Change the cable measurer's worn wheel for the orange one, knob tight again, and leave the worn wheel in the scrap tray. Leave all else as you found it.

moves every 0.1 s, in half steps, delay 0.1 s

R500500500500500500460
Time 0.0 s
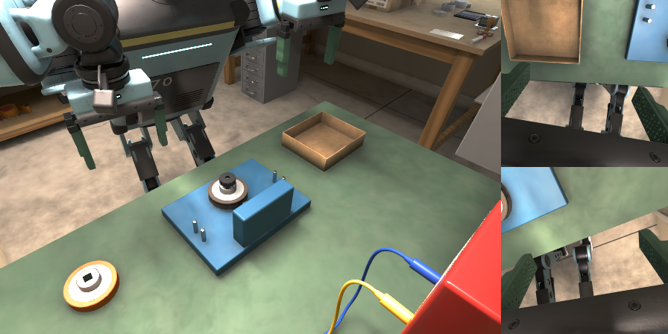C541 R451585355501600499416500446110e376544342 L530566403501600500416500446110e572532465

R506500501500516500460
R514502502500542500460
R525504503500562500461
R533506505500574500500e530480501
R538506505499582502500
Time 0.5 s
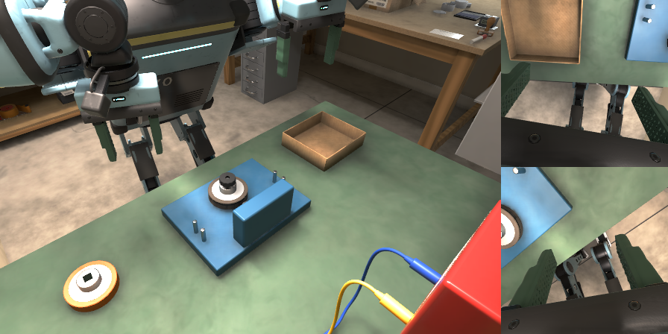C541 R455586356500600500402500478057e379543342 L530566403501600500416500446110e572532465

R542508505499588502500
R546508506498592499500
R548508507498596499500e544478506
R546508506500600500500e543476507
R546506506500604500500e540478508
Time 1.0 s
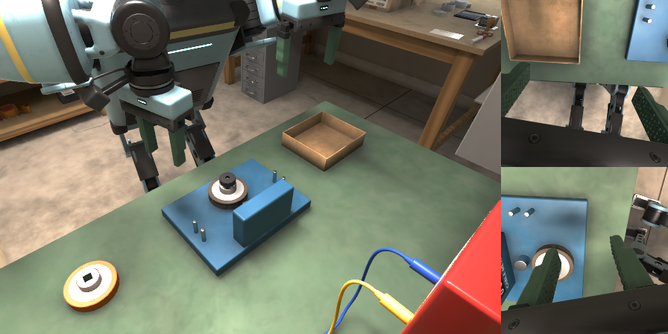C541 R467588357499600499420500560054e391537342 L530566403501600500416500446110e572532464

R546508506498606499500e544480510
R546508506498604499500e545480513
R546506506500602500500e544478515
R544508506500602500500
R542508505498600499500
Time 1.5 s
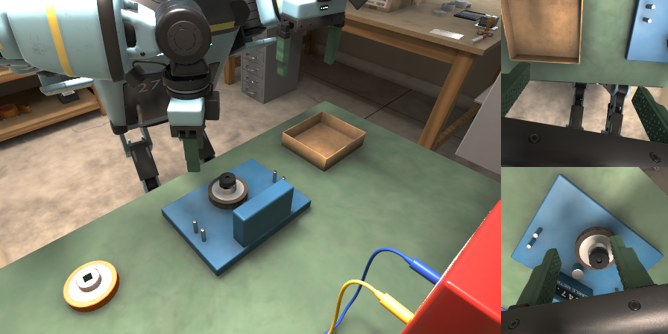C541 R480590359499600500506500600054e403531345 L530566403501600500416500446110e572532464

R539506506498594499500
R535504506500588500500e533480518
R531506504500584500500
R527504504500576500500e527500509
R524504505500566500500e523510502
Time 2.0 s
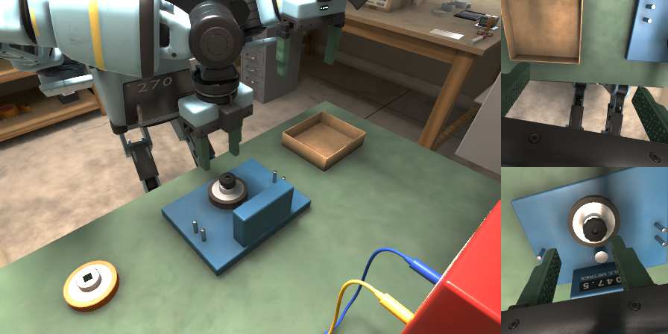C541 R489591360499600501579500561054e413527350 L530566403501600500416500446110e572532464

R517504502500546500500e517506502
R506502501500520500500e504502500
R500500500
hold
hold
R498512504
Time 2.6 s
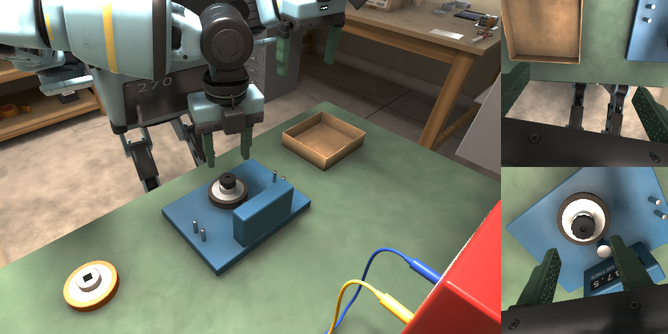C541 R492592361500600501593500537054e417528350 L530566403501600500416500446110e572532464

R496532509
R496548509500502500500
R497552505
R499548502
R500538500
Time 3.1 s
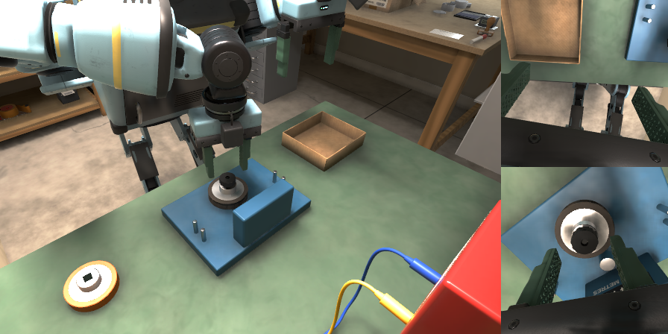C541 R492601362500600501593500536054e417532348 L530566403501600500416500446110e572532465

R500524500
R500510500
hold
hold
R500498500500500500460
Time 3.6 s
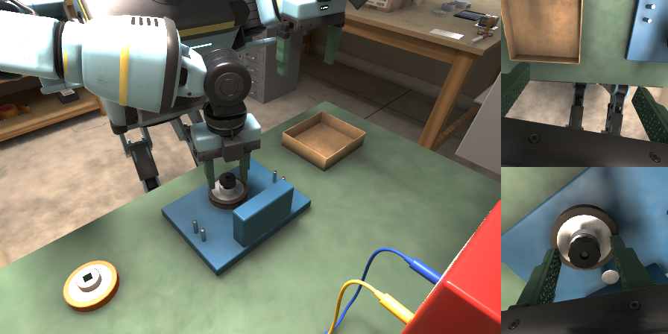C541 R492607362500600501593500536054e418535347 L530566403501600500416500446110e572532465

R500498500500500500460
R500500500500500500460
R500500500500500500464
hold
hold
R500500500500490500500
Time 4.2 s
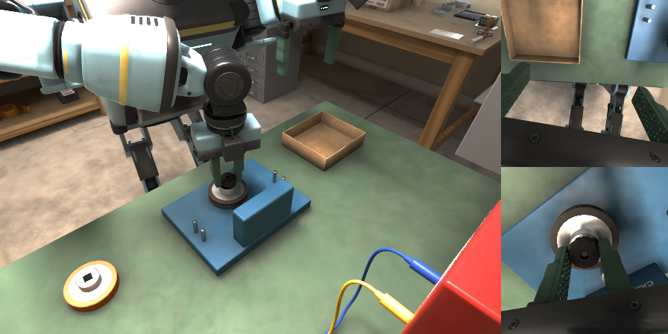C541 R492606362500600501593500536030e418535347 L530566403501600500416500446110e572532465

R500500500500452500500
R500500500500412500500e501516494
R500500500500396500500
R500500500500394500500
R500500500501394498500e496514494
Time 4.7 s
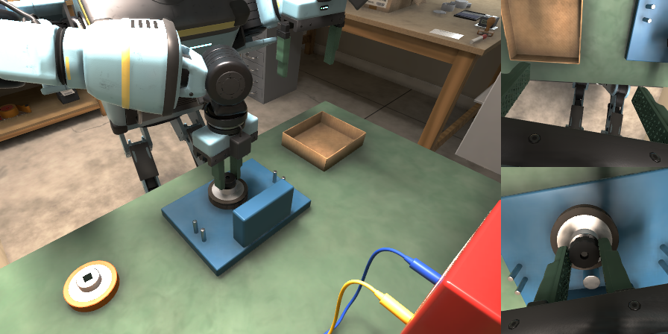C541 R492606362499600500561500579030e418538346 L530566403501600500416500446110e572532465

R500500500501394498500
R500500500501394498500
R500500500503394499500
R500500500502394501500e500514496
R501500498503394499500
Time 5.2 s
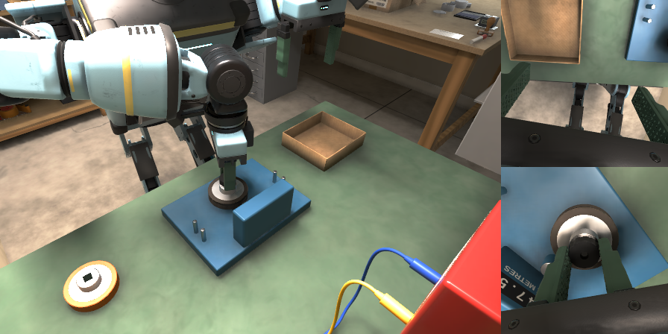C541 R492606362499600499466501594030e418543344 L530566403501600500416500446110e572532465

R501500498503394499500
R501500498502394501500
R501500498502394501500e499510497
R501500498502394501500
R501500498502394501500
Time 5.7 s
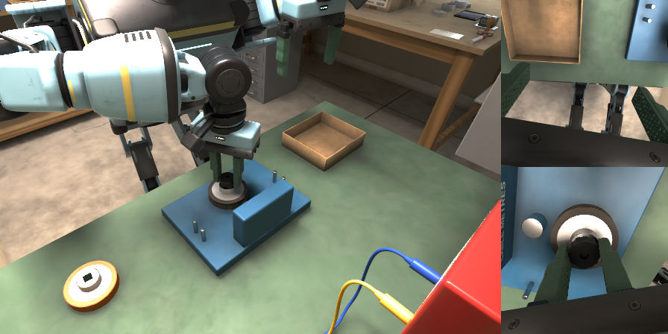C541 R492606362500600499402501522030e417546343 L530566403501600500416500446110e572532464

R501500498502394501500
R501500498500394500500e499510497
R503500499500394500500
R503500499500394500500
R503500499500394500500
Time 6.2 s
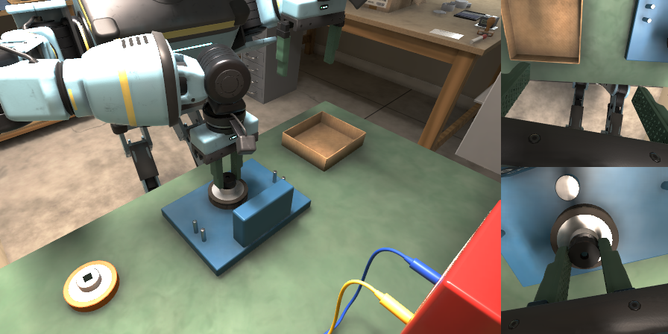C541 R492606362501600500429500429030e417550342 L530566403501600499416500446110e572532465

R503500499500394500500e501506498
R503500499501404498500
R502500501500444500500
R502500501500482500500
hold
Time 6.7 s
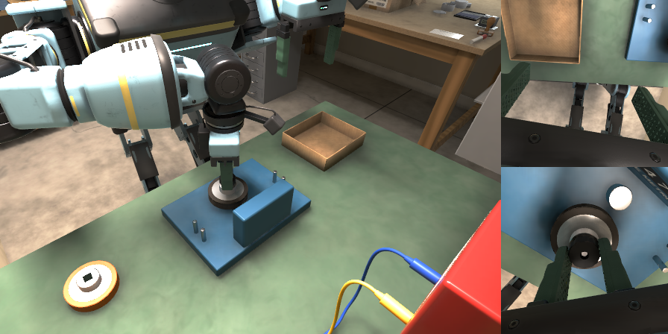C541 R492606362500600500506500400030e417553342 L530566403501600500416500446110e572532465

hold
R503500499500546500511
R503500499500594500500
R503500499500612500500e498482504
R499500502500612500500
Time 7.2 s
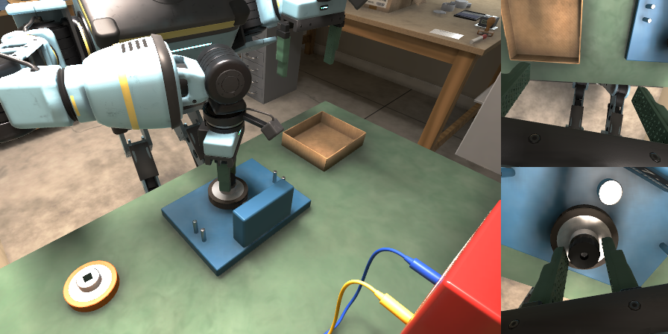C541 R492606362501600500474500404041e417552342 L530566403501600500416500446110e572532465

R500498500500610500500
R500498500500610500500
R500502500500610500500
R500502500499610502500e500480504
R500500500499610502500
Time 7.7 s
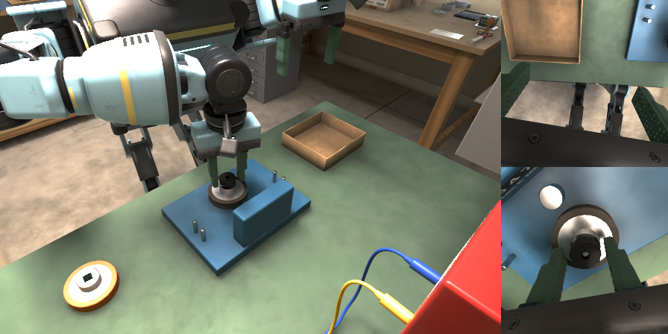C541 R492606362501600500403500475041e417549342 L530566403501600499416500446110e572532464

R500498500498610499500
R500502500500610500500
R500500500500610500500
R500500500499610502500e499478506
R499500502499610502500
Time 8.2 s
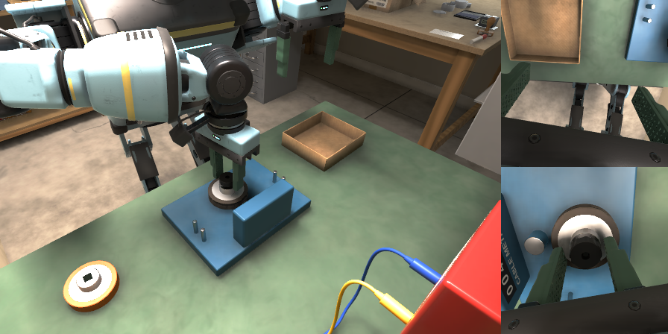C541 R492606362500600500430500571041e418545344 L530566403501600500416500446110e572532464

R500498500498610499500
R500500500498610499500
R498500499500610500500e501480507
R500500500500610500500
R500500500500610500500
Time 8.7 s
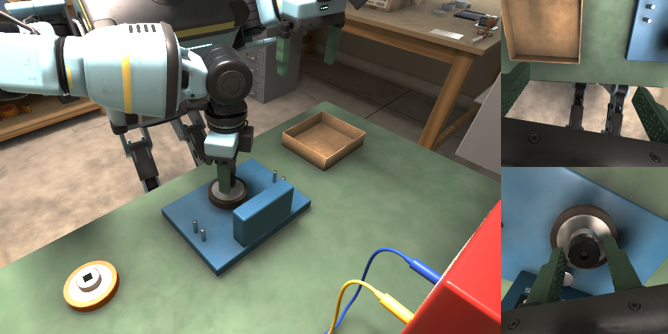C541 R492606362499600500526500597041e418539345 L530566403501600500416500446110e572532464

R500500500499610502500
R500500500499610502500e504476511
R500500500500610500500
R500500500500610500500
R500500500499610502500e504472515
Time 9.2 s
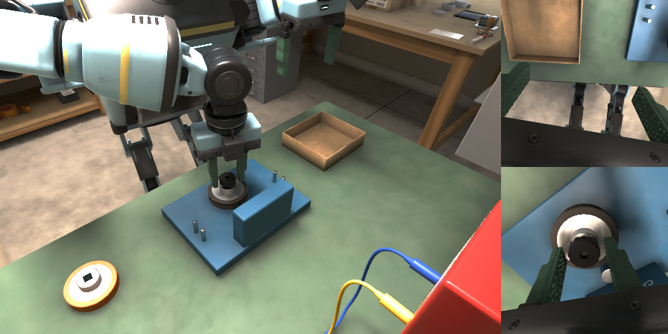C541 R492606362500600501597500526041e418534348 L530566403501600499416500446110e572532464

R500500500499610502500
R502498501498610499500
R500498500498610499500
R498500499500602500500
R500500500502564501500
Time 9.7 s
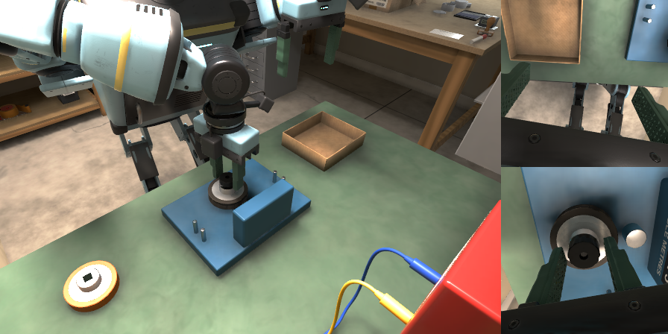C541 R492606362501600500571500429041e419527352 L530566403501600500416500446110e572532464

R502500501500522500500
hold
hold
R498500499500454500460e499510493
R500500500500408500500
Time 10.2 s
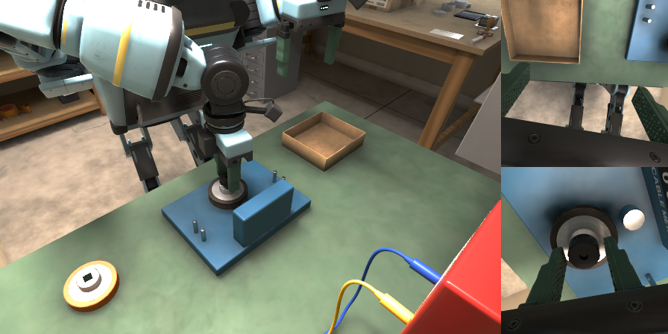C541 R492606362501600500548500412041e420525353 L530566403501600500416500446110e572532464

R500500500502390501500
R500500500502388501500
R500500500500390500500e497522488
R500500500500390500500
R500500500502390501500
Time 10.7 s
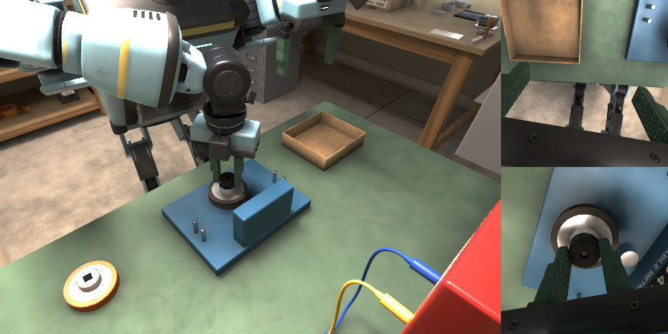C541 R492606362500600500600500490030e418531349 L530566403501600500416500446110e572532465

R500500500503390499500
R500500500503390499500e497518492
R500500500500390500500
R500500500501390498500
R500500500503390499500
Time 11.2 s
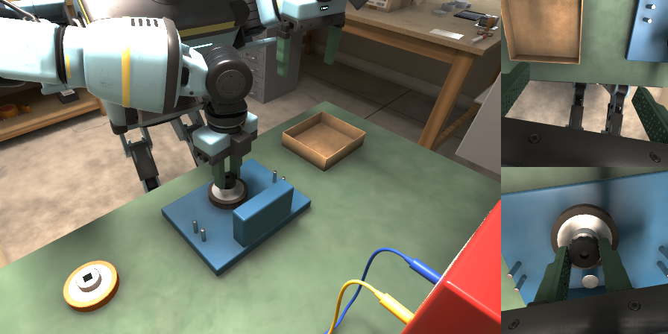C541 R492606362499600500559501581030e418537346 L530566403501600500416500446110e572532465

R500500500502390501500
R500500500503390499500e498514495
R500500500503390499500
R500500500502390501500
R501500498502390501500
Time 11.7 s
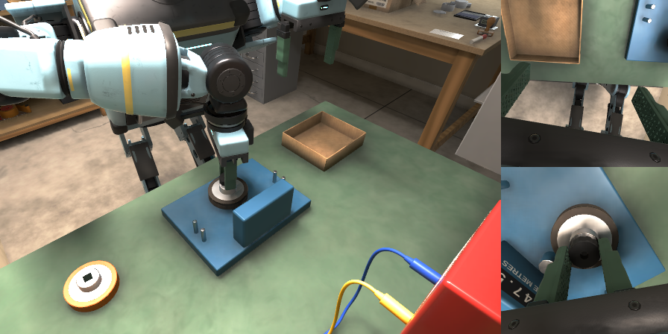C541 R492606362500600499460501591030e418542344 L530566403501600499416500446110e572532465

R501500498502390501500e500516496
R501500498502390501500
R501500498502388501500
R501500498502388501500e499510497
R501500498502390501500
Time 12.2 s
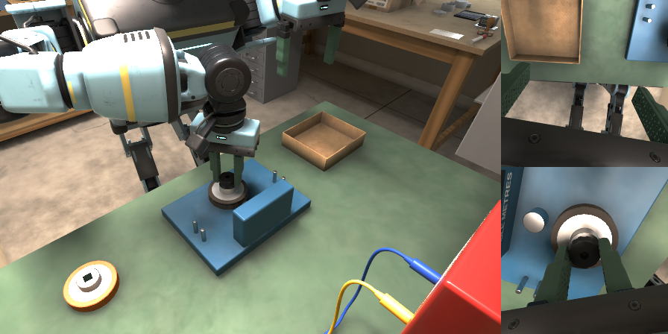C541 R492606362501600499401501511030e417548343 L530566403501600499416500446110e572532465

R501500498500390500500
R501500498500390500500
R503500499500390500500e499512497
R503500499500390500500
R503500499500390500500
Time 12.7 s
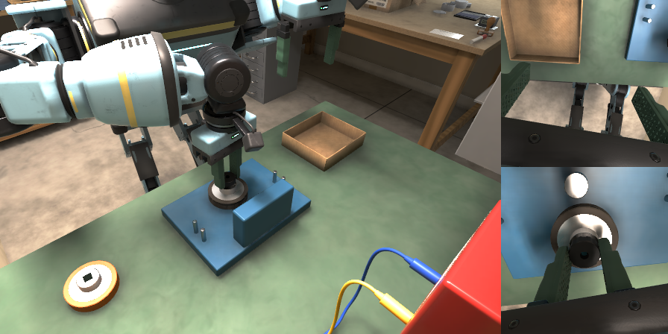C541 R492606362501600500441500419030e417551342 L530566403501600499416500446110e572532465

R503500499500398500500e503504499
R502500501500436500500
hold
R502500501500496500500
hold
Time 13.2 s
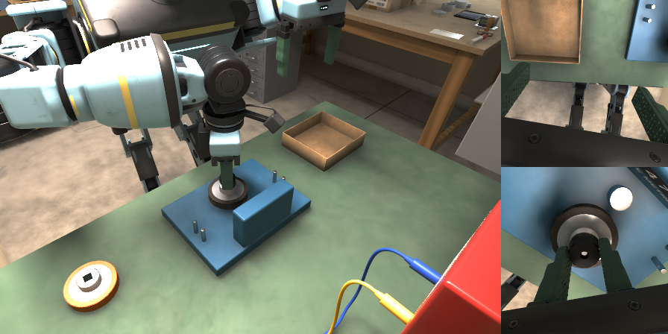C541 R492606362501600500507500400030e417553342 L530566403501600500416500446110e572532464

hold
R503500499500548500511
R503500499500594500500
R503500499500610500500
R499500502500610500500e503486504
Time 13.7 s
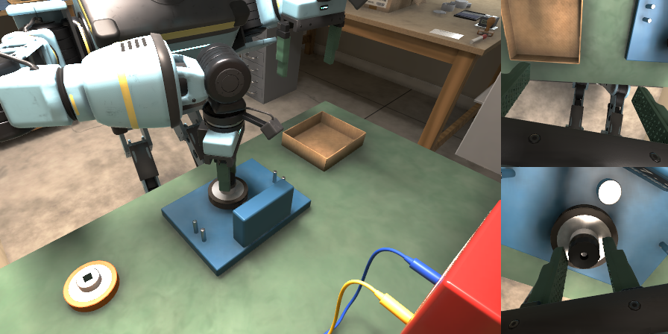C541 R492606362501600500473500404041e417552342 L530566403501600500416500446110e572532464

R499500502500610500500
R500500500500610500500
R500500500500610500500e498482504
R500500500500610500500
R500500500500610500500
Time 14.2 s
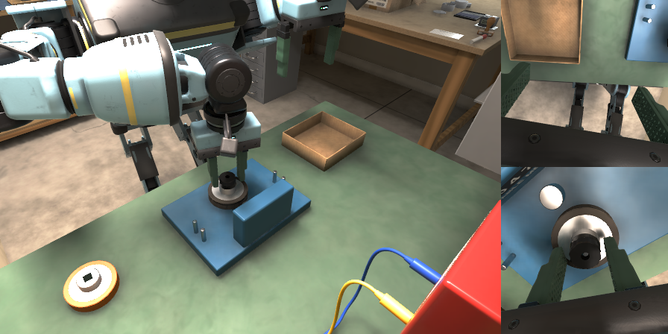C541 R492606362501600499403500475041e417548343 L530566403501600500416500446110e572532464

R500500500500610500500
R498500499499610502500e500482504
R500500500499610502500
R502498501500610500500
R500500500500610500500e502484505
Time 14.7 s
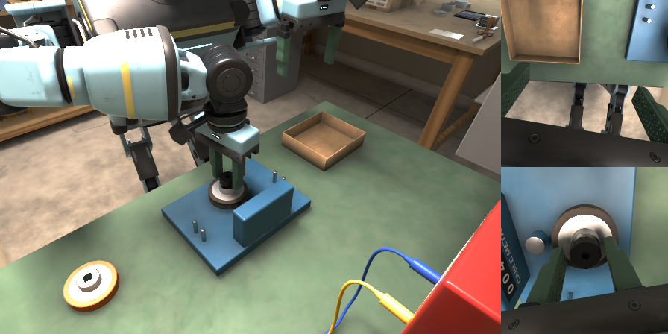C541 R492606362499600499429500571041e418544344 L530566403501600499416500446110e572532464

R498500499498610499500
R500500500498610499500
R500500500500612500500e501480507
R500500500500610500500
R500500500499610502500
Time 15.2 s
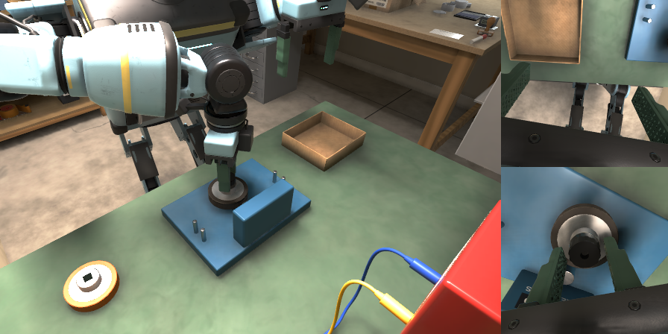C541 R492606362500600500526500596041e418540345 L530566403501600500416500446110e572532464

R500500500499610502500e502476510
R500500500500610500500
R500500500500610500500
R500500500500610500500
R500498500499610502500e504470515
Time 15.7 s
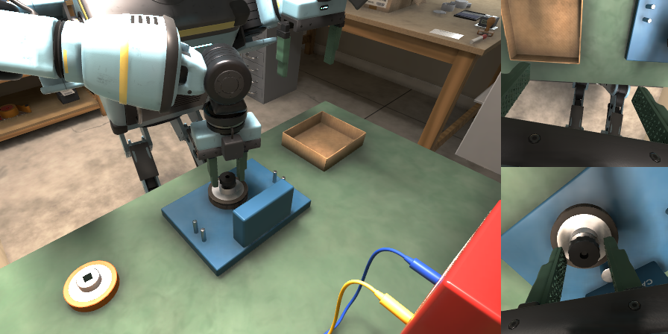C541 R492606362500600501597500526041e418534348 L530566403501600500416500446110e572532464

R500500500499610502500
R500500500498610499500
R500500500498610499500
R500500500500602500500
R500500500500564500500
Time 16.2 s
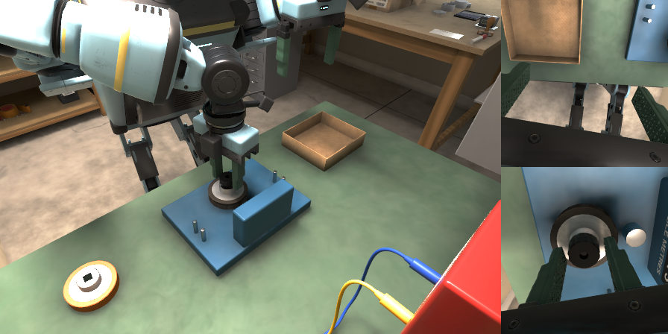C541 R492606362501600500571500429041e419527352 L530566403501600500416500446110e572532464

R500500500500522500500
hold
hold
R500500500500454500460
R500500500500408500500
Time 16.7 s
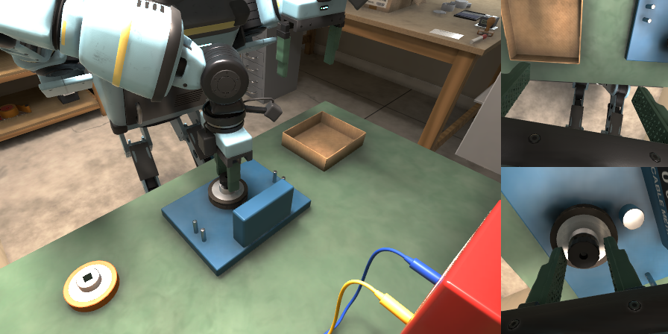C541 R492606362501600500548500412041e419525353 L530566403501600500416500446110e572532464

R500500500500390500500e494526484
R501500498500390500500
R501500498502390501500
R501500498500390500500e497524488
R501500498500390500500
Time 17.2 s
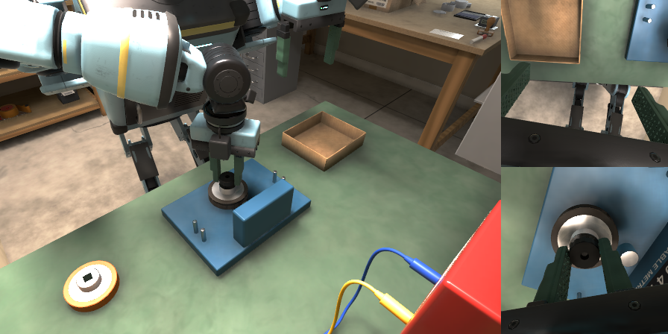C541 R492606362500600501599500490031e418532348 L530566403501600499416500446110e572532465

R501500498500390500500
R501500498500390500500e501516494
R501500498502390501500
R501500498502390501500
R501500498501390498500
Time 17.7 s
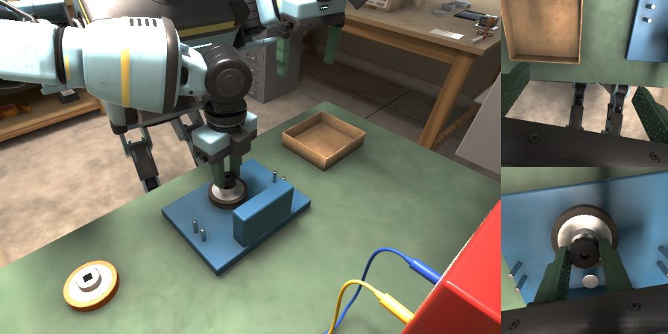C541 R491606362499600500559501581031e418538346 L530566403501600499416500446110e572532465

R501500498501388498500e499520493
R503500499503390499500
R503500499503390499500
R503500499503390499500e498516495
R503500499503390499500
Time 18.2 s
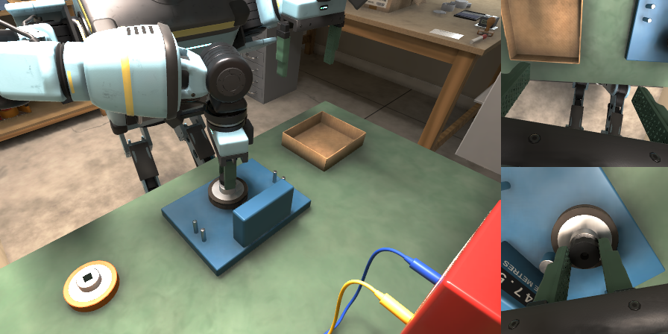C541 R491606362499600499460501591031e418544344 L530566403501600499416500446110e572532465

R502500501503390499500
R502500501502388501500e499510497
R502500501502390501500
R502500501502390501500
R502500501502390501500
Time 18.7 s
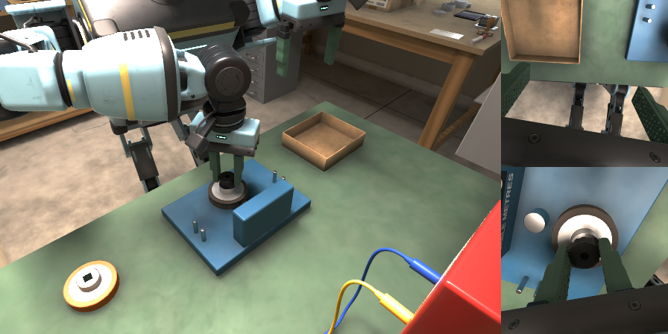C541 R492606362501600498401501511031e417547343 L530566403501600500416500446110e572532464

R502500501502388501500e501510498
R502500501502388501500
R502500501502390501500
R500500500502390501500
R500500500500390500500e501508498
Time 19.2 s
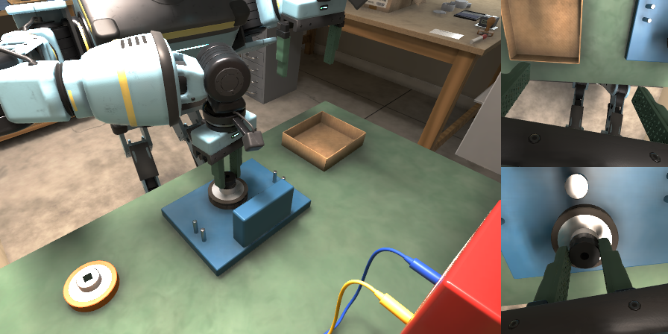C541 R492606362501600500441500419031e417551342 L530566403501600500416500446110e572532464

R500500500500398500500
R500500500500436500500
R500500500500476500500
hold
hold
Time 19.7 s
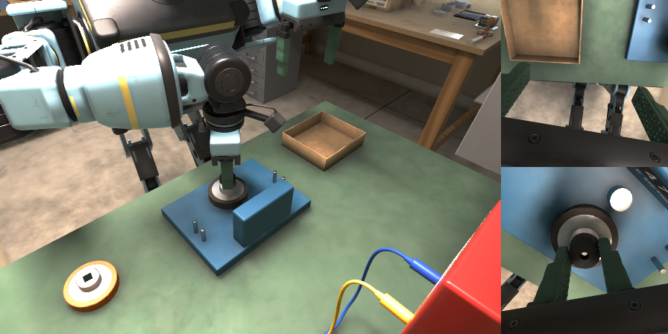C541 R492605362501600500507500400031e417553342 L530566403501600500416500446110e572532465

R500500500500548500510
R500500500500594500500
R500500500500608500500e501484503 Le500500500
R500500500500610500500
R500498500500610500500
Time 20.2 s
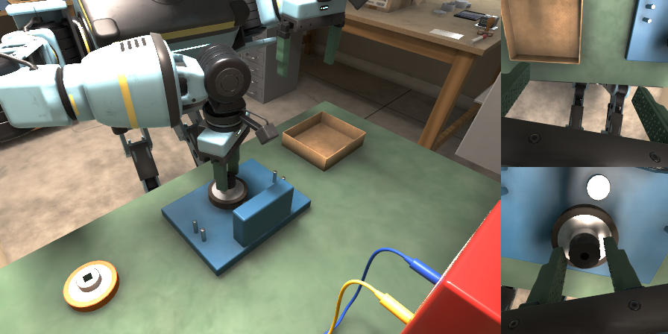C541 R492606362501600500454500411041e417552342 L530566403501600500416500446110e572532464

R500500500500610500500
R500500500499610502500e505486504
R500500500499610502500
R500500500500610500500e498482504
R500500500500610500500
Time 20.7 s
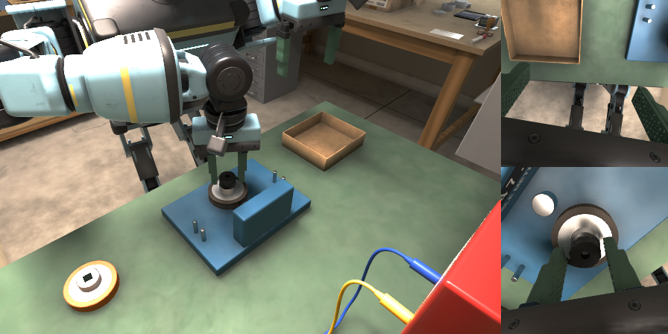C541 R492605362500600499400500495041e417548343 L530566403501600500416500446110e572532464

R500498500500610500500
R500500500500610500500e500484504
R500500500498610499500
R500500500499610502500
R500500500500610500500
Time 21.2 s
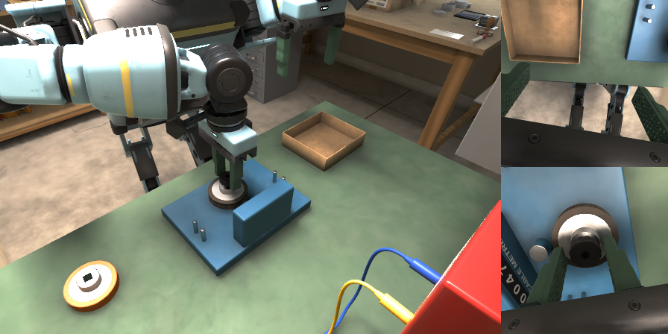C541 R492605362500600499446500584041e417544344 L530566403501600500416500446110e572532464

R500500500500610500500e501478507
R500500500500610500500
R500500500497610501500
R498500499499610502500
R500500500500610500500e500476509
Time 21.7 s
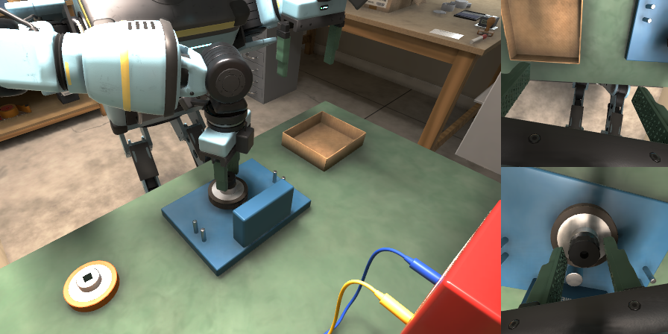C541 R492605362499600500545500589041e418539346 L530566403501600500416500446110e572532464

R500500500500610500500
R500500500500610500500
R500500500499610502500
R500500500499610502500
R502498501498610499500e504472515
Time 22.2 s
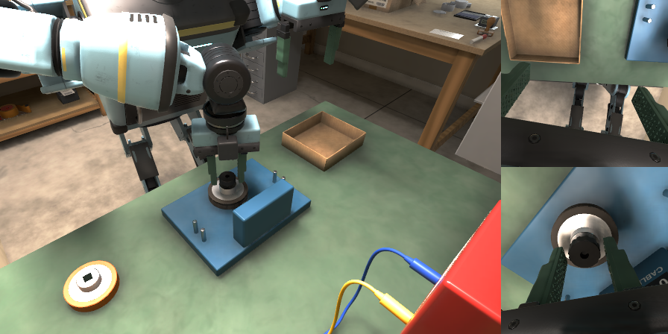C541 R492606362500600501600500505041e418533348 L530566403501600500416500446110e572532465

R500500500498610499500
R500500500500610500500
R500500500502602501500e507472519
R500500500500564500500
hold
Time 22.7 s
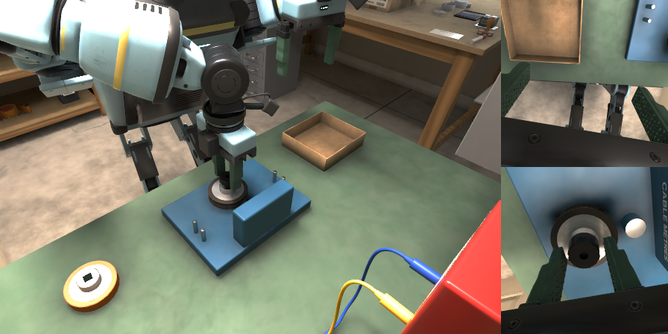C541 R492605362501600501557500418041e419526352 L530566403501600500416500446110e572532464

R500500500500504500500
hold
hold
R500500500500452500460
R500500500500406500500
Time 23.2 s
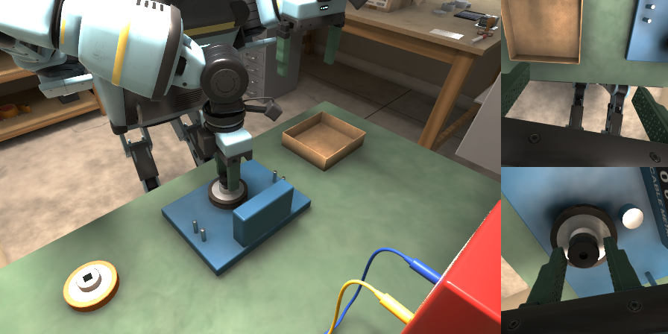C541 R492605362501600500548500412041e419525353 L530566403501600500416500446110e572532464

R500500500500390500500
R501500498500390500500
R501500498500390500500
R501500498500390500500e501522489
R501500498500390500500
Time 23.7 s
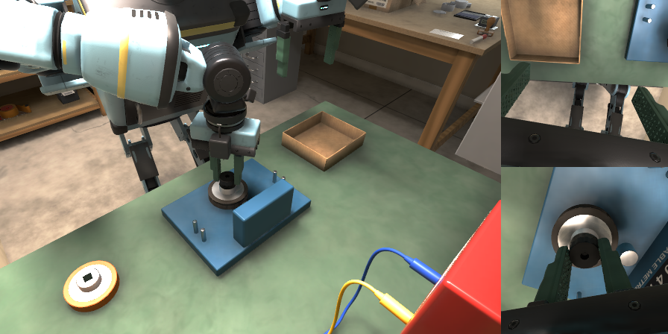C541 R492605362500600501600500490030e418533348 L530566403501600499416500446110e572532464

R501500498502390501500
R501500498502390501500e499518493
R501500498501390498500
R501500498501390498500
R501500498503390499500
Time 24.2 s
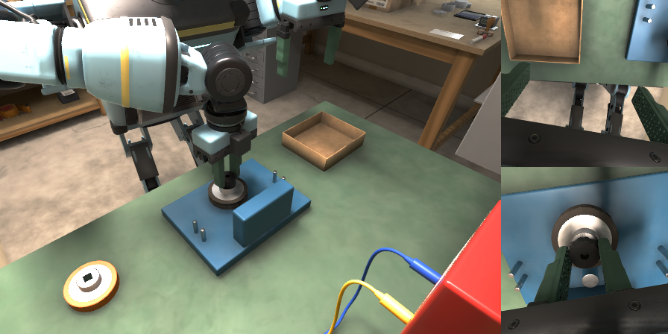C541 R491605362499600500559501581030e418538346 L530566403501600500416500446110e572532464

R503500499503390499500e499520493
R503500499503390499500
R503500499503390499500
R503500499503390499500e498516495
R503500499503390499500
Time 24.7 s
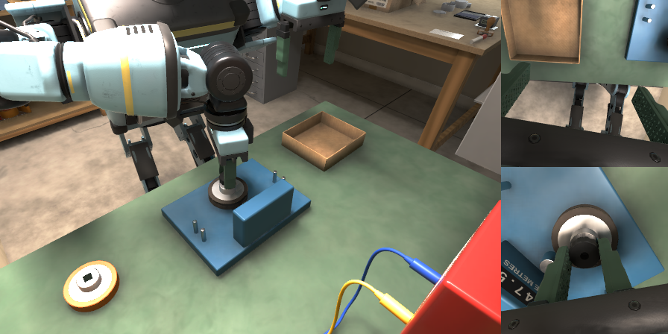C541 R491605362499600499460501591030e418544344 L530566403501600499416500446110e572532464

R502500501503390499500
R502500501502390501500e497512496
R502500501502388501500
R502500501502388501500
R502500501502390501500e499510497
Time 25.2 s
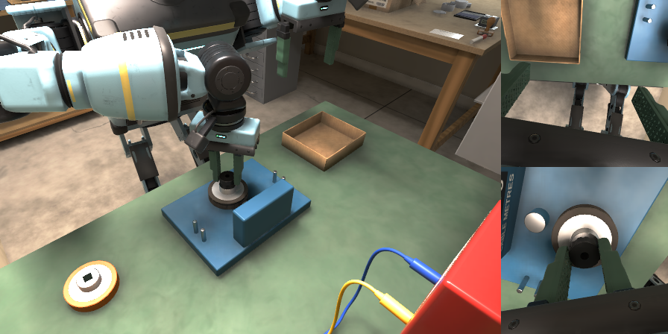C541 R492605362501600498401501511030e417547343 L530566403501600500416500446110e572532464

R502500501502390501500
R502500501502390501500
R502500501502390501500
R500500500502390501500e501510498
R500500500502390501500
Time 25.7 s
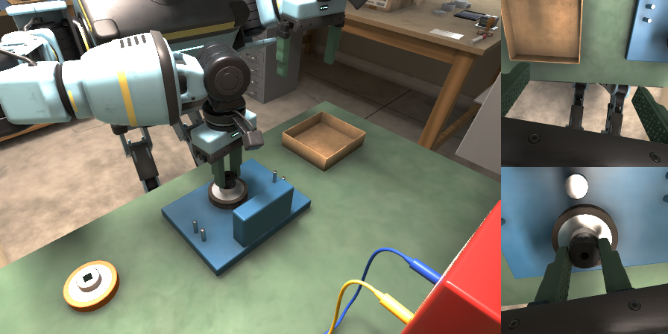C541 R492605362501600499441500420030e417552342 L530566403501600500416500446110e572532464

R500500500502396501500
R500500500500436500500
R500500500500478500500
hold
hold
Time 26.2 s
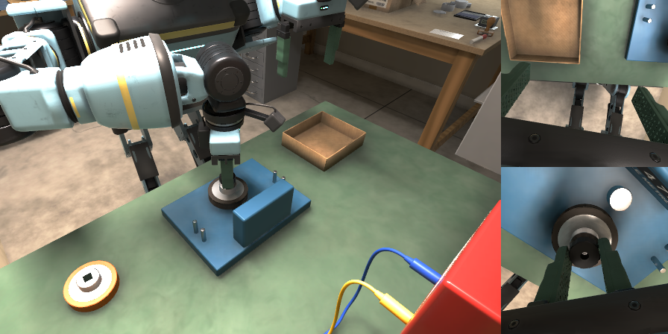C541 R492605362501600500507500400030e417554342 L530566403501600500416500446110e572532465

R500500500500546500511
R500500500499592502500e501484503
R500500500501608503500
R500500500500610500500
R500502500500610500500e499488502 Le499502502
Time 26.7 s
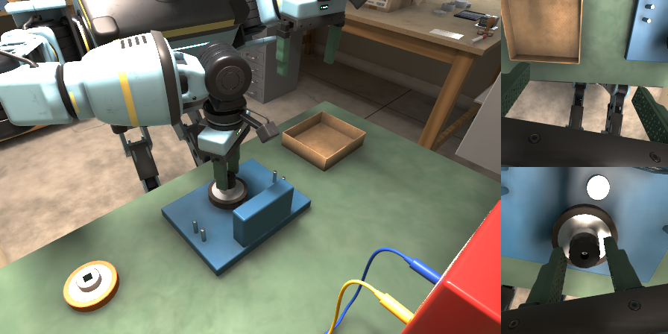C541 R492605362501600500454500411041e417551342 L530566403501600499416500446110e572531465

R500498500500610500500
R500498500500610500500
R500498500500610500500
R500500500499610502500e502480505
R500500500499610502500
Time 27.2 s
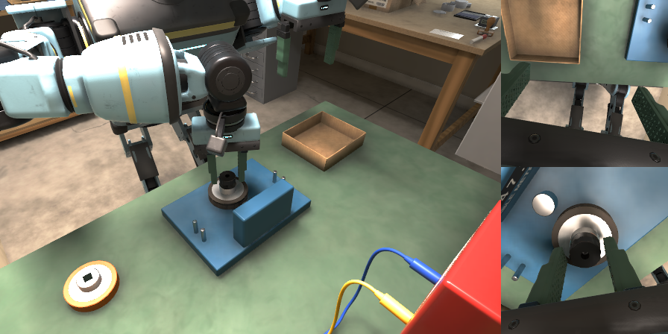C541 R492605362500600500400500495041e417549343 L530566403501600499416500446110e572532465

R500500500498610499500
R500502500498610499500
R500500500500610500500e500484504
R500498500500610500500
R500500500500610500500
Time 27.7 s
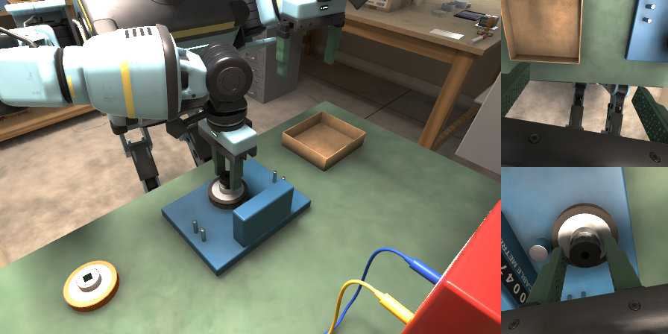C541 R492605362500600500446500584041e417544344 L530566403501600500416500446110e572532465

R500500500500610500500e501478507
R500500500499610502500
R500500500499610502500
R500500500500612500500
R500500500498610499500
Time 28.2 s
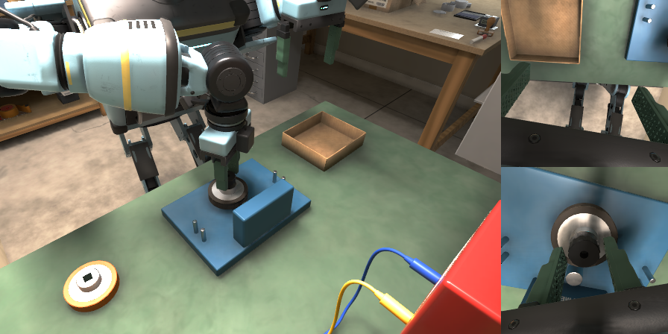C541 R492605362499600500545500589041e418539345 L530566403501600499416500446110e572531465

R500500500500610500500e504476511
R500500500499610502500
R500498500499610502500
R500500500500610500500
R500500500500610500500
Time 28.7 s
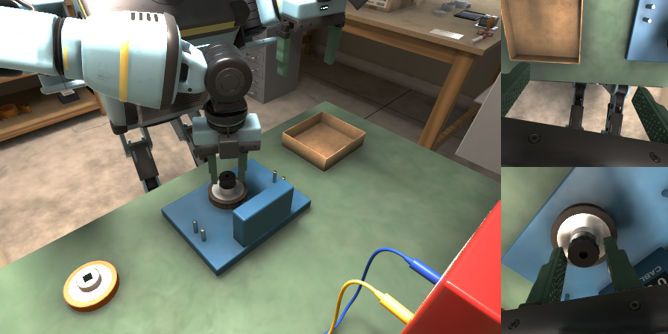C541 R492605362500600501600500505041e418533348 L530566403501600500416500446110e572532465

R500500500500610500500e503468517
R500500500499610502500
R500500500499602502500
R500500500500564500500
R500500500500522500500
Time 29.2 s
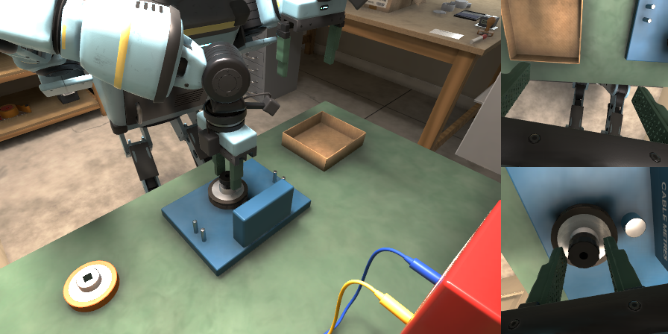C541 R492605362500600501557500418041e419526352 L530566403501600499416500446110e572532465

hold
hold
R500498500500456500460
R500498500500412500500
R498500499501398498500
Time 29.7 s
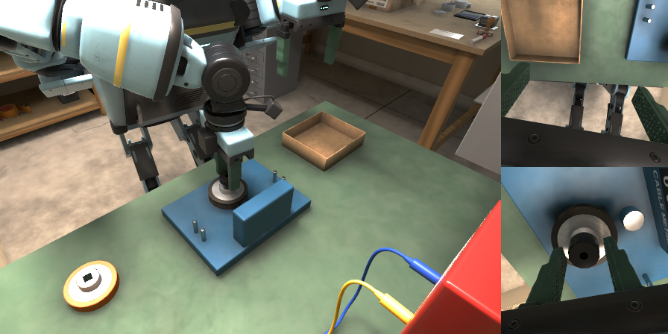C541 R492605362500600501559500419041e419526352 L530566403501600500416500446110e572532465

R501500498501398498500
R501500498500396500500
R501498498501396498500e496520489
R501498498501396498500
R501498498501396498500
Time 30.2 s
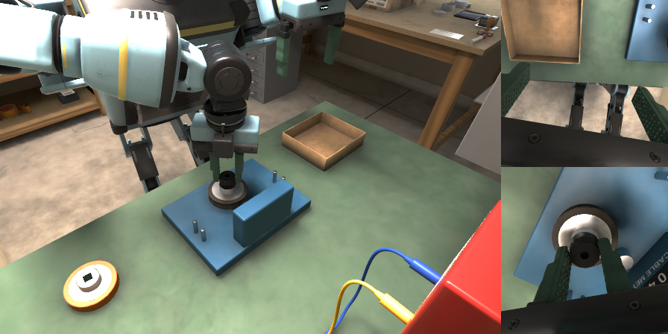C541 R492605362500600501600500504031e418533348 L530566403501600499416500446110e572532465

R501498498501398498500
R501498498501398498500e498512495
R501496498501396498500
R501496498501396498500
R503496499503396499500
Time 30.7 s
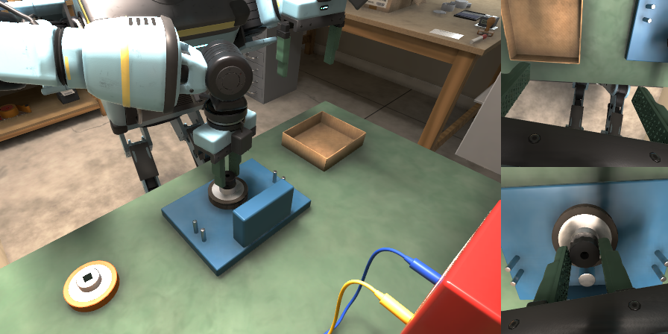C541 R491605362499600500552501585031e418538346 L530566403501600499416500446110e572532465

R503496499503396499500
R503496499503398499500e500514496
R503494499503398499500
R503494499503396499500
R503494499503396499500e497510496
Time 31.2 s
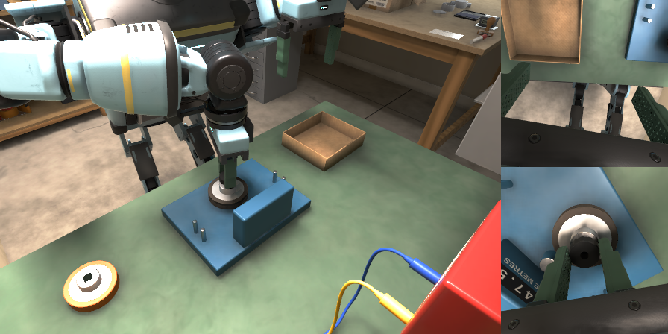C541 R491605362499600498459501591031e418543344 L530566403501600500416500446110e572532465

R502494501503396499500
R502494501502396501500
R502492501502396501500
R502492501502396501500
R502492501502396501500e501508498
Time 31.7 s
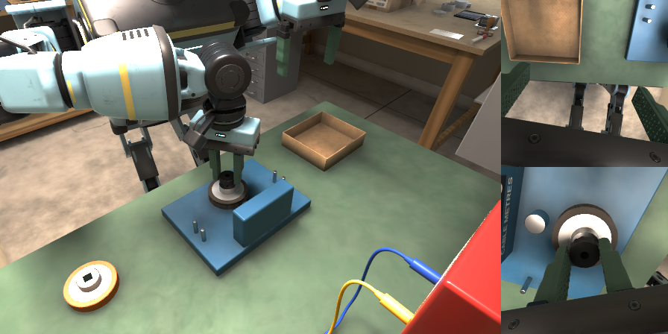C541 R492605362500600498401501516031e417548343 L530566403501600500416500446110e572532465

R502492501502396501500e498502499
R502492501502396501500
R499500502502398501500
R500500500500398500500
R500500500500404500500
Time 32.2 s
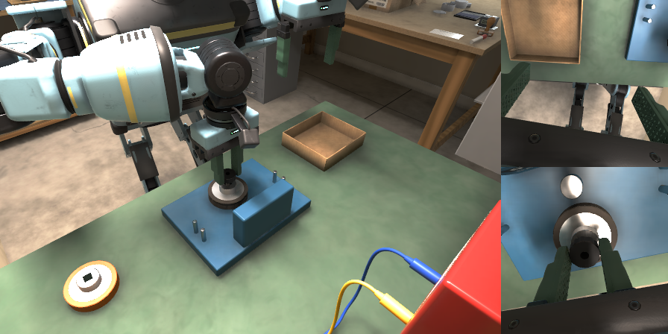C541 R492603362501600500432500427031e417551342 L530566403501600500416500446110e572532465

R500500500500440500500e502502501
R500500500500478500500
hold
hold
R500492500
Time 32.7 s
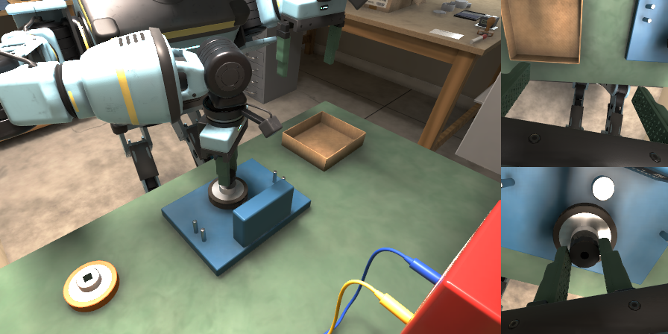C541 R492603362501600500472500404031e417552342 L530566403501600499416500446110e572531465

R496482498500502500500
R479478488500514500500
R459480478500526500500
R439490466500534500500
R429502459500540500500
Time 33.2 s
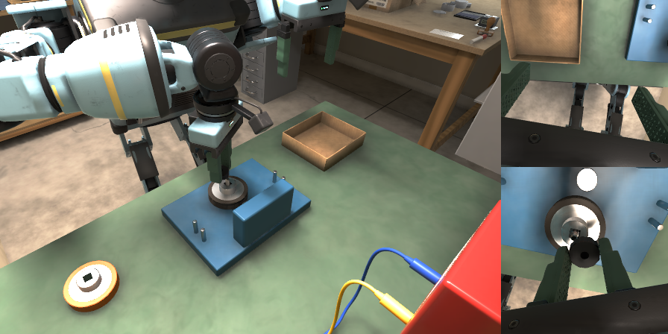C541 R487599359501600500463500407031e412550341 L530566403501600499416500446110e572531465

R437526465500542500500e430508489
R454550476501540503500
R476558486501536503500
R494558495500530500500
R500546500498518499500
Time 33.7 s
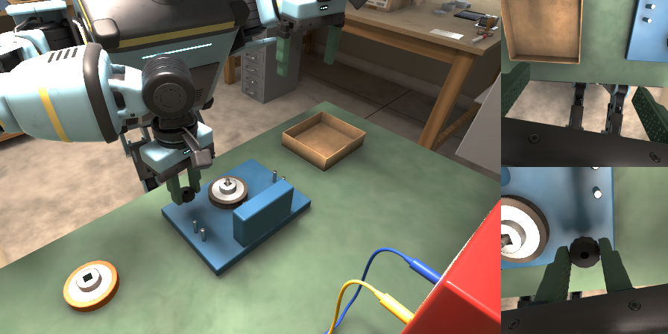C541 R473608352500600500431500427031e397554338 L530566403501600500416500446110e572532465

R499532502
R500516500500500500500
hold
hold
hold
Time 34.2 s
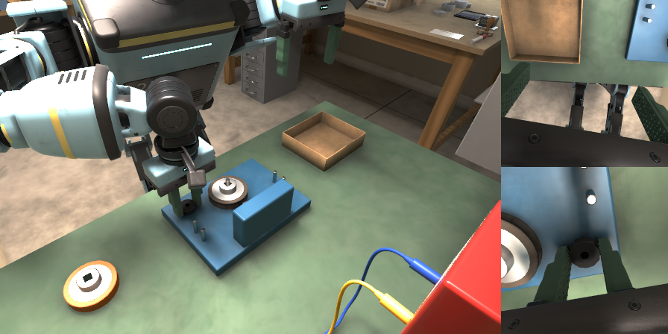C541 R473615352501600499426500433031e397557338 L530566403501600499416500446110e572532465

R500506500500500500523
hold
hold
hold
R500488500 L490508489
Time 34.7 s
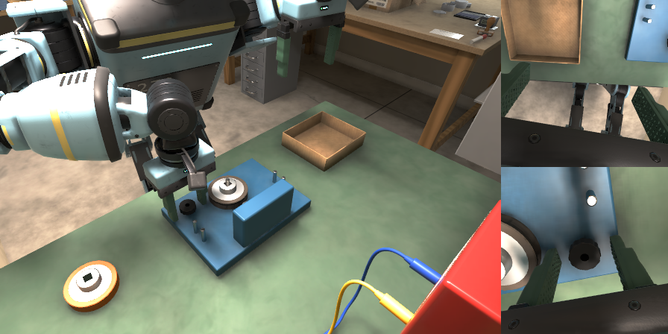C541 R473616352501600499426500433054e397558338 L530566403501600500416500446110e572532465

R500468500 L471522468500496500500
R495446493 L454538449500494500500
R485432484e482462505 L442548437500494500500
R471440468 L435550431500492500500
R452464448 L434552429500492500500
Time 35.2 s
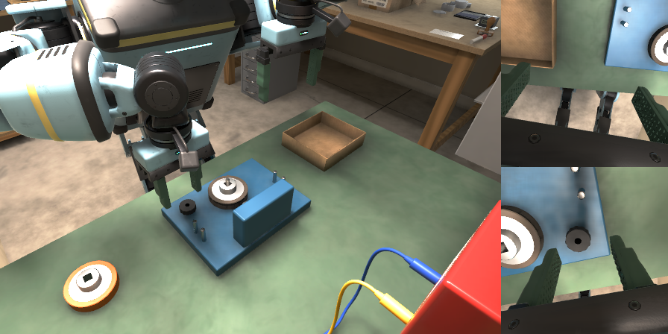C541 R471603349501600499426500433054e395552338 L519575391501600500418501442110e567532453

R438488435 L434554429500492500500
R434496430 L433552428498492499500
R435500433 L436550429497492501500e443516430
R435500433500502500500e442506510 L439548433499492502500e440516436
R436500434e448502511 L445542438500492500500
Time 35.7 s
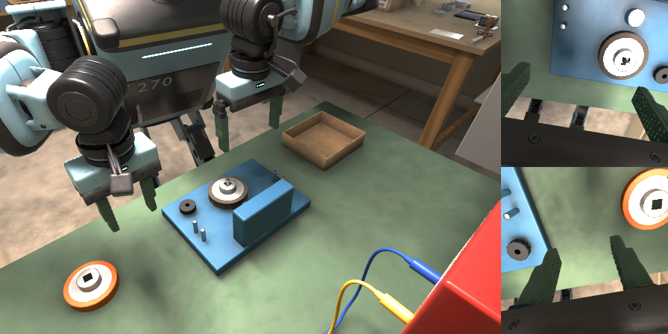C541 R454600332501600500426500433054e379553339 L500590372501600500423501436110e553537432

R440500436 L454536449498494499500
R447502444 L470526466498496499500
R457500455 L487512485
R472498471
R488500488 L502498501499500502500
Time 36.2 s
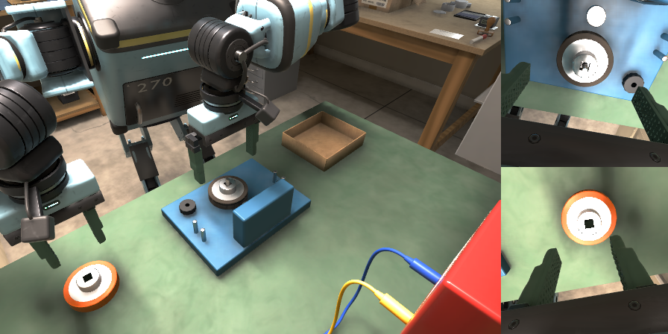C541 R439600317501600500425501434054e367555342 L492597362501600500426501433110e541541421

R497500496
L500500500
hold
R504512497500502500500 L500510500500500500460
R510534494500504500500 L500530500500500500460
R510552494500506500500 L501546498500500500460
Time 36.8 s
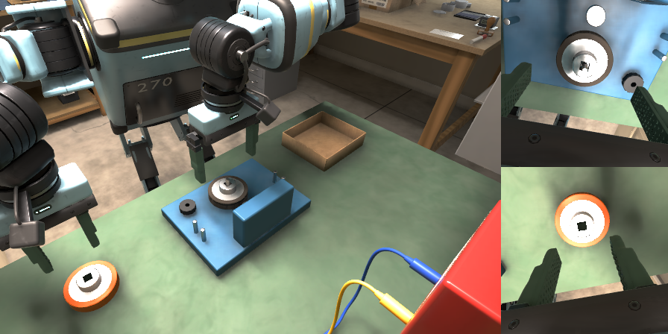C541 R438601316501600500425500434054e366556342 L492597362501600500426500433100e542541421

R506560496500508500500 L501550498500500500468
R503556499500508500500e501516498 L500546500
R499546502e498512499 L500538500
R499528502e498506499 L500524500e501506498
R500512500 L500510500
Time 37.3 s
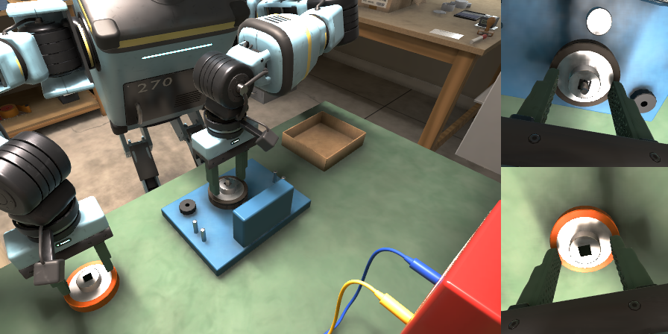C541 R440615315501600500421500439054e367560341 L492609362501600500426500433054e543548420

hold
hold
L500500500
R500498500500502500460 L500500500500500500460
R500498500500502500460 L500500500500500500460
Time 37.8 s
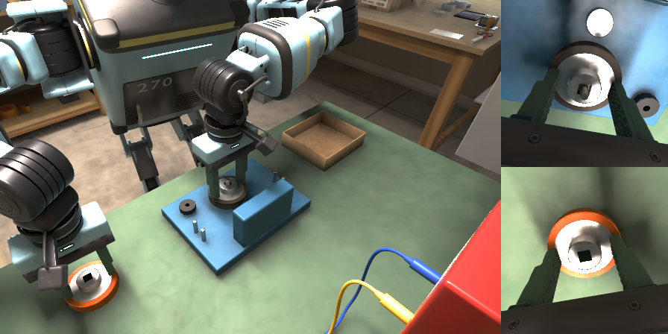C541 R440617315501600500421500438054e367561341 L492611362501600500426500433054e542548420

R500500500500500500460 L500500500500500500460
R500500500500498500466 L500500500500500500466
hold
hold
R500486500 L500490500
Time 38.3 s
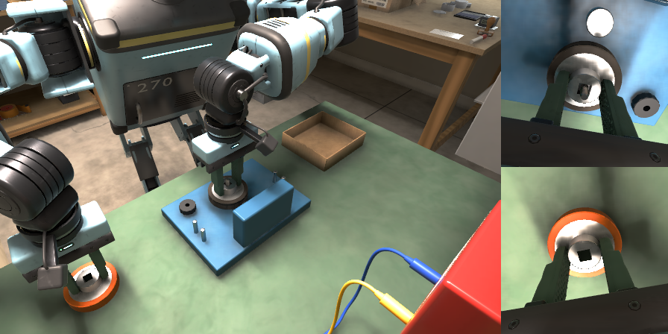C541 R440617315501600500421500439033e367561341 L492611362501600500426500433033e542548420

R500458500 L500470500
R509430509 L500450500
R523414522 L500436500
R542422538500498500500 L513438511
R562448556500496500500e548468492 L534448532e531468533
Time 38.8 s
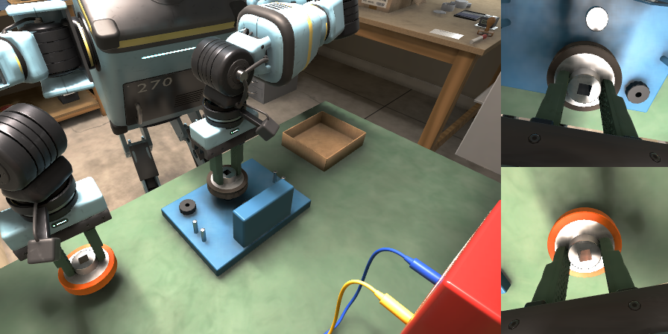C541 R442604317501600500421500438033e369556341 L492601362501600500426500433033e542544420

R575468569e560472491 L554464548e552474549
R578478573500496500500e566478492 L570482562e566488561
R579482571500494500500e571482494 L575496569e573498570
R579484571500494500500e576482499 L577498570e568498575
R578486573500496500500e581484501 L577502570
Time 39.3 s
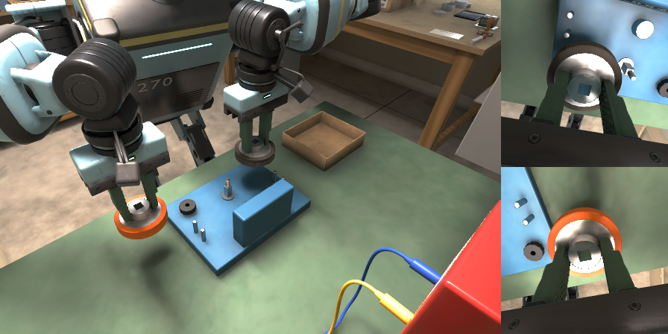C541 R462594334500600499424500435033e385549339 L507593375501600499426500433033e557539434

R580488574500496500500e581484506 L577502570
R579492571501496498500e582486510 L575504569
R575494569501496498500e582488515 L575506569
R565500562e576494517 L575512569
R554508550500498500500e561496516 L575514569
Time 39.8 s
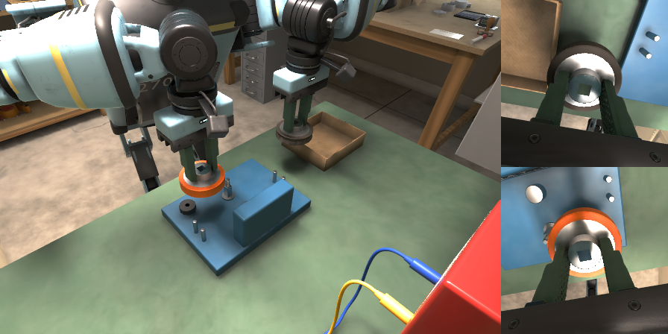C541 R483592354501600500426500432033e408545341 L528595394500600499426500433033e573542458

R535518533 L569516564
R515524514 L562516556
R503522504 L551514547
L540510537
L525506523
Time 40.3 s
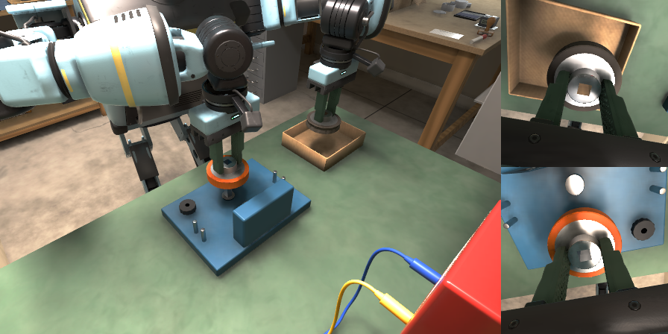C541 R492597362500600500427500432033e417547343 L547599411500600500426500433033e580548480

L511502510
hold
hold
hold
R498504499 L493522505
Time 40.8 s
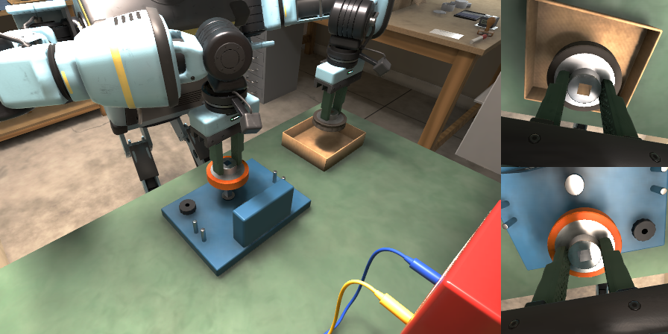C541 R492597362501600500427500432033e417547343 L550600414501600500426500433033e581550484

R498510499500502500500 L487548509e503512504
R498516499 L490562506e504518502
R500518500 L496560503e503518499
R499522502 L499550502
R499522502 L500534500
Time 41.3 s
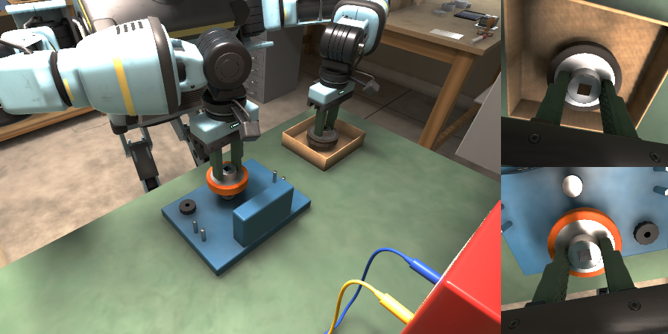C541 R492601362500600500426500432033e417548343 L548614415501600500426501433033e582554484

R500520500 L500516500
R500516500
R500510500
hold
hold
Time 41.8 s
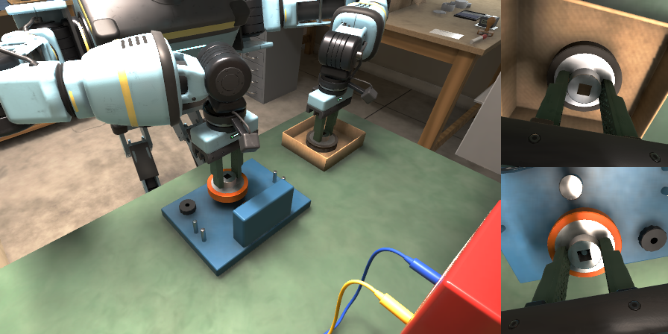C541 R492605362501600500426500432033e417551342 L548616415501600500426500433033e582555484

hold
R500510500
R500520500
R500524500
R500520500
R500512500
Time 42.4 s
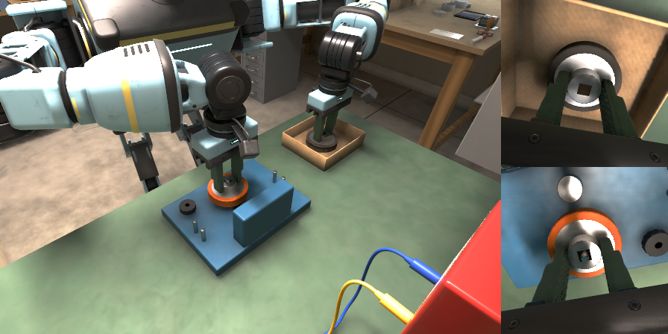C541 R492609362501600500426500432033e417553342 L548616415501600500426500433033e582555484

L499504502
hold
hold
R500506500500500500521 L500506500500500500521
hold
hold
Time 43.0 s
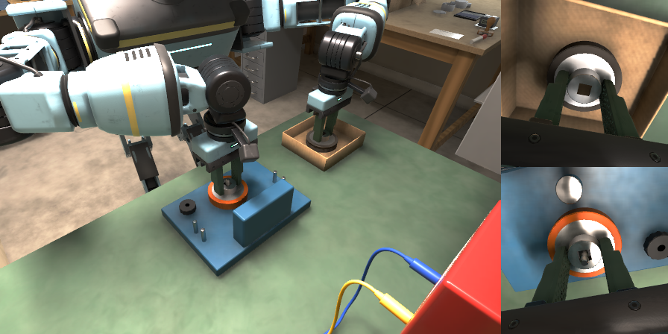C541 R492610362501600500426500432037e417554342 L548617415501600500426500433041e582556484

hold
R500488500 L500486500
R500466500 L500456500
R488454492500492500500 L500428500
R467454482500476500500 L498414504
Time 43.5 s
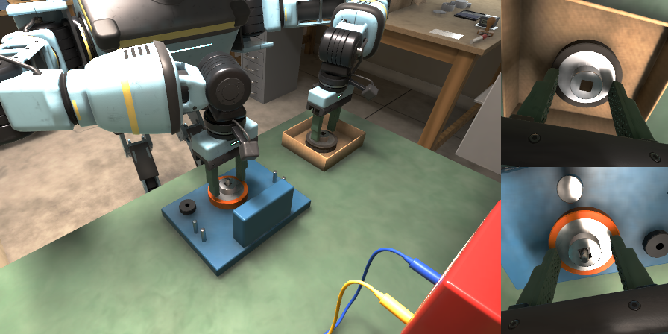C541 R492608362501600500426500432054e417552342 L548613415501600499426500433054e582554485

R447466472500464500500e445484489 L492412512e494466508
R434488466500458500500e428496488 L482416524e493464514
R436500467500456500500 L476428537e493470523
R445504471500458500500 L469442547
R463502480500470500500 L468456549
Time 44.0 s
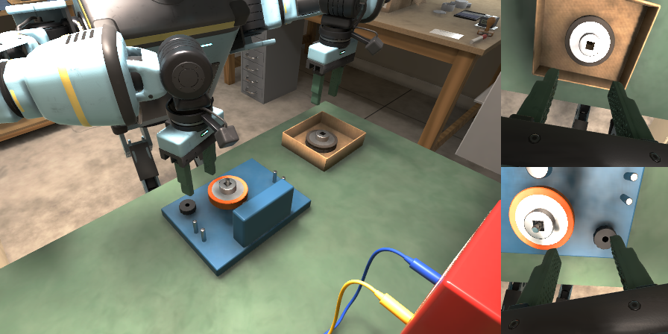C541 R478601355501600500452500412054e402550339 L545590420501600499426500433054e580546488

L472468544
L481480531
L493492514
L499498502
hold
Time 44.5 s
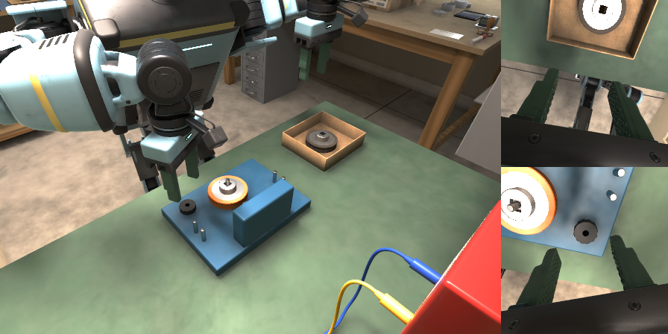C541 R473601352501600500464500407054e397552338 L539582430501600499426500433054e580543494

hold
R500520500
R498540499
R498550499
R500548500
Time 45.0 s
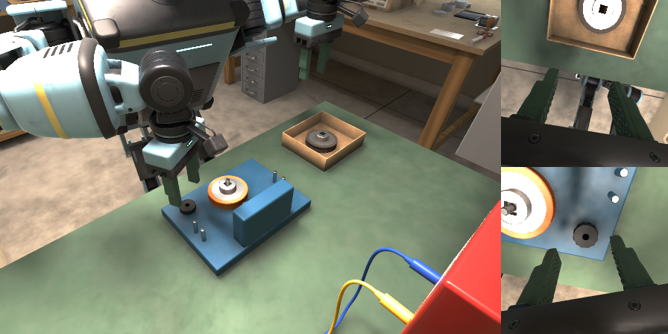C541 R473606352501600500464500407054e397554338 L539582430501600499426500433054e580543494

R500542500
R501530498
R501516498
R500506500
hold
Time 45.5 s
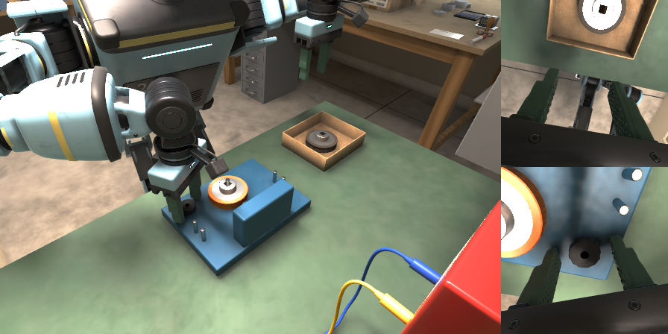C541 R473615352501600500464500407054e397559338 L539582430501600500426500433054e580543494

hold
R500500500500500500460
R500500500500500500460
R500500500500500500460
R500500500500500500463
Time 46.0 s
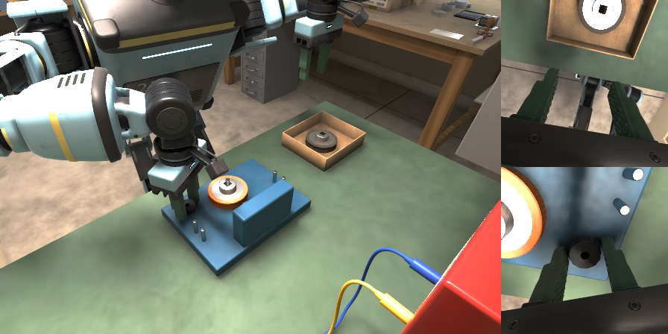C541 R473615352501600500464500407031e397559337 L539582430501600500426500433054e580543494

hold
hold
R500496500
R500478500e499480502
R502456501500496500500
R509430504500484500500
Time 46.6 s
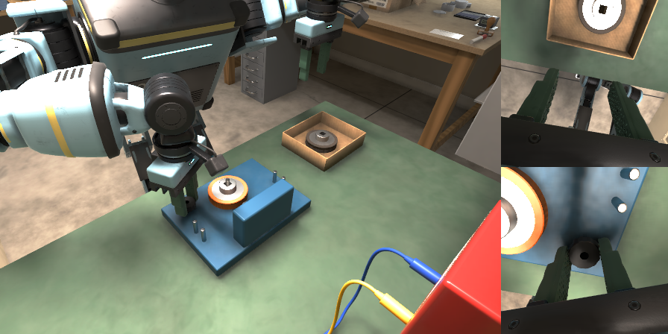C541 R473612352501600500464500407031e397557338 L539582430501600500426500433054e580543494

R523418511500472500500
R551440527499464502500
R574474540499458502500
R574498540500458500500
R558506532501464498500e559498515
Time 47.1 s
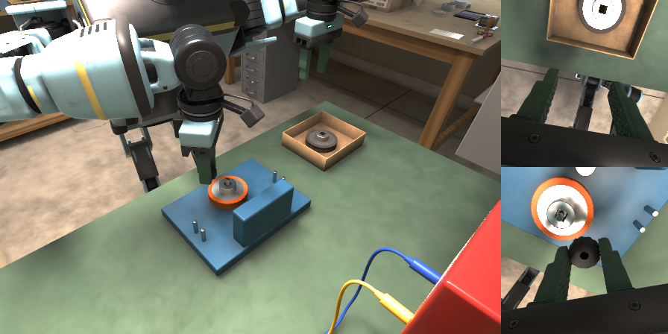C541 R485598359500600500495500400031e408550340 L539582430501600500426500433054e579543494

R533514520501476498500
R514520509
R504516502500498500500
hold
hold
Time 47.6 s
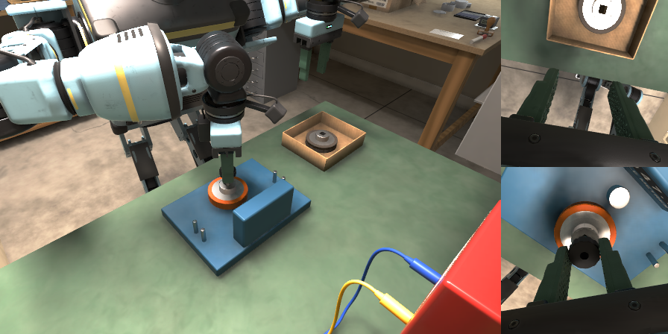C541 R492601362501600500510500400031e417552342 L539582430501600500426500433054e579543494

R498502499
R496506498
R498512499
R500514500
R500516500
R500514500
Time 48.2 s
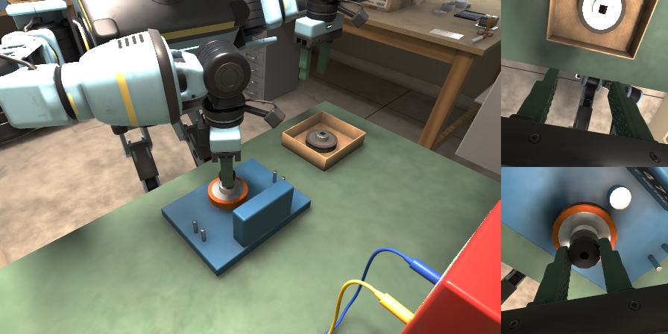C541 R491604362501600500509500400031e417553342 L539582430501600500426500433054e580543494

R500508500
hold
hold
R498504499500546500500
R500504500500592500500
R500504500500608500500e500488500
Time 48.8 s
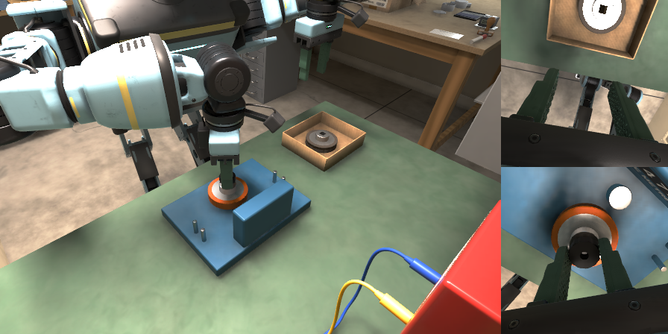C541 R491605362501600500496500400031e417554342 L539582430501600499426500433054e580543494

R500504500500612500500
R498504499499612502500
R499504497499612502500
R499504497499612502500e503486504
R499504497499612502500
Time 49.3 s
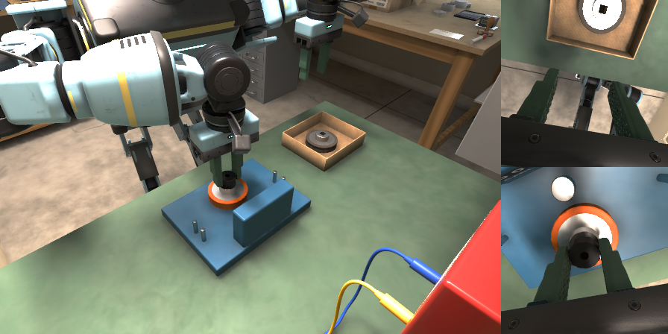C541 R492605362501600500412501452031e417551342 L539582430501600500426500433054e580543494

R499504497499612502500
R498504499499612502500e500482504
R498504499499612502500
R498504499499610502500
R498504499501610503500
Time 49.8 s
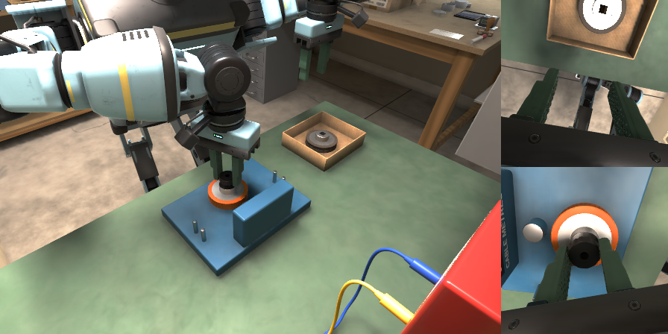C541 R492605362501600499415501552031e417547343 L539582430501600500426500433054e580544494

R498504499501612503500e502482505 L500500500
R498504499501612503500
R498504499501612503500
R498504499501612503500
R498504499501612503500e504484506
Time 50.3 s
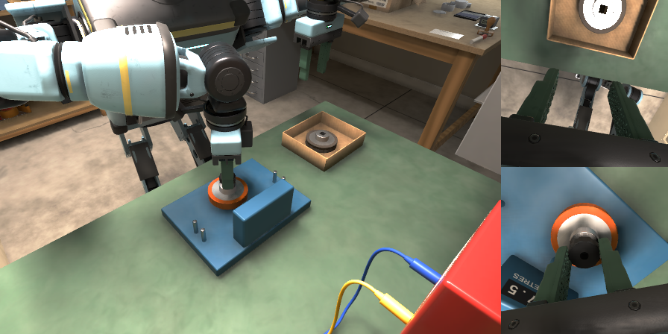C541 R492605362500600499502501600031e417543344 L539582430501600499426500433054e580543494

R498504499501612503500
R498504499502612501500
R498504499502612501500e500476509
R500504500501612503500
R500504500500612500500
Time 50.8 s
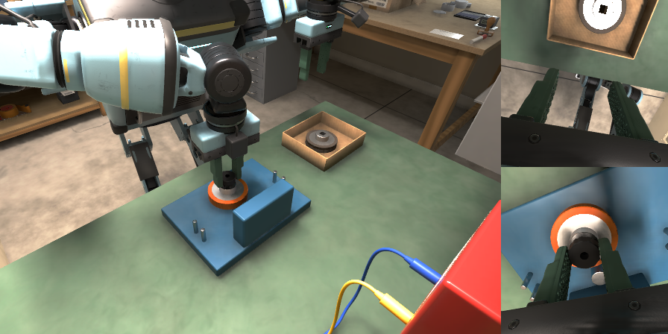C541 R492605362500600500588500548031e418537346 L539582430501600500426500433054e580543494

R500504500500612500500
R500504500499610502500
R500504500499610502500
R500504500500612500500e504472515
R500504500500604500500
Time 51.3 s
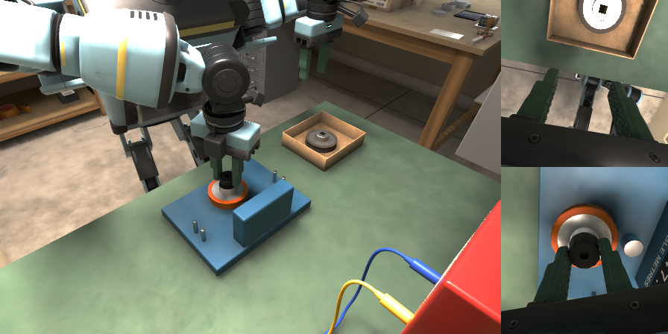C541 R492605362501600501586500449031e418532349 L539582430501600500426500433054e579543494

R500504500499566502500
hold
hold
hold
R500504500502454501510
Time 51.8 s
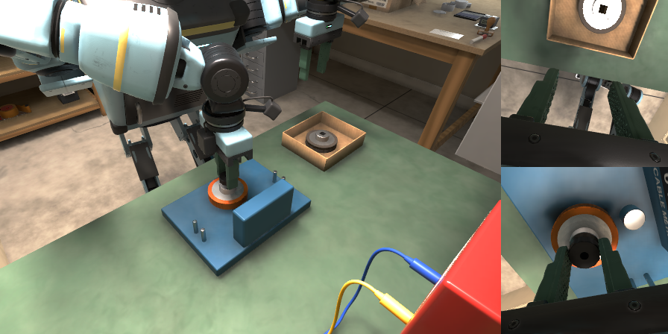C541 R492606362501600500550500414031e419528351 L539582430501600500426500433054e580543494

R500504500502408501500
R502502501500390500500
R502498501500388500500e502518492
R500498500500390500500
R500500500500390500500
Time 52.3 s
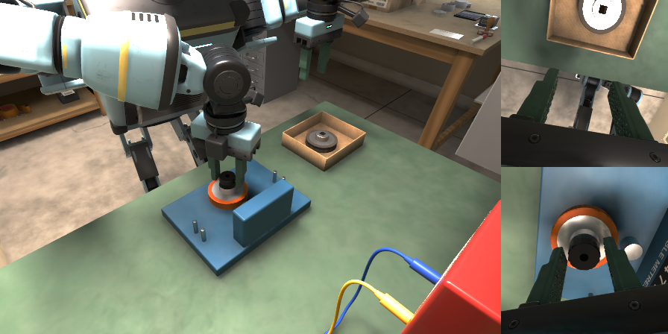C541 R492606362500600501596500472041e418533348 L539582430501600500426500433054e580543494

R500502500500390500500
R500500500501390498500
R500498500501390498500e499518493
R500500500500390500500
R500500500500390500500
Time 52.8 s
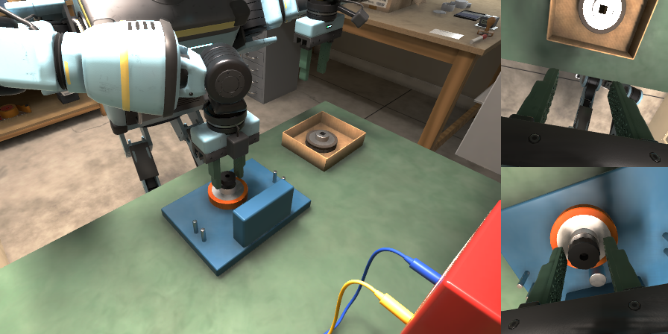C541 R492606362500600500572500569041e418539345 L539582430501600500426500433054e580543494

R500500500502390501500
R500500500500390500500e500514496
R500500500500390500500
R500500500500390500500
R500500500503390499500e497510496
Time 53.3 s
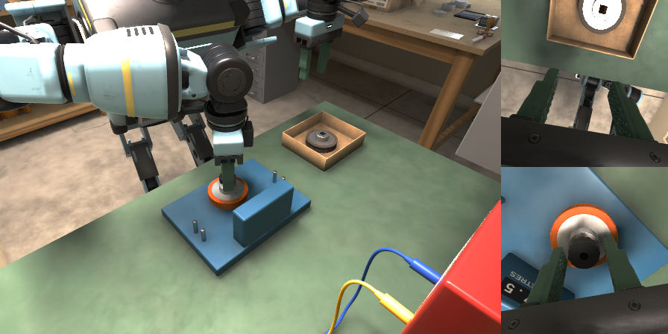C541 R492606362499600499476501597041e418544344 L539582430501600500426500433054e580543494

R500500500503390499500
R502498501500390500500
R502500501500390500500
R500500500500390500500
R500500500500390500500e499512497
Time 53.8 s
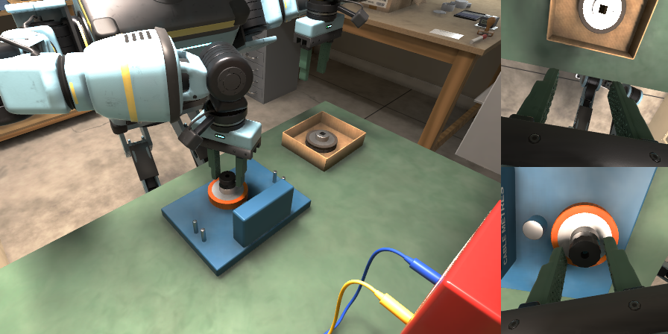C541 R492605362500600499404500529041e418548343 L539582430501600500426500433054e580543494

R500500500500390500500
R502498501500390500500
R500500500502390501500e501510498
R500500500502390501500
R500500500501390498500
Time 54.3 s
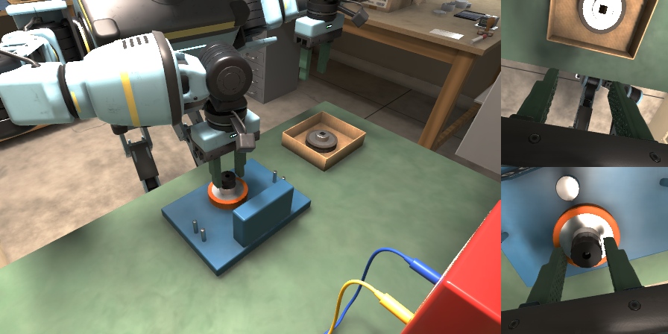C541 R492605362500600499427500432041e418552342 L539582430501600499426500433054e579543494

R500500500501390498500e501508498
R500500500500398500500
R500500500500436500500
R500500500500476500500
hold
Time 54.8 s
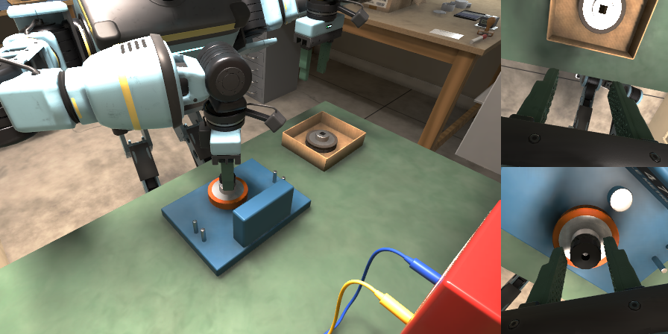C541 R492605362501600500508500400041e417554342 L539582430501600499426500433054e579544494

hold
R500500500500548500460
R500500500500594500500e499488502
R500500500500608500500
R499500502500610500500
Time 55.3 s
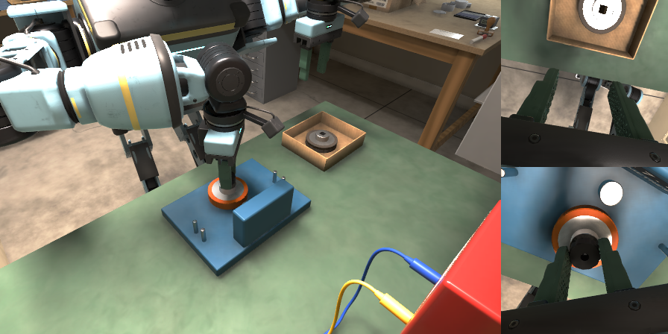C541 R492605362501600500476500403030e417553342 L539582430501600500426500433054e580543494

R499500502500610500500e501488503
R501500503499610502500
R500500504499610502500
R500500504499610502500e505486504
R500500504499610502500
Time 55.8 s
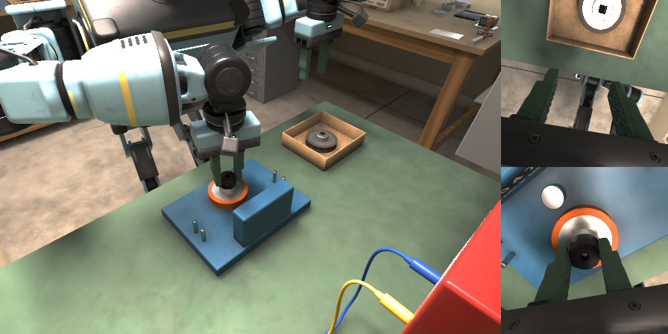C541 R492605362501600499404501472030e417550342 L539582430501600500426500433054e580543494

R500500504499610502500e502480505
R503500504499610502500
R503500504499610502500
R503500504500610500500
R503500504500610500500e502482505
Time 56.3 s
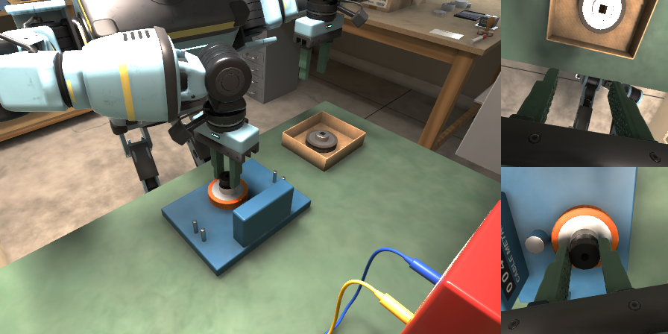C541 R491605362500600499428501569030e417546343 L539582430501600499426500433054e579543494

R504500502500610500500
R504500502500610500500
R504500502500610500500e505482507
R504500502500610500500
R504500500500610500500
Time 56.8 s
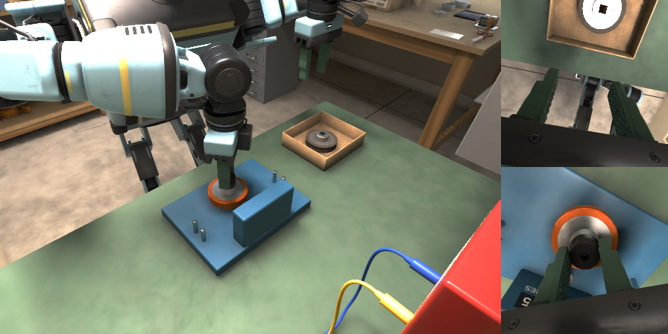C541 R491605362499600500523500597030e417542344 L539582430501600500426500433054e580543494

R503500499499610502500
R503500499499610502500e506474512
R503500499499612502500
R501500498499612502500
R502500496499610502500
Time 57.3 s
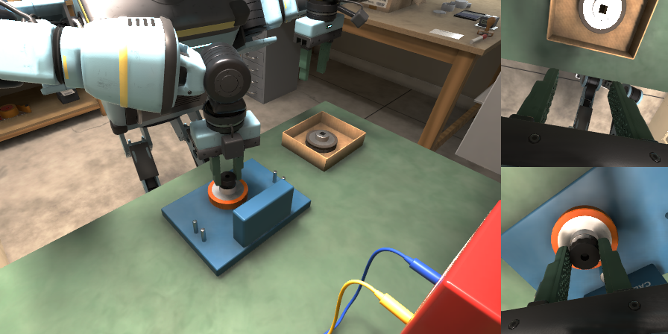C541 R491606362500600501596500528030e418536346 L539582430501600500426500433054e580543494

R501500498499610502500
R499500497499610502500e504470515
R499500497499610502500
R499500497499604502500
R499500497499564502500
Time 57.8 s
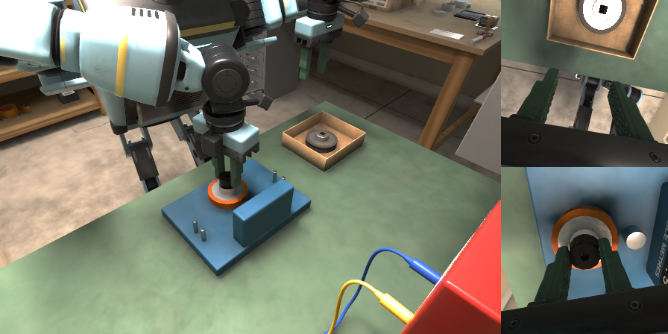C541 R492606362501600501573499432030e418530350 L539582430501600499426500433054e580543494

R499500497501522503500
hold
hold
R496500498499454502511
R496500498499406502500
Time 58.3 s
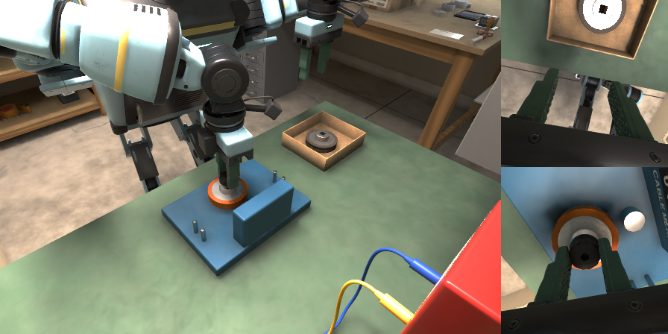C541 R492606362502600500550500414030e419528351 L539582430501600499426500433054e580543494

R500500500501390503500
R500500500502390501500e501524489
R500500500502390501500
R500500500500390500500
R500500500501390498500
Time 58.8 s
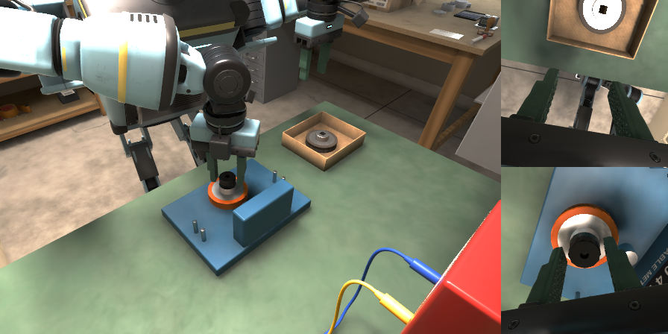C541 R492606362500600501600500492041e418535347 L539582430501600500426500433054e580543494

R500500500501390498500e499516493
R500500500500390500500
R499500502500390500500
R500500500500390500500
R501500498500390500500
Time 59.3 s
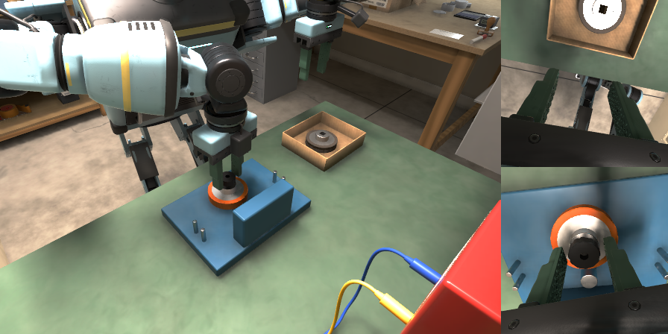C541 R492605362499600500557500582041e418540345 L539582430501600500426500433054e580543494

R501500498501390498500e500514496
R500500500503390499500
R500500500500388500500
R500502500500390500500
R500500500500390500500e499510497
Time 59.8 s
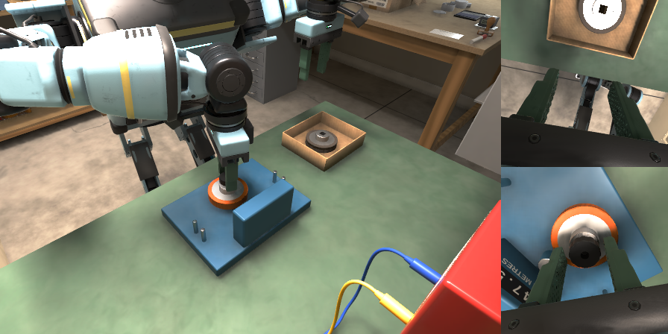C541 R492605362500600499457500590041e417545343 L539582430501600500426500433054e580543494

R500500500500390500500
R499500502500390500500
R499500502502390501500
R500500500502390501500e501510498
R501500498501390498500
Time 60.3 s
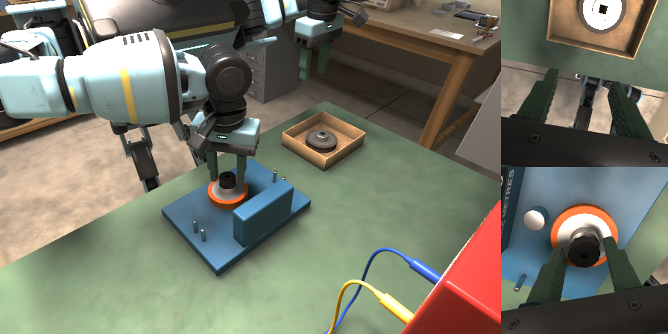C541 R492605362500600499400500508041e417550342 L539582430501600499426500433054e580543494

R502500501501390498500
R500502500500390500500e501510498
R500500500500390500500
R500500500500390500500
R500500500500390500500
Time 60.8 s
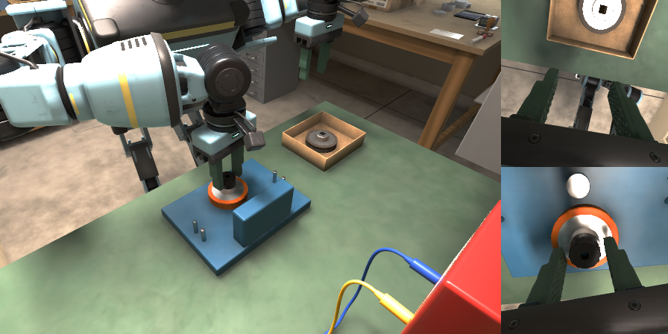C541 R492605362501600500443500418041e417552342 L539582430501600499426500433054e579543494

R500500500500398500500e498504499
R500500500500436500500
R500500500500476500500
hold
R500500500
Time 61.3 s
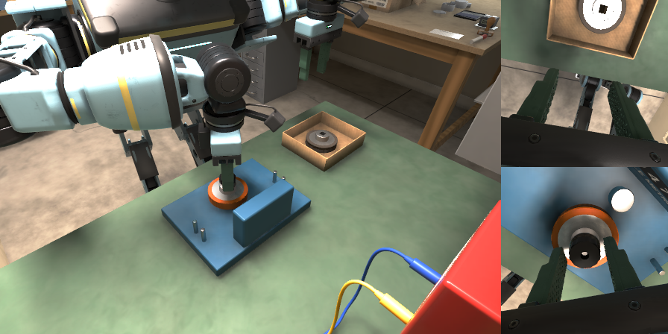C541 R492606362501600500510500401041e417554342 L539582430501600500426500433054e580543494

R500500500500510500460
R500500500500548500500
R500500500500588500500
R500500500500606500500
R500500500500610500500e500486500
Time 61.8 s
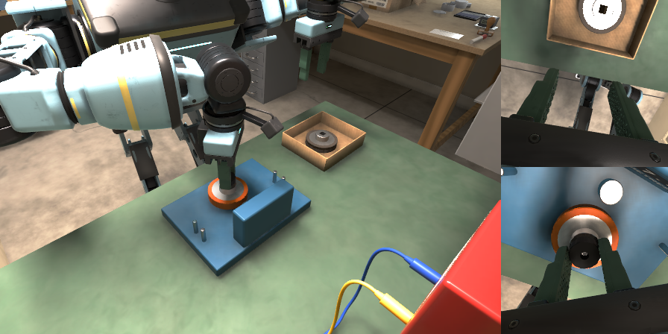C541 R492606362501600500476500403030e417554342 L539582430501600500426500433054e580543494

R500500500499610502500
R500500500499610502500
R500500500499610502500e503486504
R500500500499610502500
R500500500499610502500
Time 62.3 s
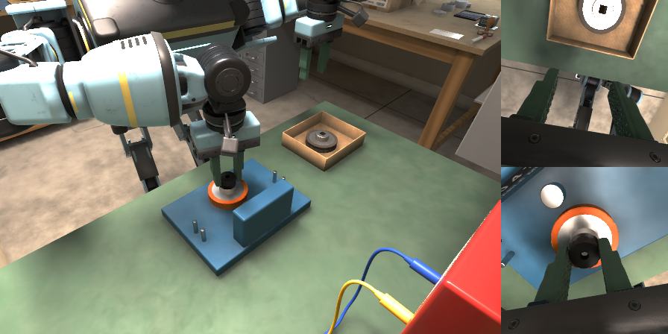C541 R492606362501600499404501472030e417551342 L539582430501600500426500433054e579543494

R500500500499610502500e505486504
R500500500499610502500
R500500500499612502500e504480506
R500500500499612502500
R500500500499610502500
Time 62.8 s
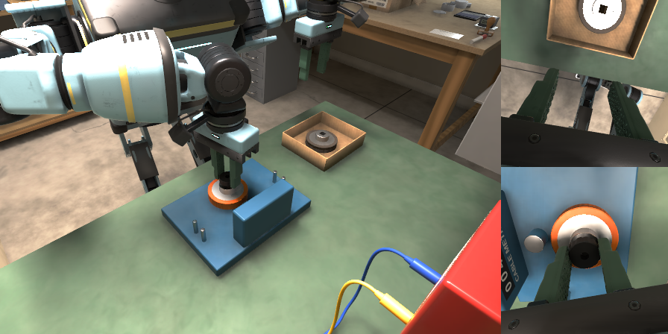C541 R492606362500600499428501569030e417547343 L539582430501600500426500433054e580543494

R500500500501610503500
R500500500501610503500e504482506
R500500500499610502500
R500500500499610502500
R500500500500610500500e501480507
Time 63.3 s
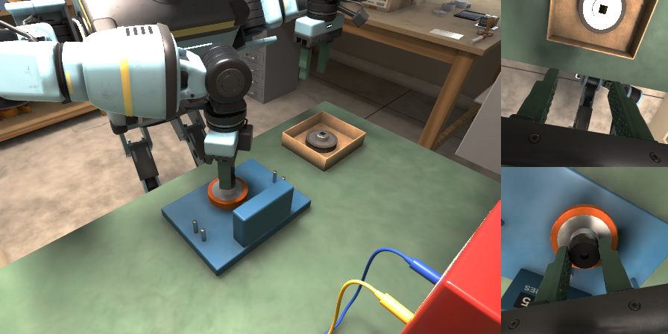C541 R491606362500600500523500597030e417542344 L539582430501600499426500433054e579543494

R500500500500610500500
R500500500499610502500
R500500500499610502500
R500500500500610500500e502476510
R500500500499612502500
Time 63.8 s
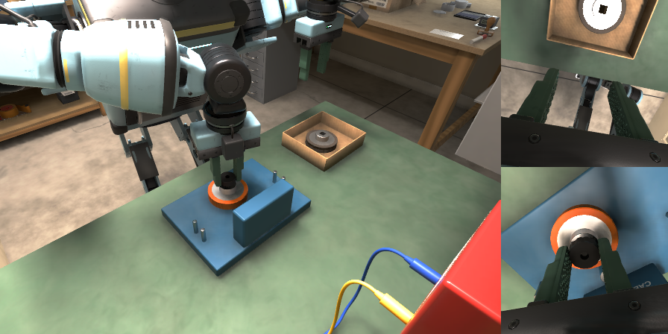C541 R492606362500600500596500529030e417538346 L539582430501600500426500433054e580543494

R500500500499612502500
R500500500499610502500
R500500500499610502500e505474513
R500500500499602502500
R500500500502564501500
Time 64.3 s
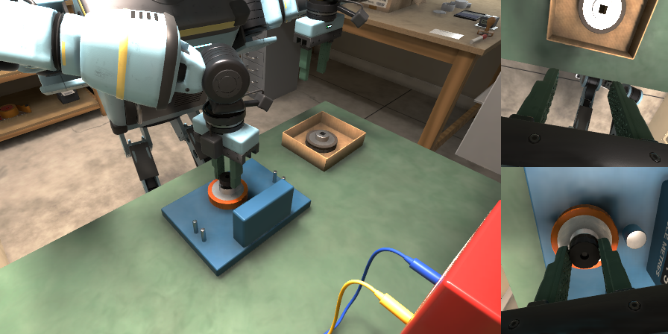C541 R492606362501600500573500431030e418531349 L539582430501600500426500433054e579543494

hold
hold
hold
R500500500500454500511
R500500500502408501500
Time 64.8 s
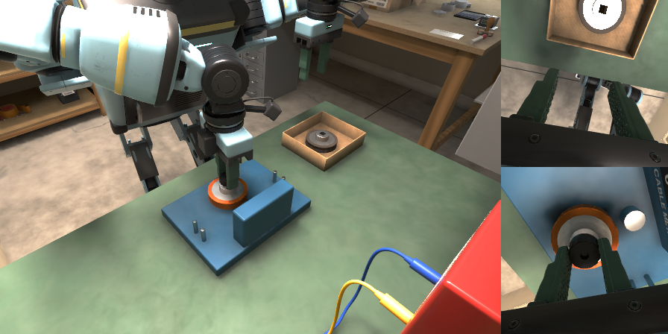C541 R492606362501600500551500414030e418529350 L539582430501600500426500433054e580543494

R498502499502392501500e499524488
R498502499500390500500
R500500500500390500500
R502500501500390500500
R500500500500390500500
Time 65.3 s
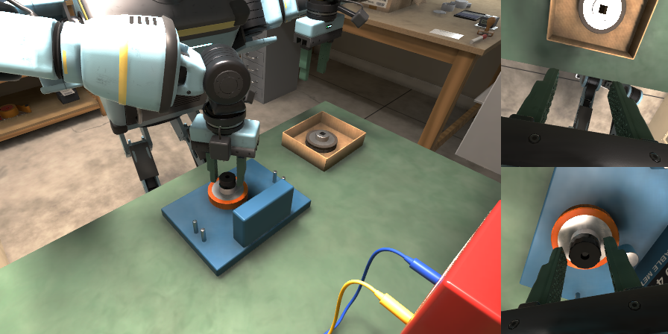C541 R492606362500600501600500492041e418536347 L539582430501600499426500433054e580543494

R500500500500390500500e501518494
R500500500502390501500
R500500500503390499500
R498500499501390498500e498514495
R500500500501390498500
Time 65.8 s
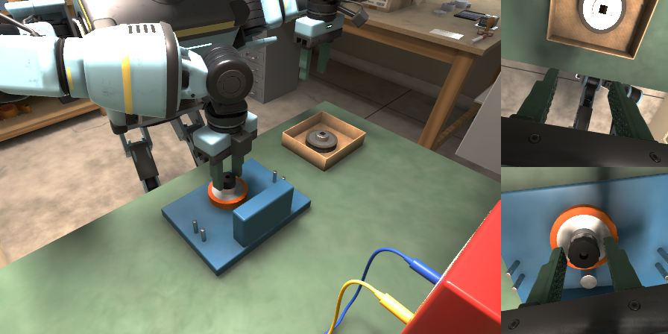C541 R492606362499600501557500582041e418542345 L539582430501600499426500433054e580543494

R500500500500390500500
R500500500500390500500
R500500500500390500500e497510496
R500500500500390500500
R502500501500390500500
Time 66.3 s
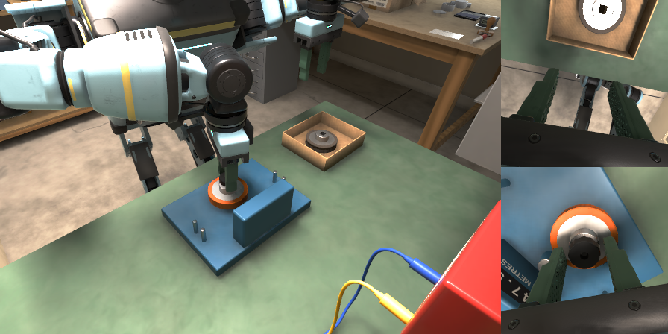C541 R491606362499600499457500590041e417546343 L539582430501600500426500433054e580543494

R502502501503390499500
R500502500502388501500e497512496
R500500500500390500500
R500500500500390500500
R500500500501390498500
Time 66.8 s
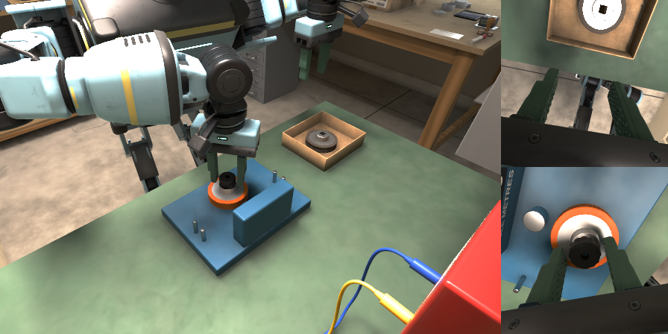C541 R492606362500600499400500508041e417549342 L539582430501600500426500433054e580543494

R500500500501390498500e496506498
R500500500500390500500
R500498500500390500500
R500500500500390500500
R500502500500390500500
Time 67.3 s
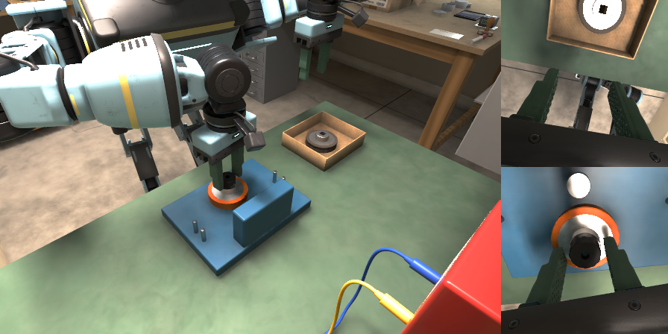C541 R492606362501600500443500418041e417553342 L539582430501600500426500433054e580543494

R500500500500398500500e504506500
R500500500500436500500 Le500500500
hold
R500498500500496500500
hold
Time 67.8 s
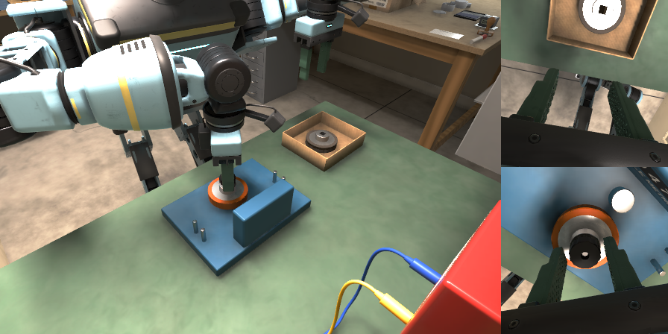C541 R492606362501600500510500400041e417554342 L539582430501600499426500433054e579543494

hold
R500500500500548500460
R500500500500594500500
R500500500500608500500
R500500500500610500500
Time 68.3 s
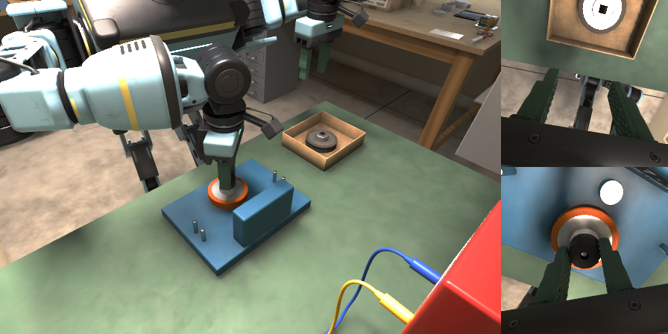C541 R492606362501600500476500403030e417554342 L539582430501600500426500433054e579543494

R500500500499610502500e502488501
R500500500499610502500
R500500500500610500500e503486504
R500500500499610502500
R500500500499610502500
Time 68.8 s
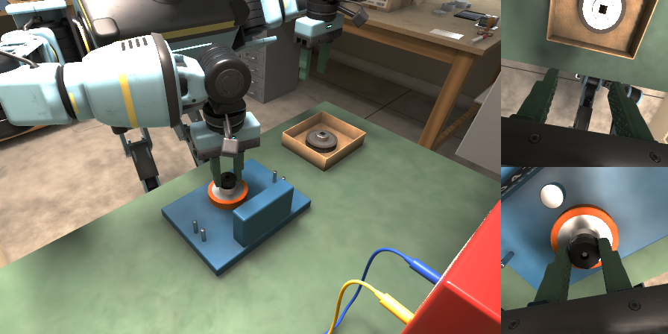C541 R492606362501600500404501472030e417551342 L539582430501600500426500433054e579543494

R500500500499612502500e505486504
R500500500499612502500
R500500500499610502500e502480505
R500500500499610502500
R500500500499610502500
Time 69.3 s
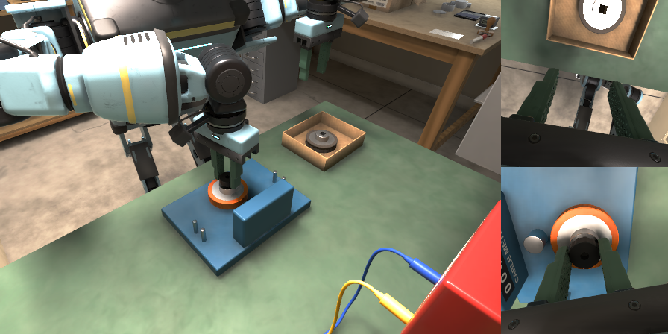C541 R492606362500600499428501569030e417547343 L539582430501600500426500433054e579543494

R500500500500610500500
R500500500500610500500e502482505
R500500500499610502500
R500500500500610500500
R500500500500610500500
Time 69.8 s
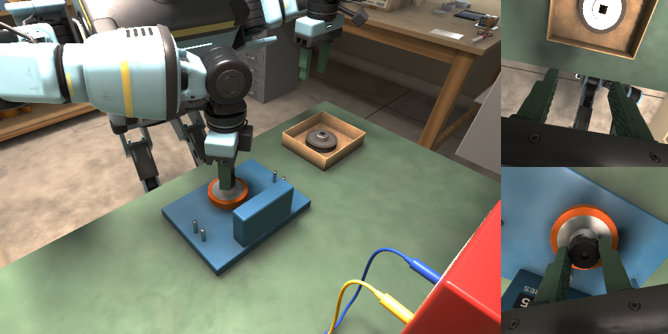C541 R491606362499600500523500597030e417543344 L539582430501600499426500433054e579543494

R500500500499612502500e505478509
R500500500499612502500
R500500500499610502500
R500500500499610502500
R500502500499610502500e504476511
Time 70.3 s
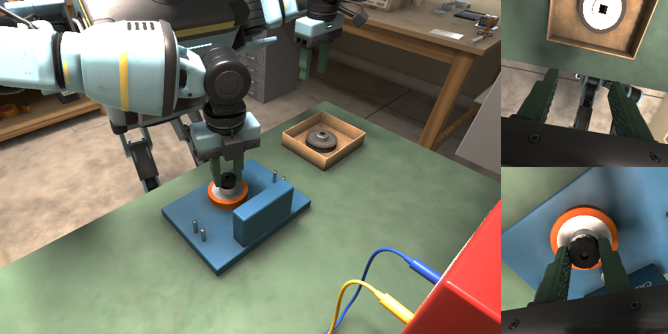C541 R492606362500600501596500528030e417538346 L539582430501600500426500433054e579543494

R500502500499610502500
R500502500499610502500
R500502500501610503500
R500502500501602503500e505476513
R500500500501564503500
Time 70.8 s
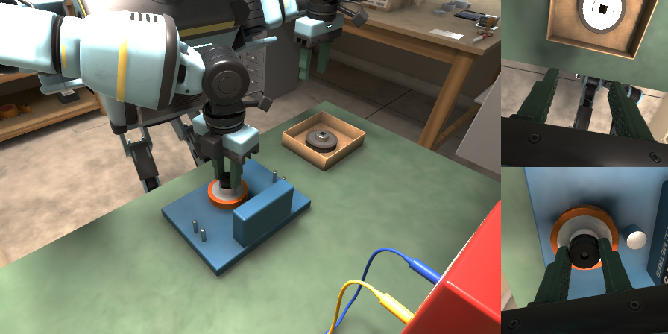C541 R492606362501600500573499431030e418532348 L539582430501600500426500433054e579543494

hold
R500500500502504501500
hold
hold
R500500500502454501511
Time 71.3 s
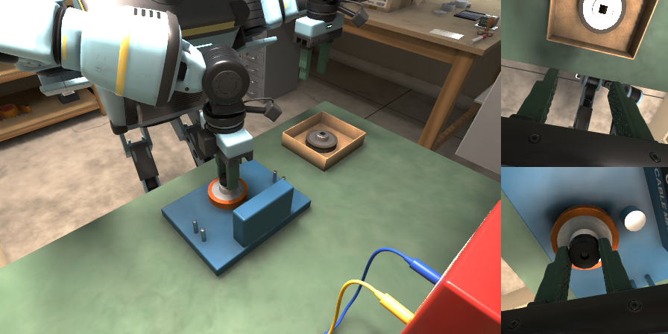C541 R492606362501600500550500414030e418530350 L539582430501600500426500433054e579543494

R500500500502408501500
R500500500502392501500
R498500499501390498500e496520489
R500502500501390498500
R500500500500390500500
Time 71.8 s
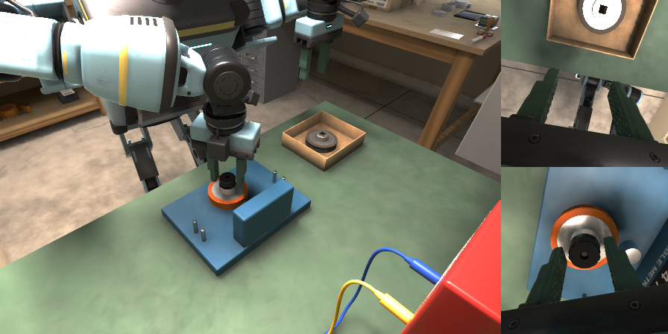C541 R492606362500600501598500482041e418535347 L539582430501600499426500433054e579543494

R500500500500390500500
R500500500500392500500
R500500500500392500500e500514496
R500500500501390498500
R500500500501390498500
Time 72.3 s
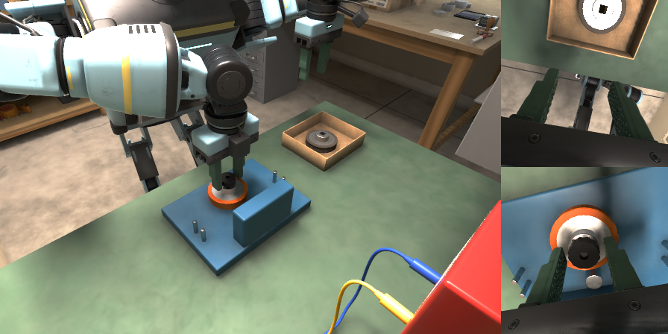C541 R492606362499600500566500575041e418541345 L539582430501600500426500433054e579543494

R500500500500392500500
R500500500500392500500e502514496
R500500500500390500500
R500502500502390501500
R500502500502390501500e499510497
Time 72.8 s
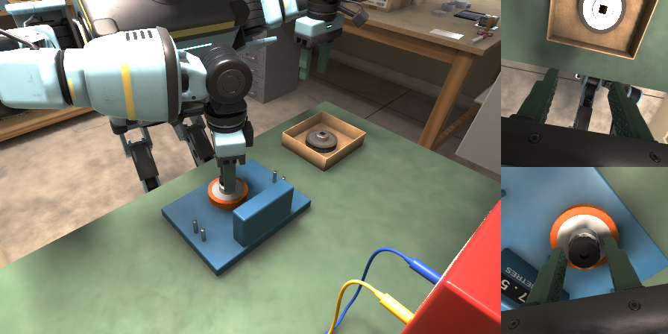C541 R492606362499600499468500595041e417545343 L539582430501600499426500433054e579543494

R500500500501390498500
R500498500500392500500
R500500500500392500500
R502500501501390498500e497512496
R500502500500390500500
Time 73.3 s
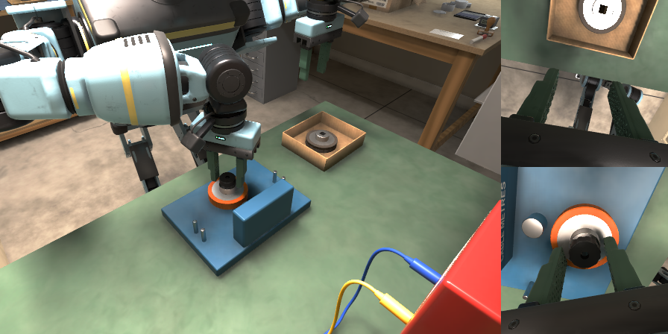C541 R492606362500600499402500521041e417549342 L539582430501600499426500433054e579543494

R500500500500392500500
R500500500502390501500
R500500500500398500500e499504497
R500500500500438500500
R500500500500478500500
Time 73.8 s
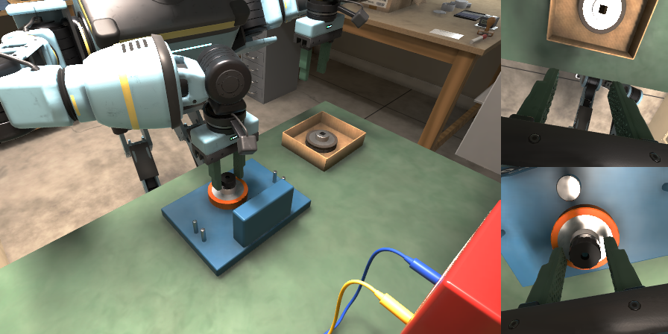C541 R492606362501600499427500432041e417552342 L539582430501600500426500433054e579543494

hold
hold
R500500500500544500460
R500500500500586500500
R500500500500600500500
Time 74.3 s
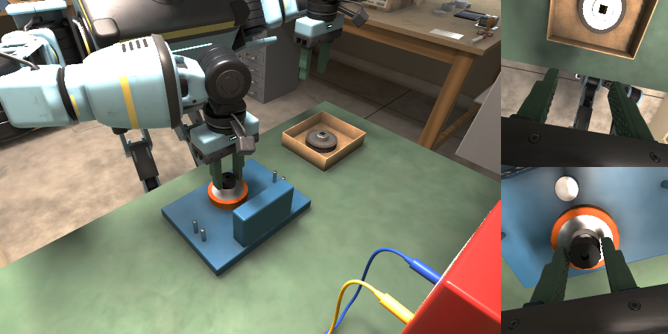C541 R492606362501600499416500446031e417552342 L539582430501600500426500433054e579543494

R500500500500600500500e501488503
R500500500500600500500
R500500500499600502500
R500500500499600502500e505486504
R500500500499600502500
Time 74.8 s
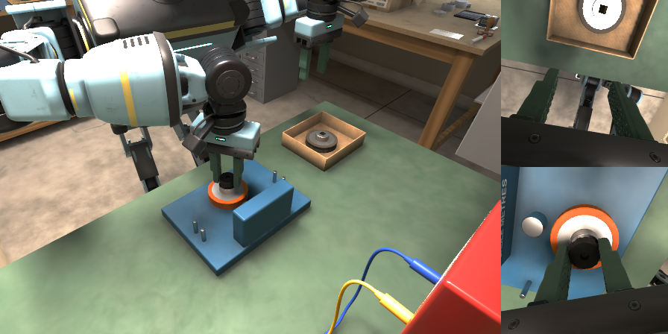C541 R492606362500600499407500537030e417550342 L539582430501600500426500433054e579543494

R500500500499600502500
R500500500499600502500e500482504
R500500500499602502500
R500500500499602502500
R500500500499600502500
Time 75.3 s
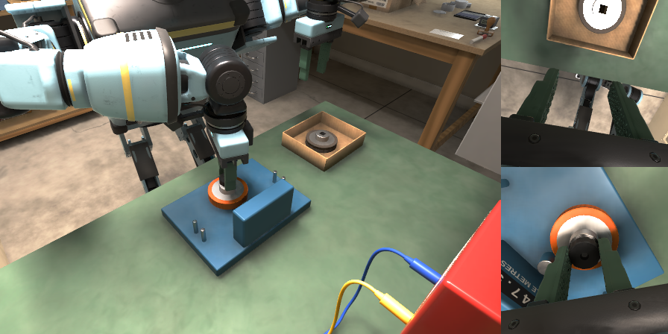C541 R491606362500600500476500597030e417546343 L539582430501600500426500433054e579543494

R500500500499600502500
R500500500499602502500e501478507
R500500500499598502500
R500500500500564500500
hold
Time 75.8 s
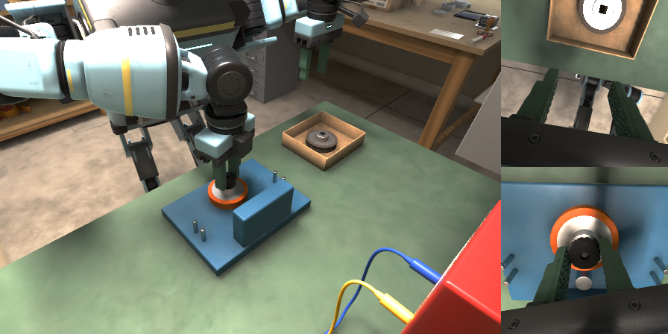C541 R492606362499600500559500580031e418542345 L539582430501600499426500433054e580543494

hold
hold
R500500500500538500500
R500500500500574500500
R500500500500586500500
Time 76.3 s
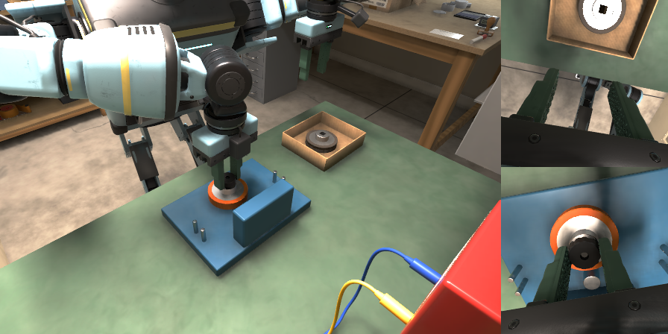C541 R492606362500600501575500566031e418541345 L539582430501600500426500433054e579543494

R500500500499582502500
R500500500499552502500
R501500498500522500500
hold
hold
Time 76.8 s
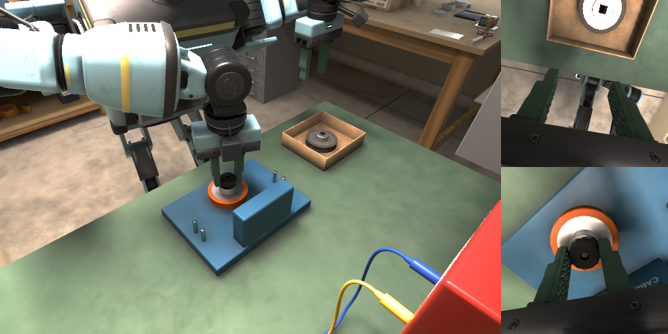C541 R492606362500600501596500527030e418539345 L539582430501600500426500433054e579543494

R500500500498504499524
hold
hold
hold
R500494500
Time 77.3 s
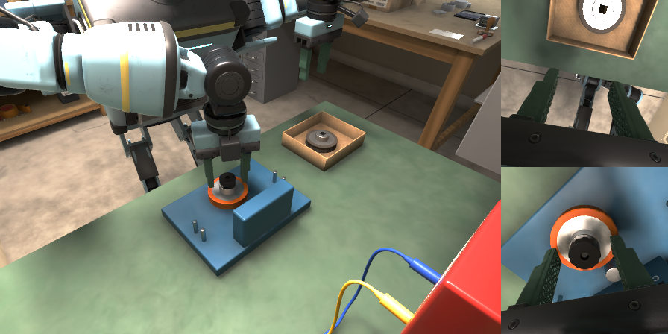C541 R492606362500600500597500526054e418539345 L539582430501600500426500433054e579543494

R500470500
R498440499500496500500e493468510
R491418500502476501500
R479412503502452501500
R454422507500434500500
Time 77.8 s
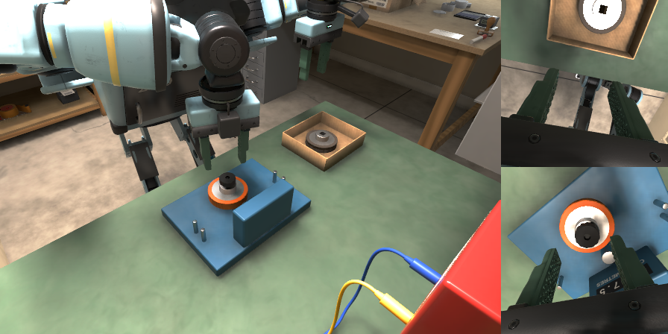C541 R490592362500600501593500537054e416534347 L539582430501600499426500433054e579543494

R433436510500424500500
R419454512500422500500
R419468512500422500500e427500490
R429476510502430501500e439504493
R445482509502442501500e453506495
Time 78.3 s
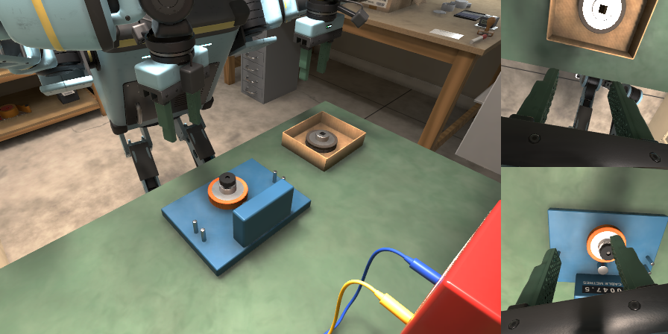C541 R471578365500600500546500589054e399531345 L539582430501600499426500433054e579543494

R469492505502466501500
hold
hold
R501500498499500502500
hold
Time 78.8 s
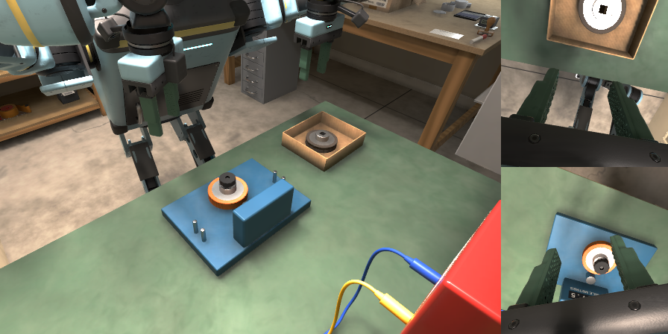C541 R465577366499600500526500596054e392532344 L539582430501600500426500433054e579543494

hold
hold
hold
hold
hold
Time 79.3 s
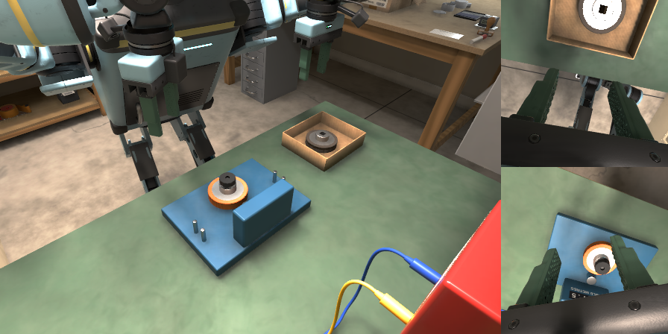C541 R465577366499600500526500597054e393532344 L539582430501600500426500433054e579543494

hold
hold
hold
hold
hold
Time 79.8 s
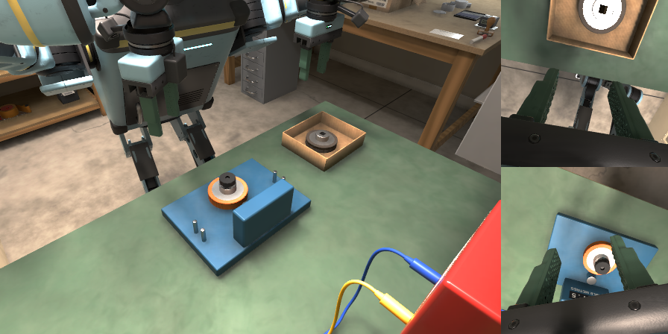C541 R465576366499600500526500597054e393532344 L539582430501600500426500433054e579543494

done
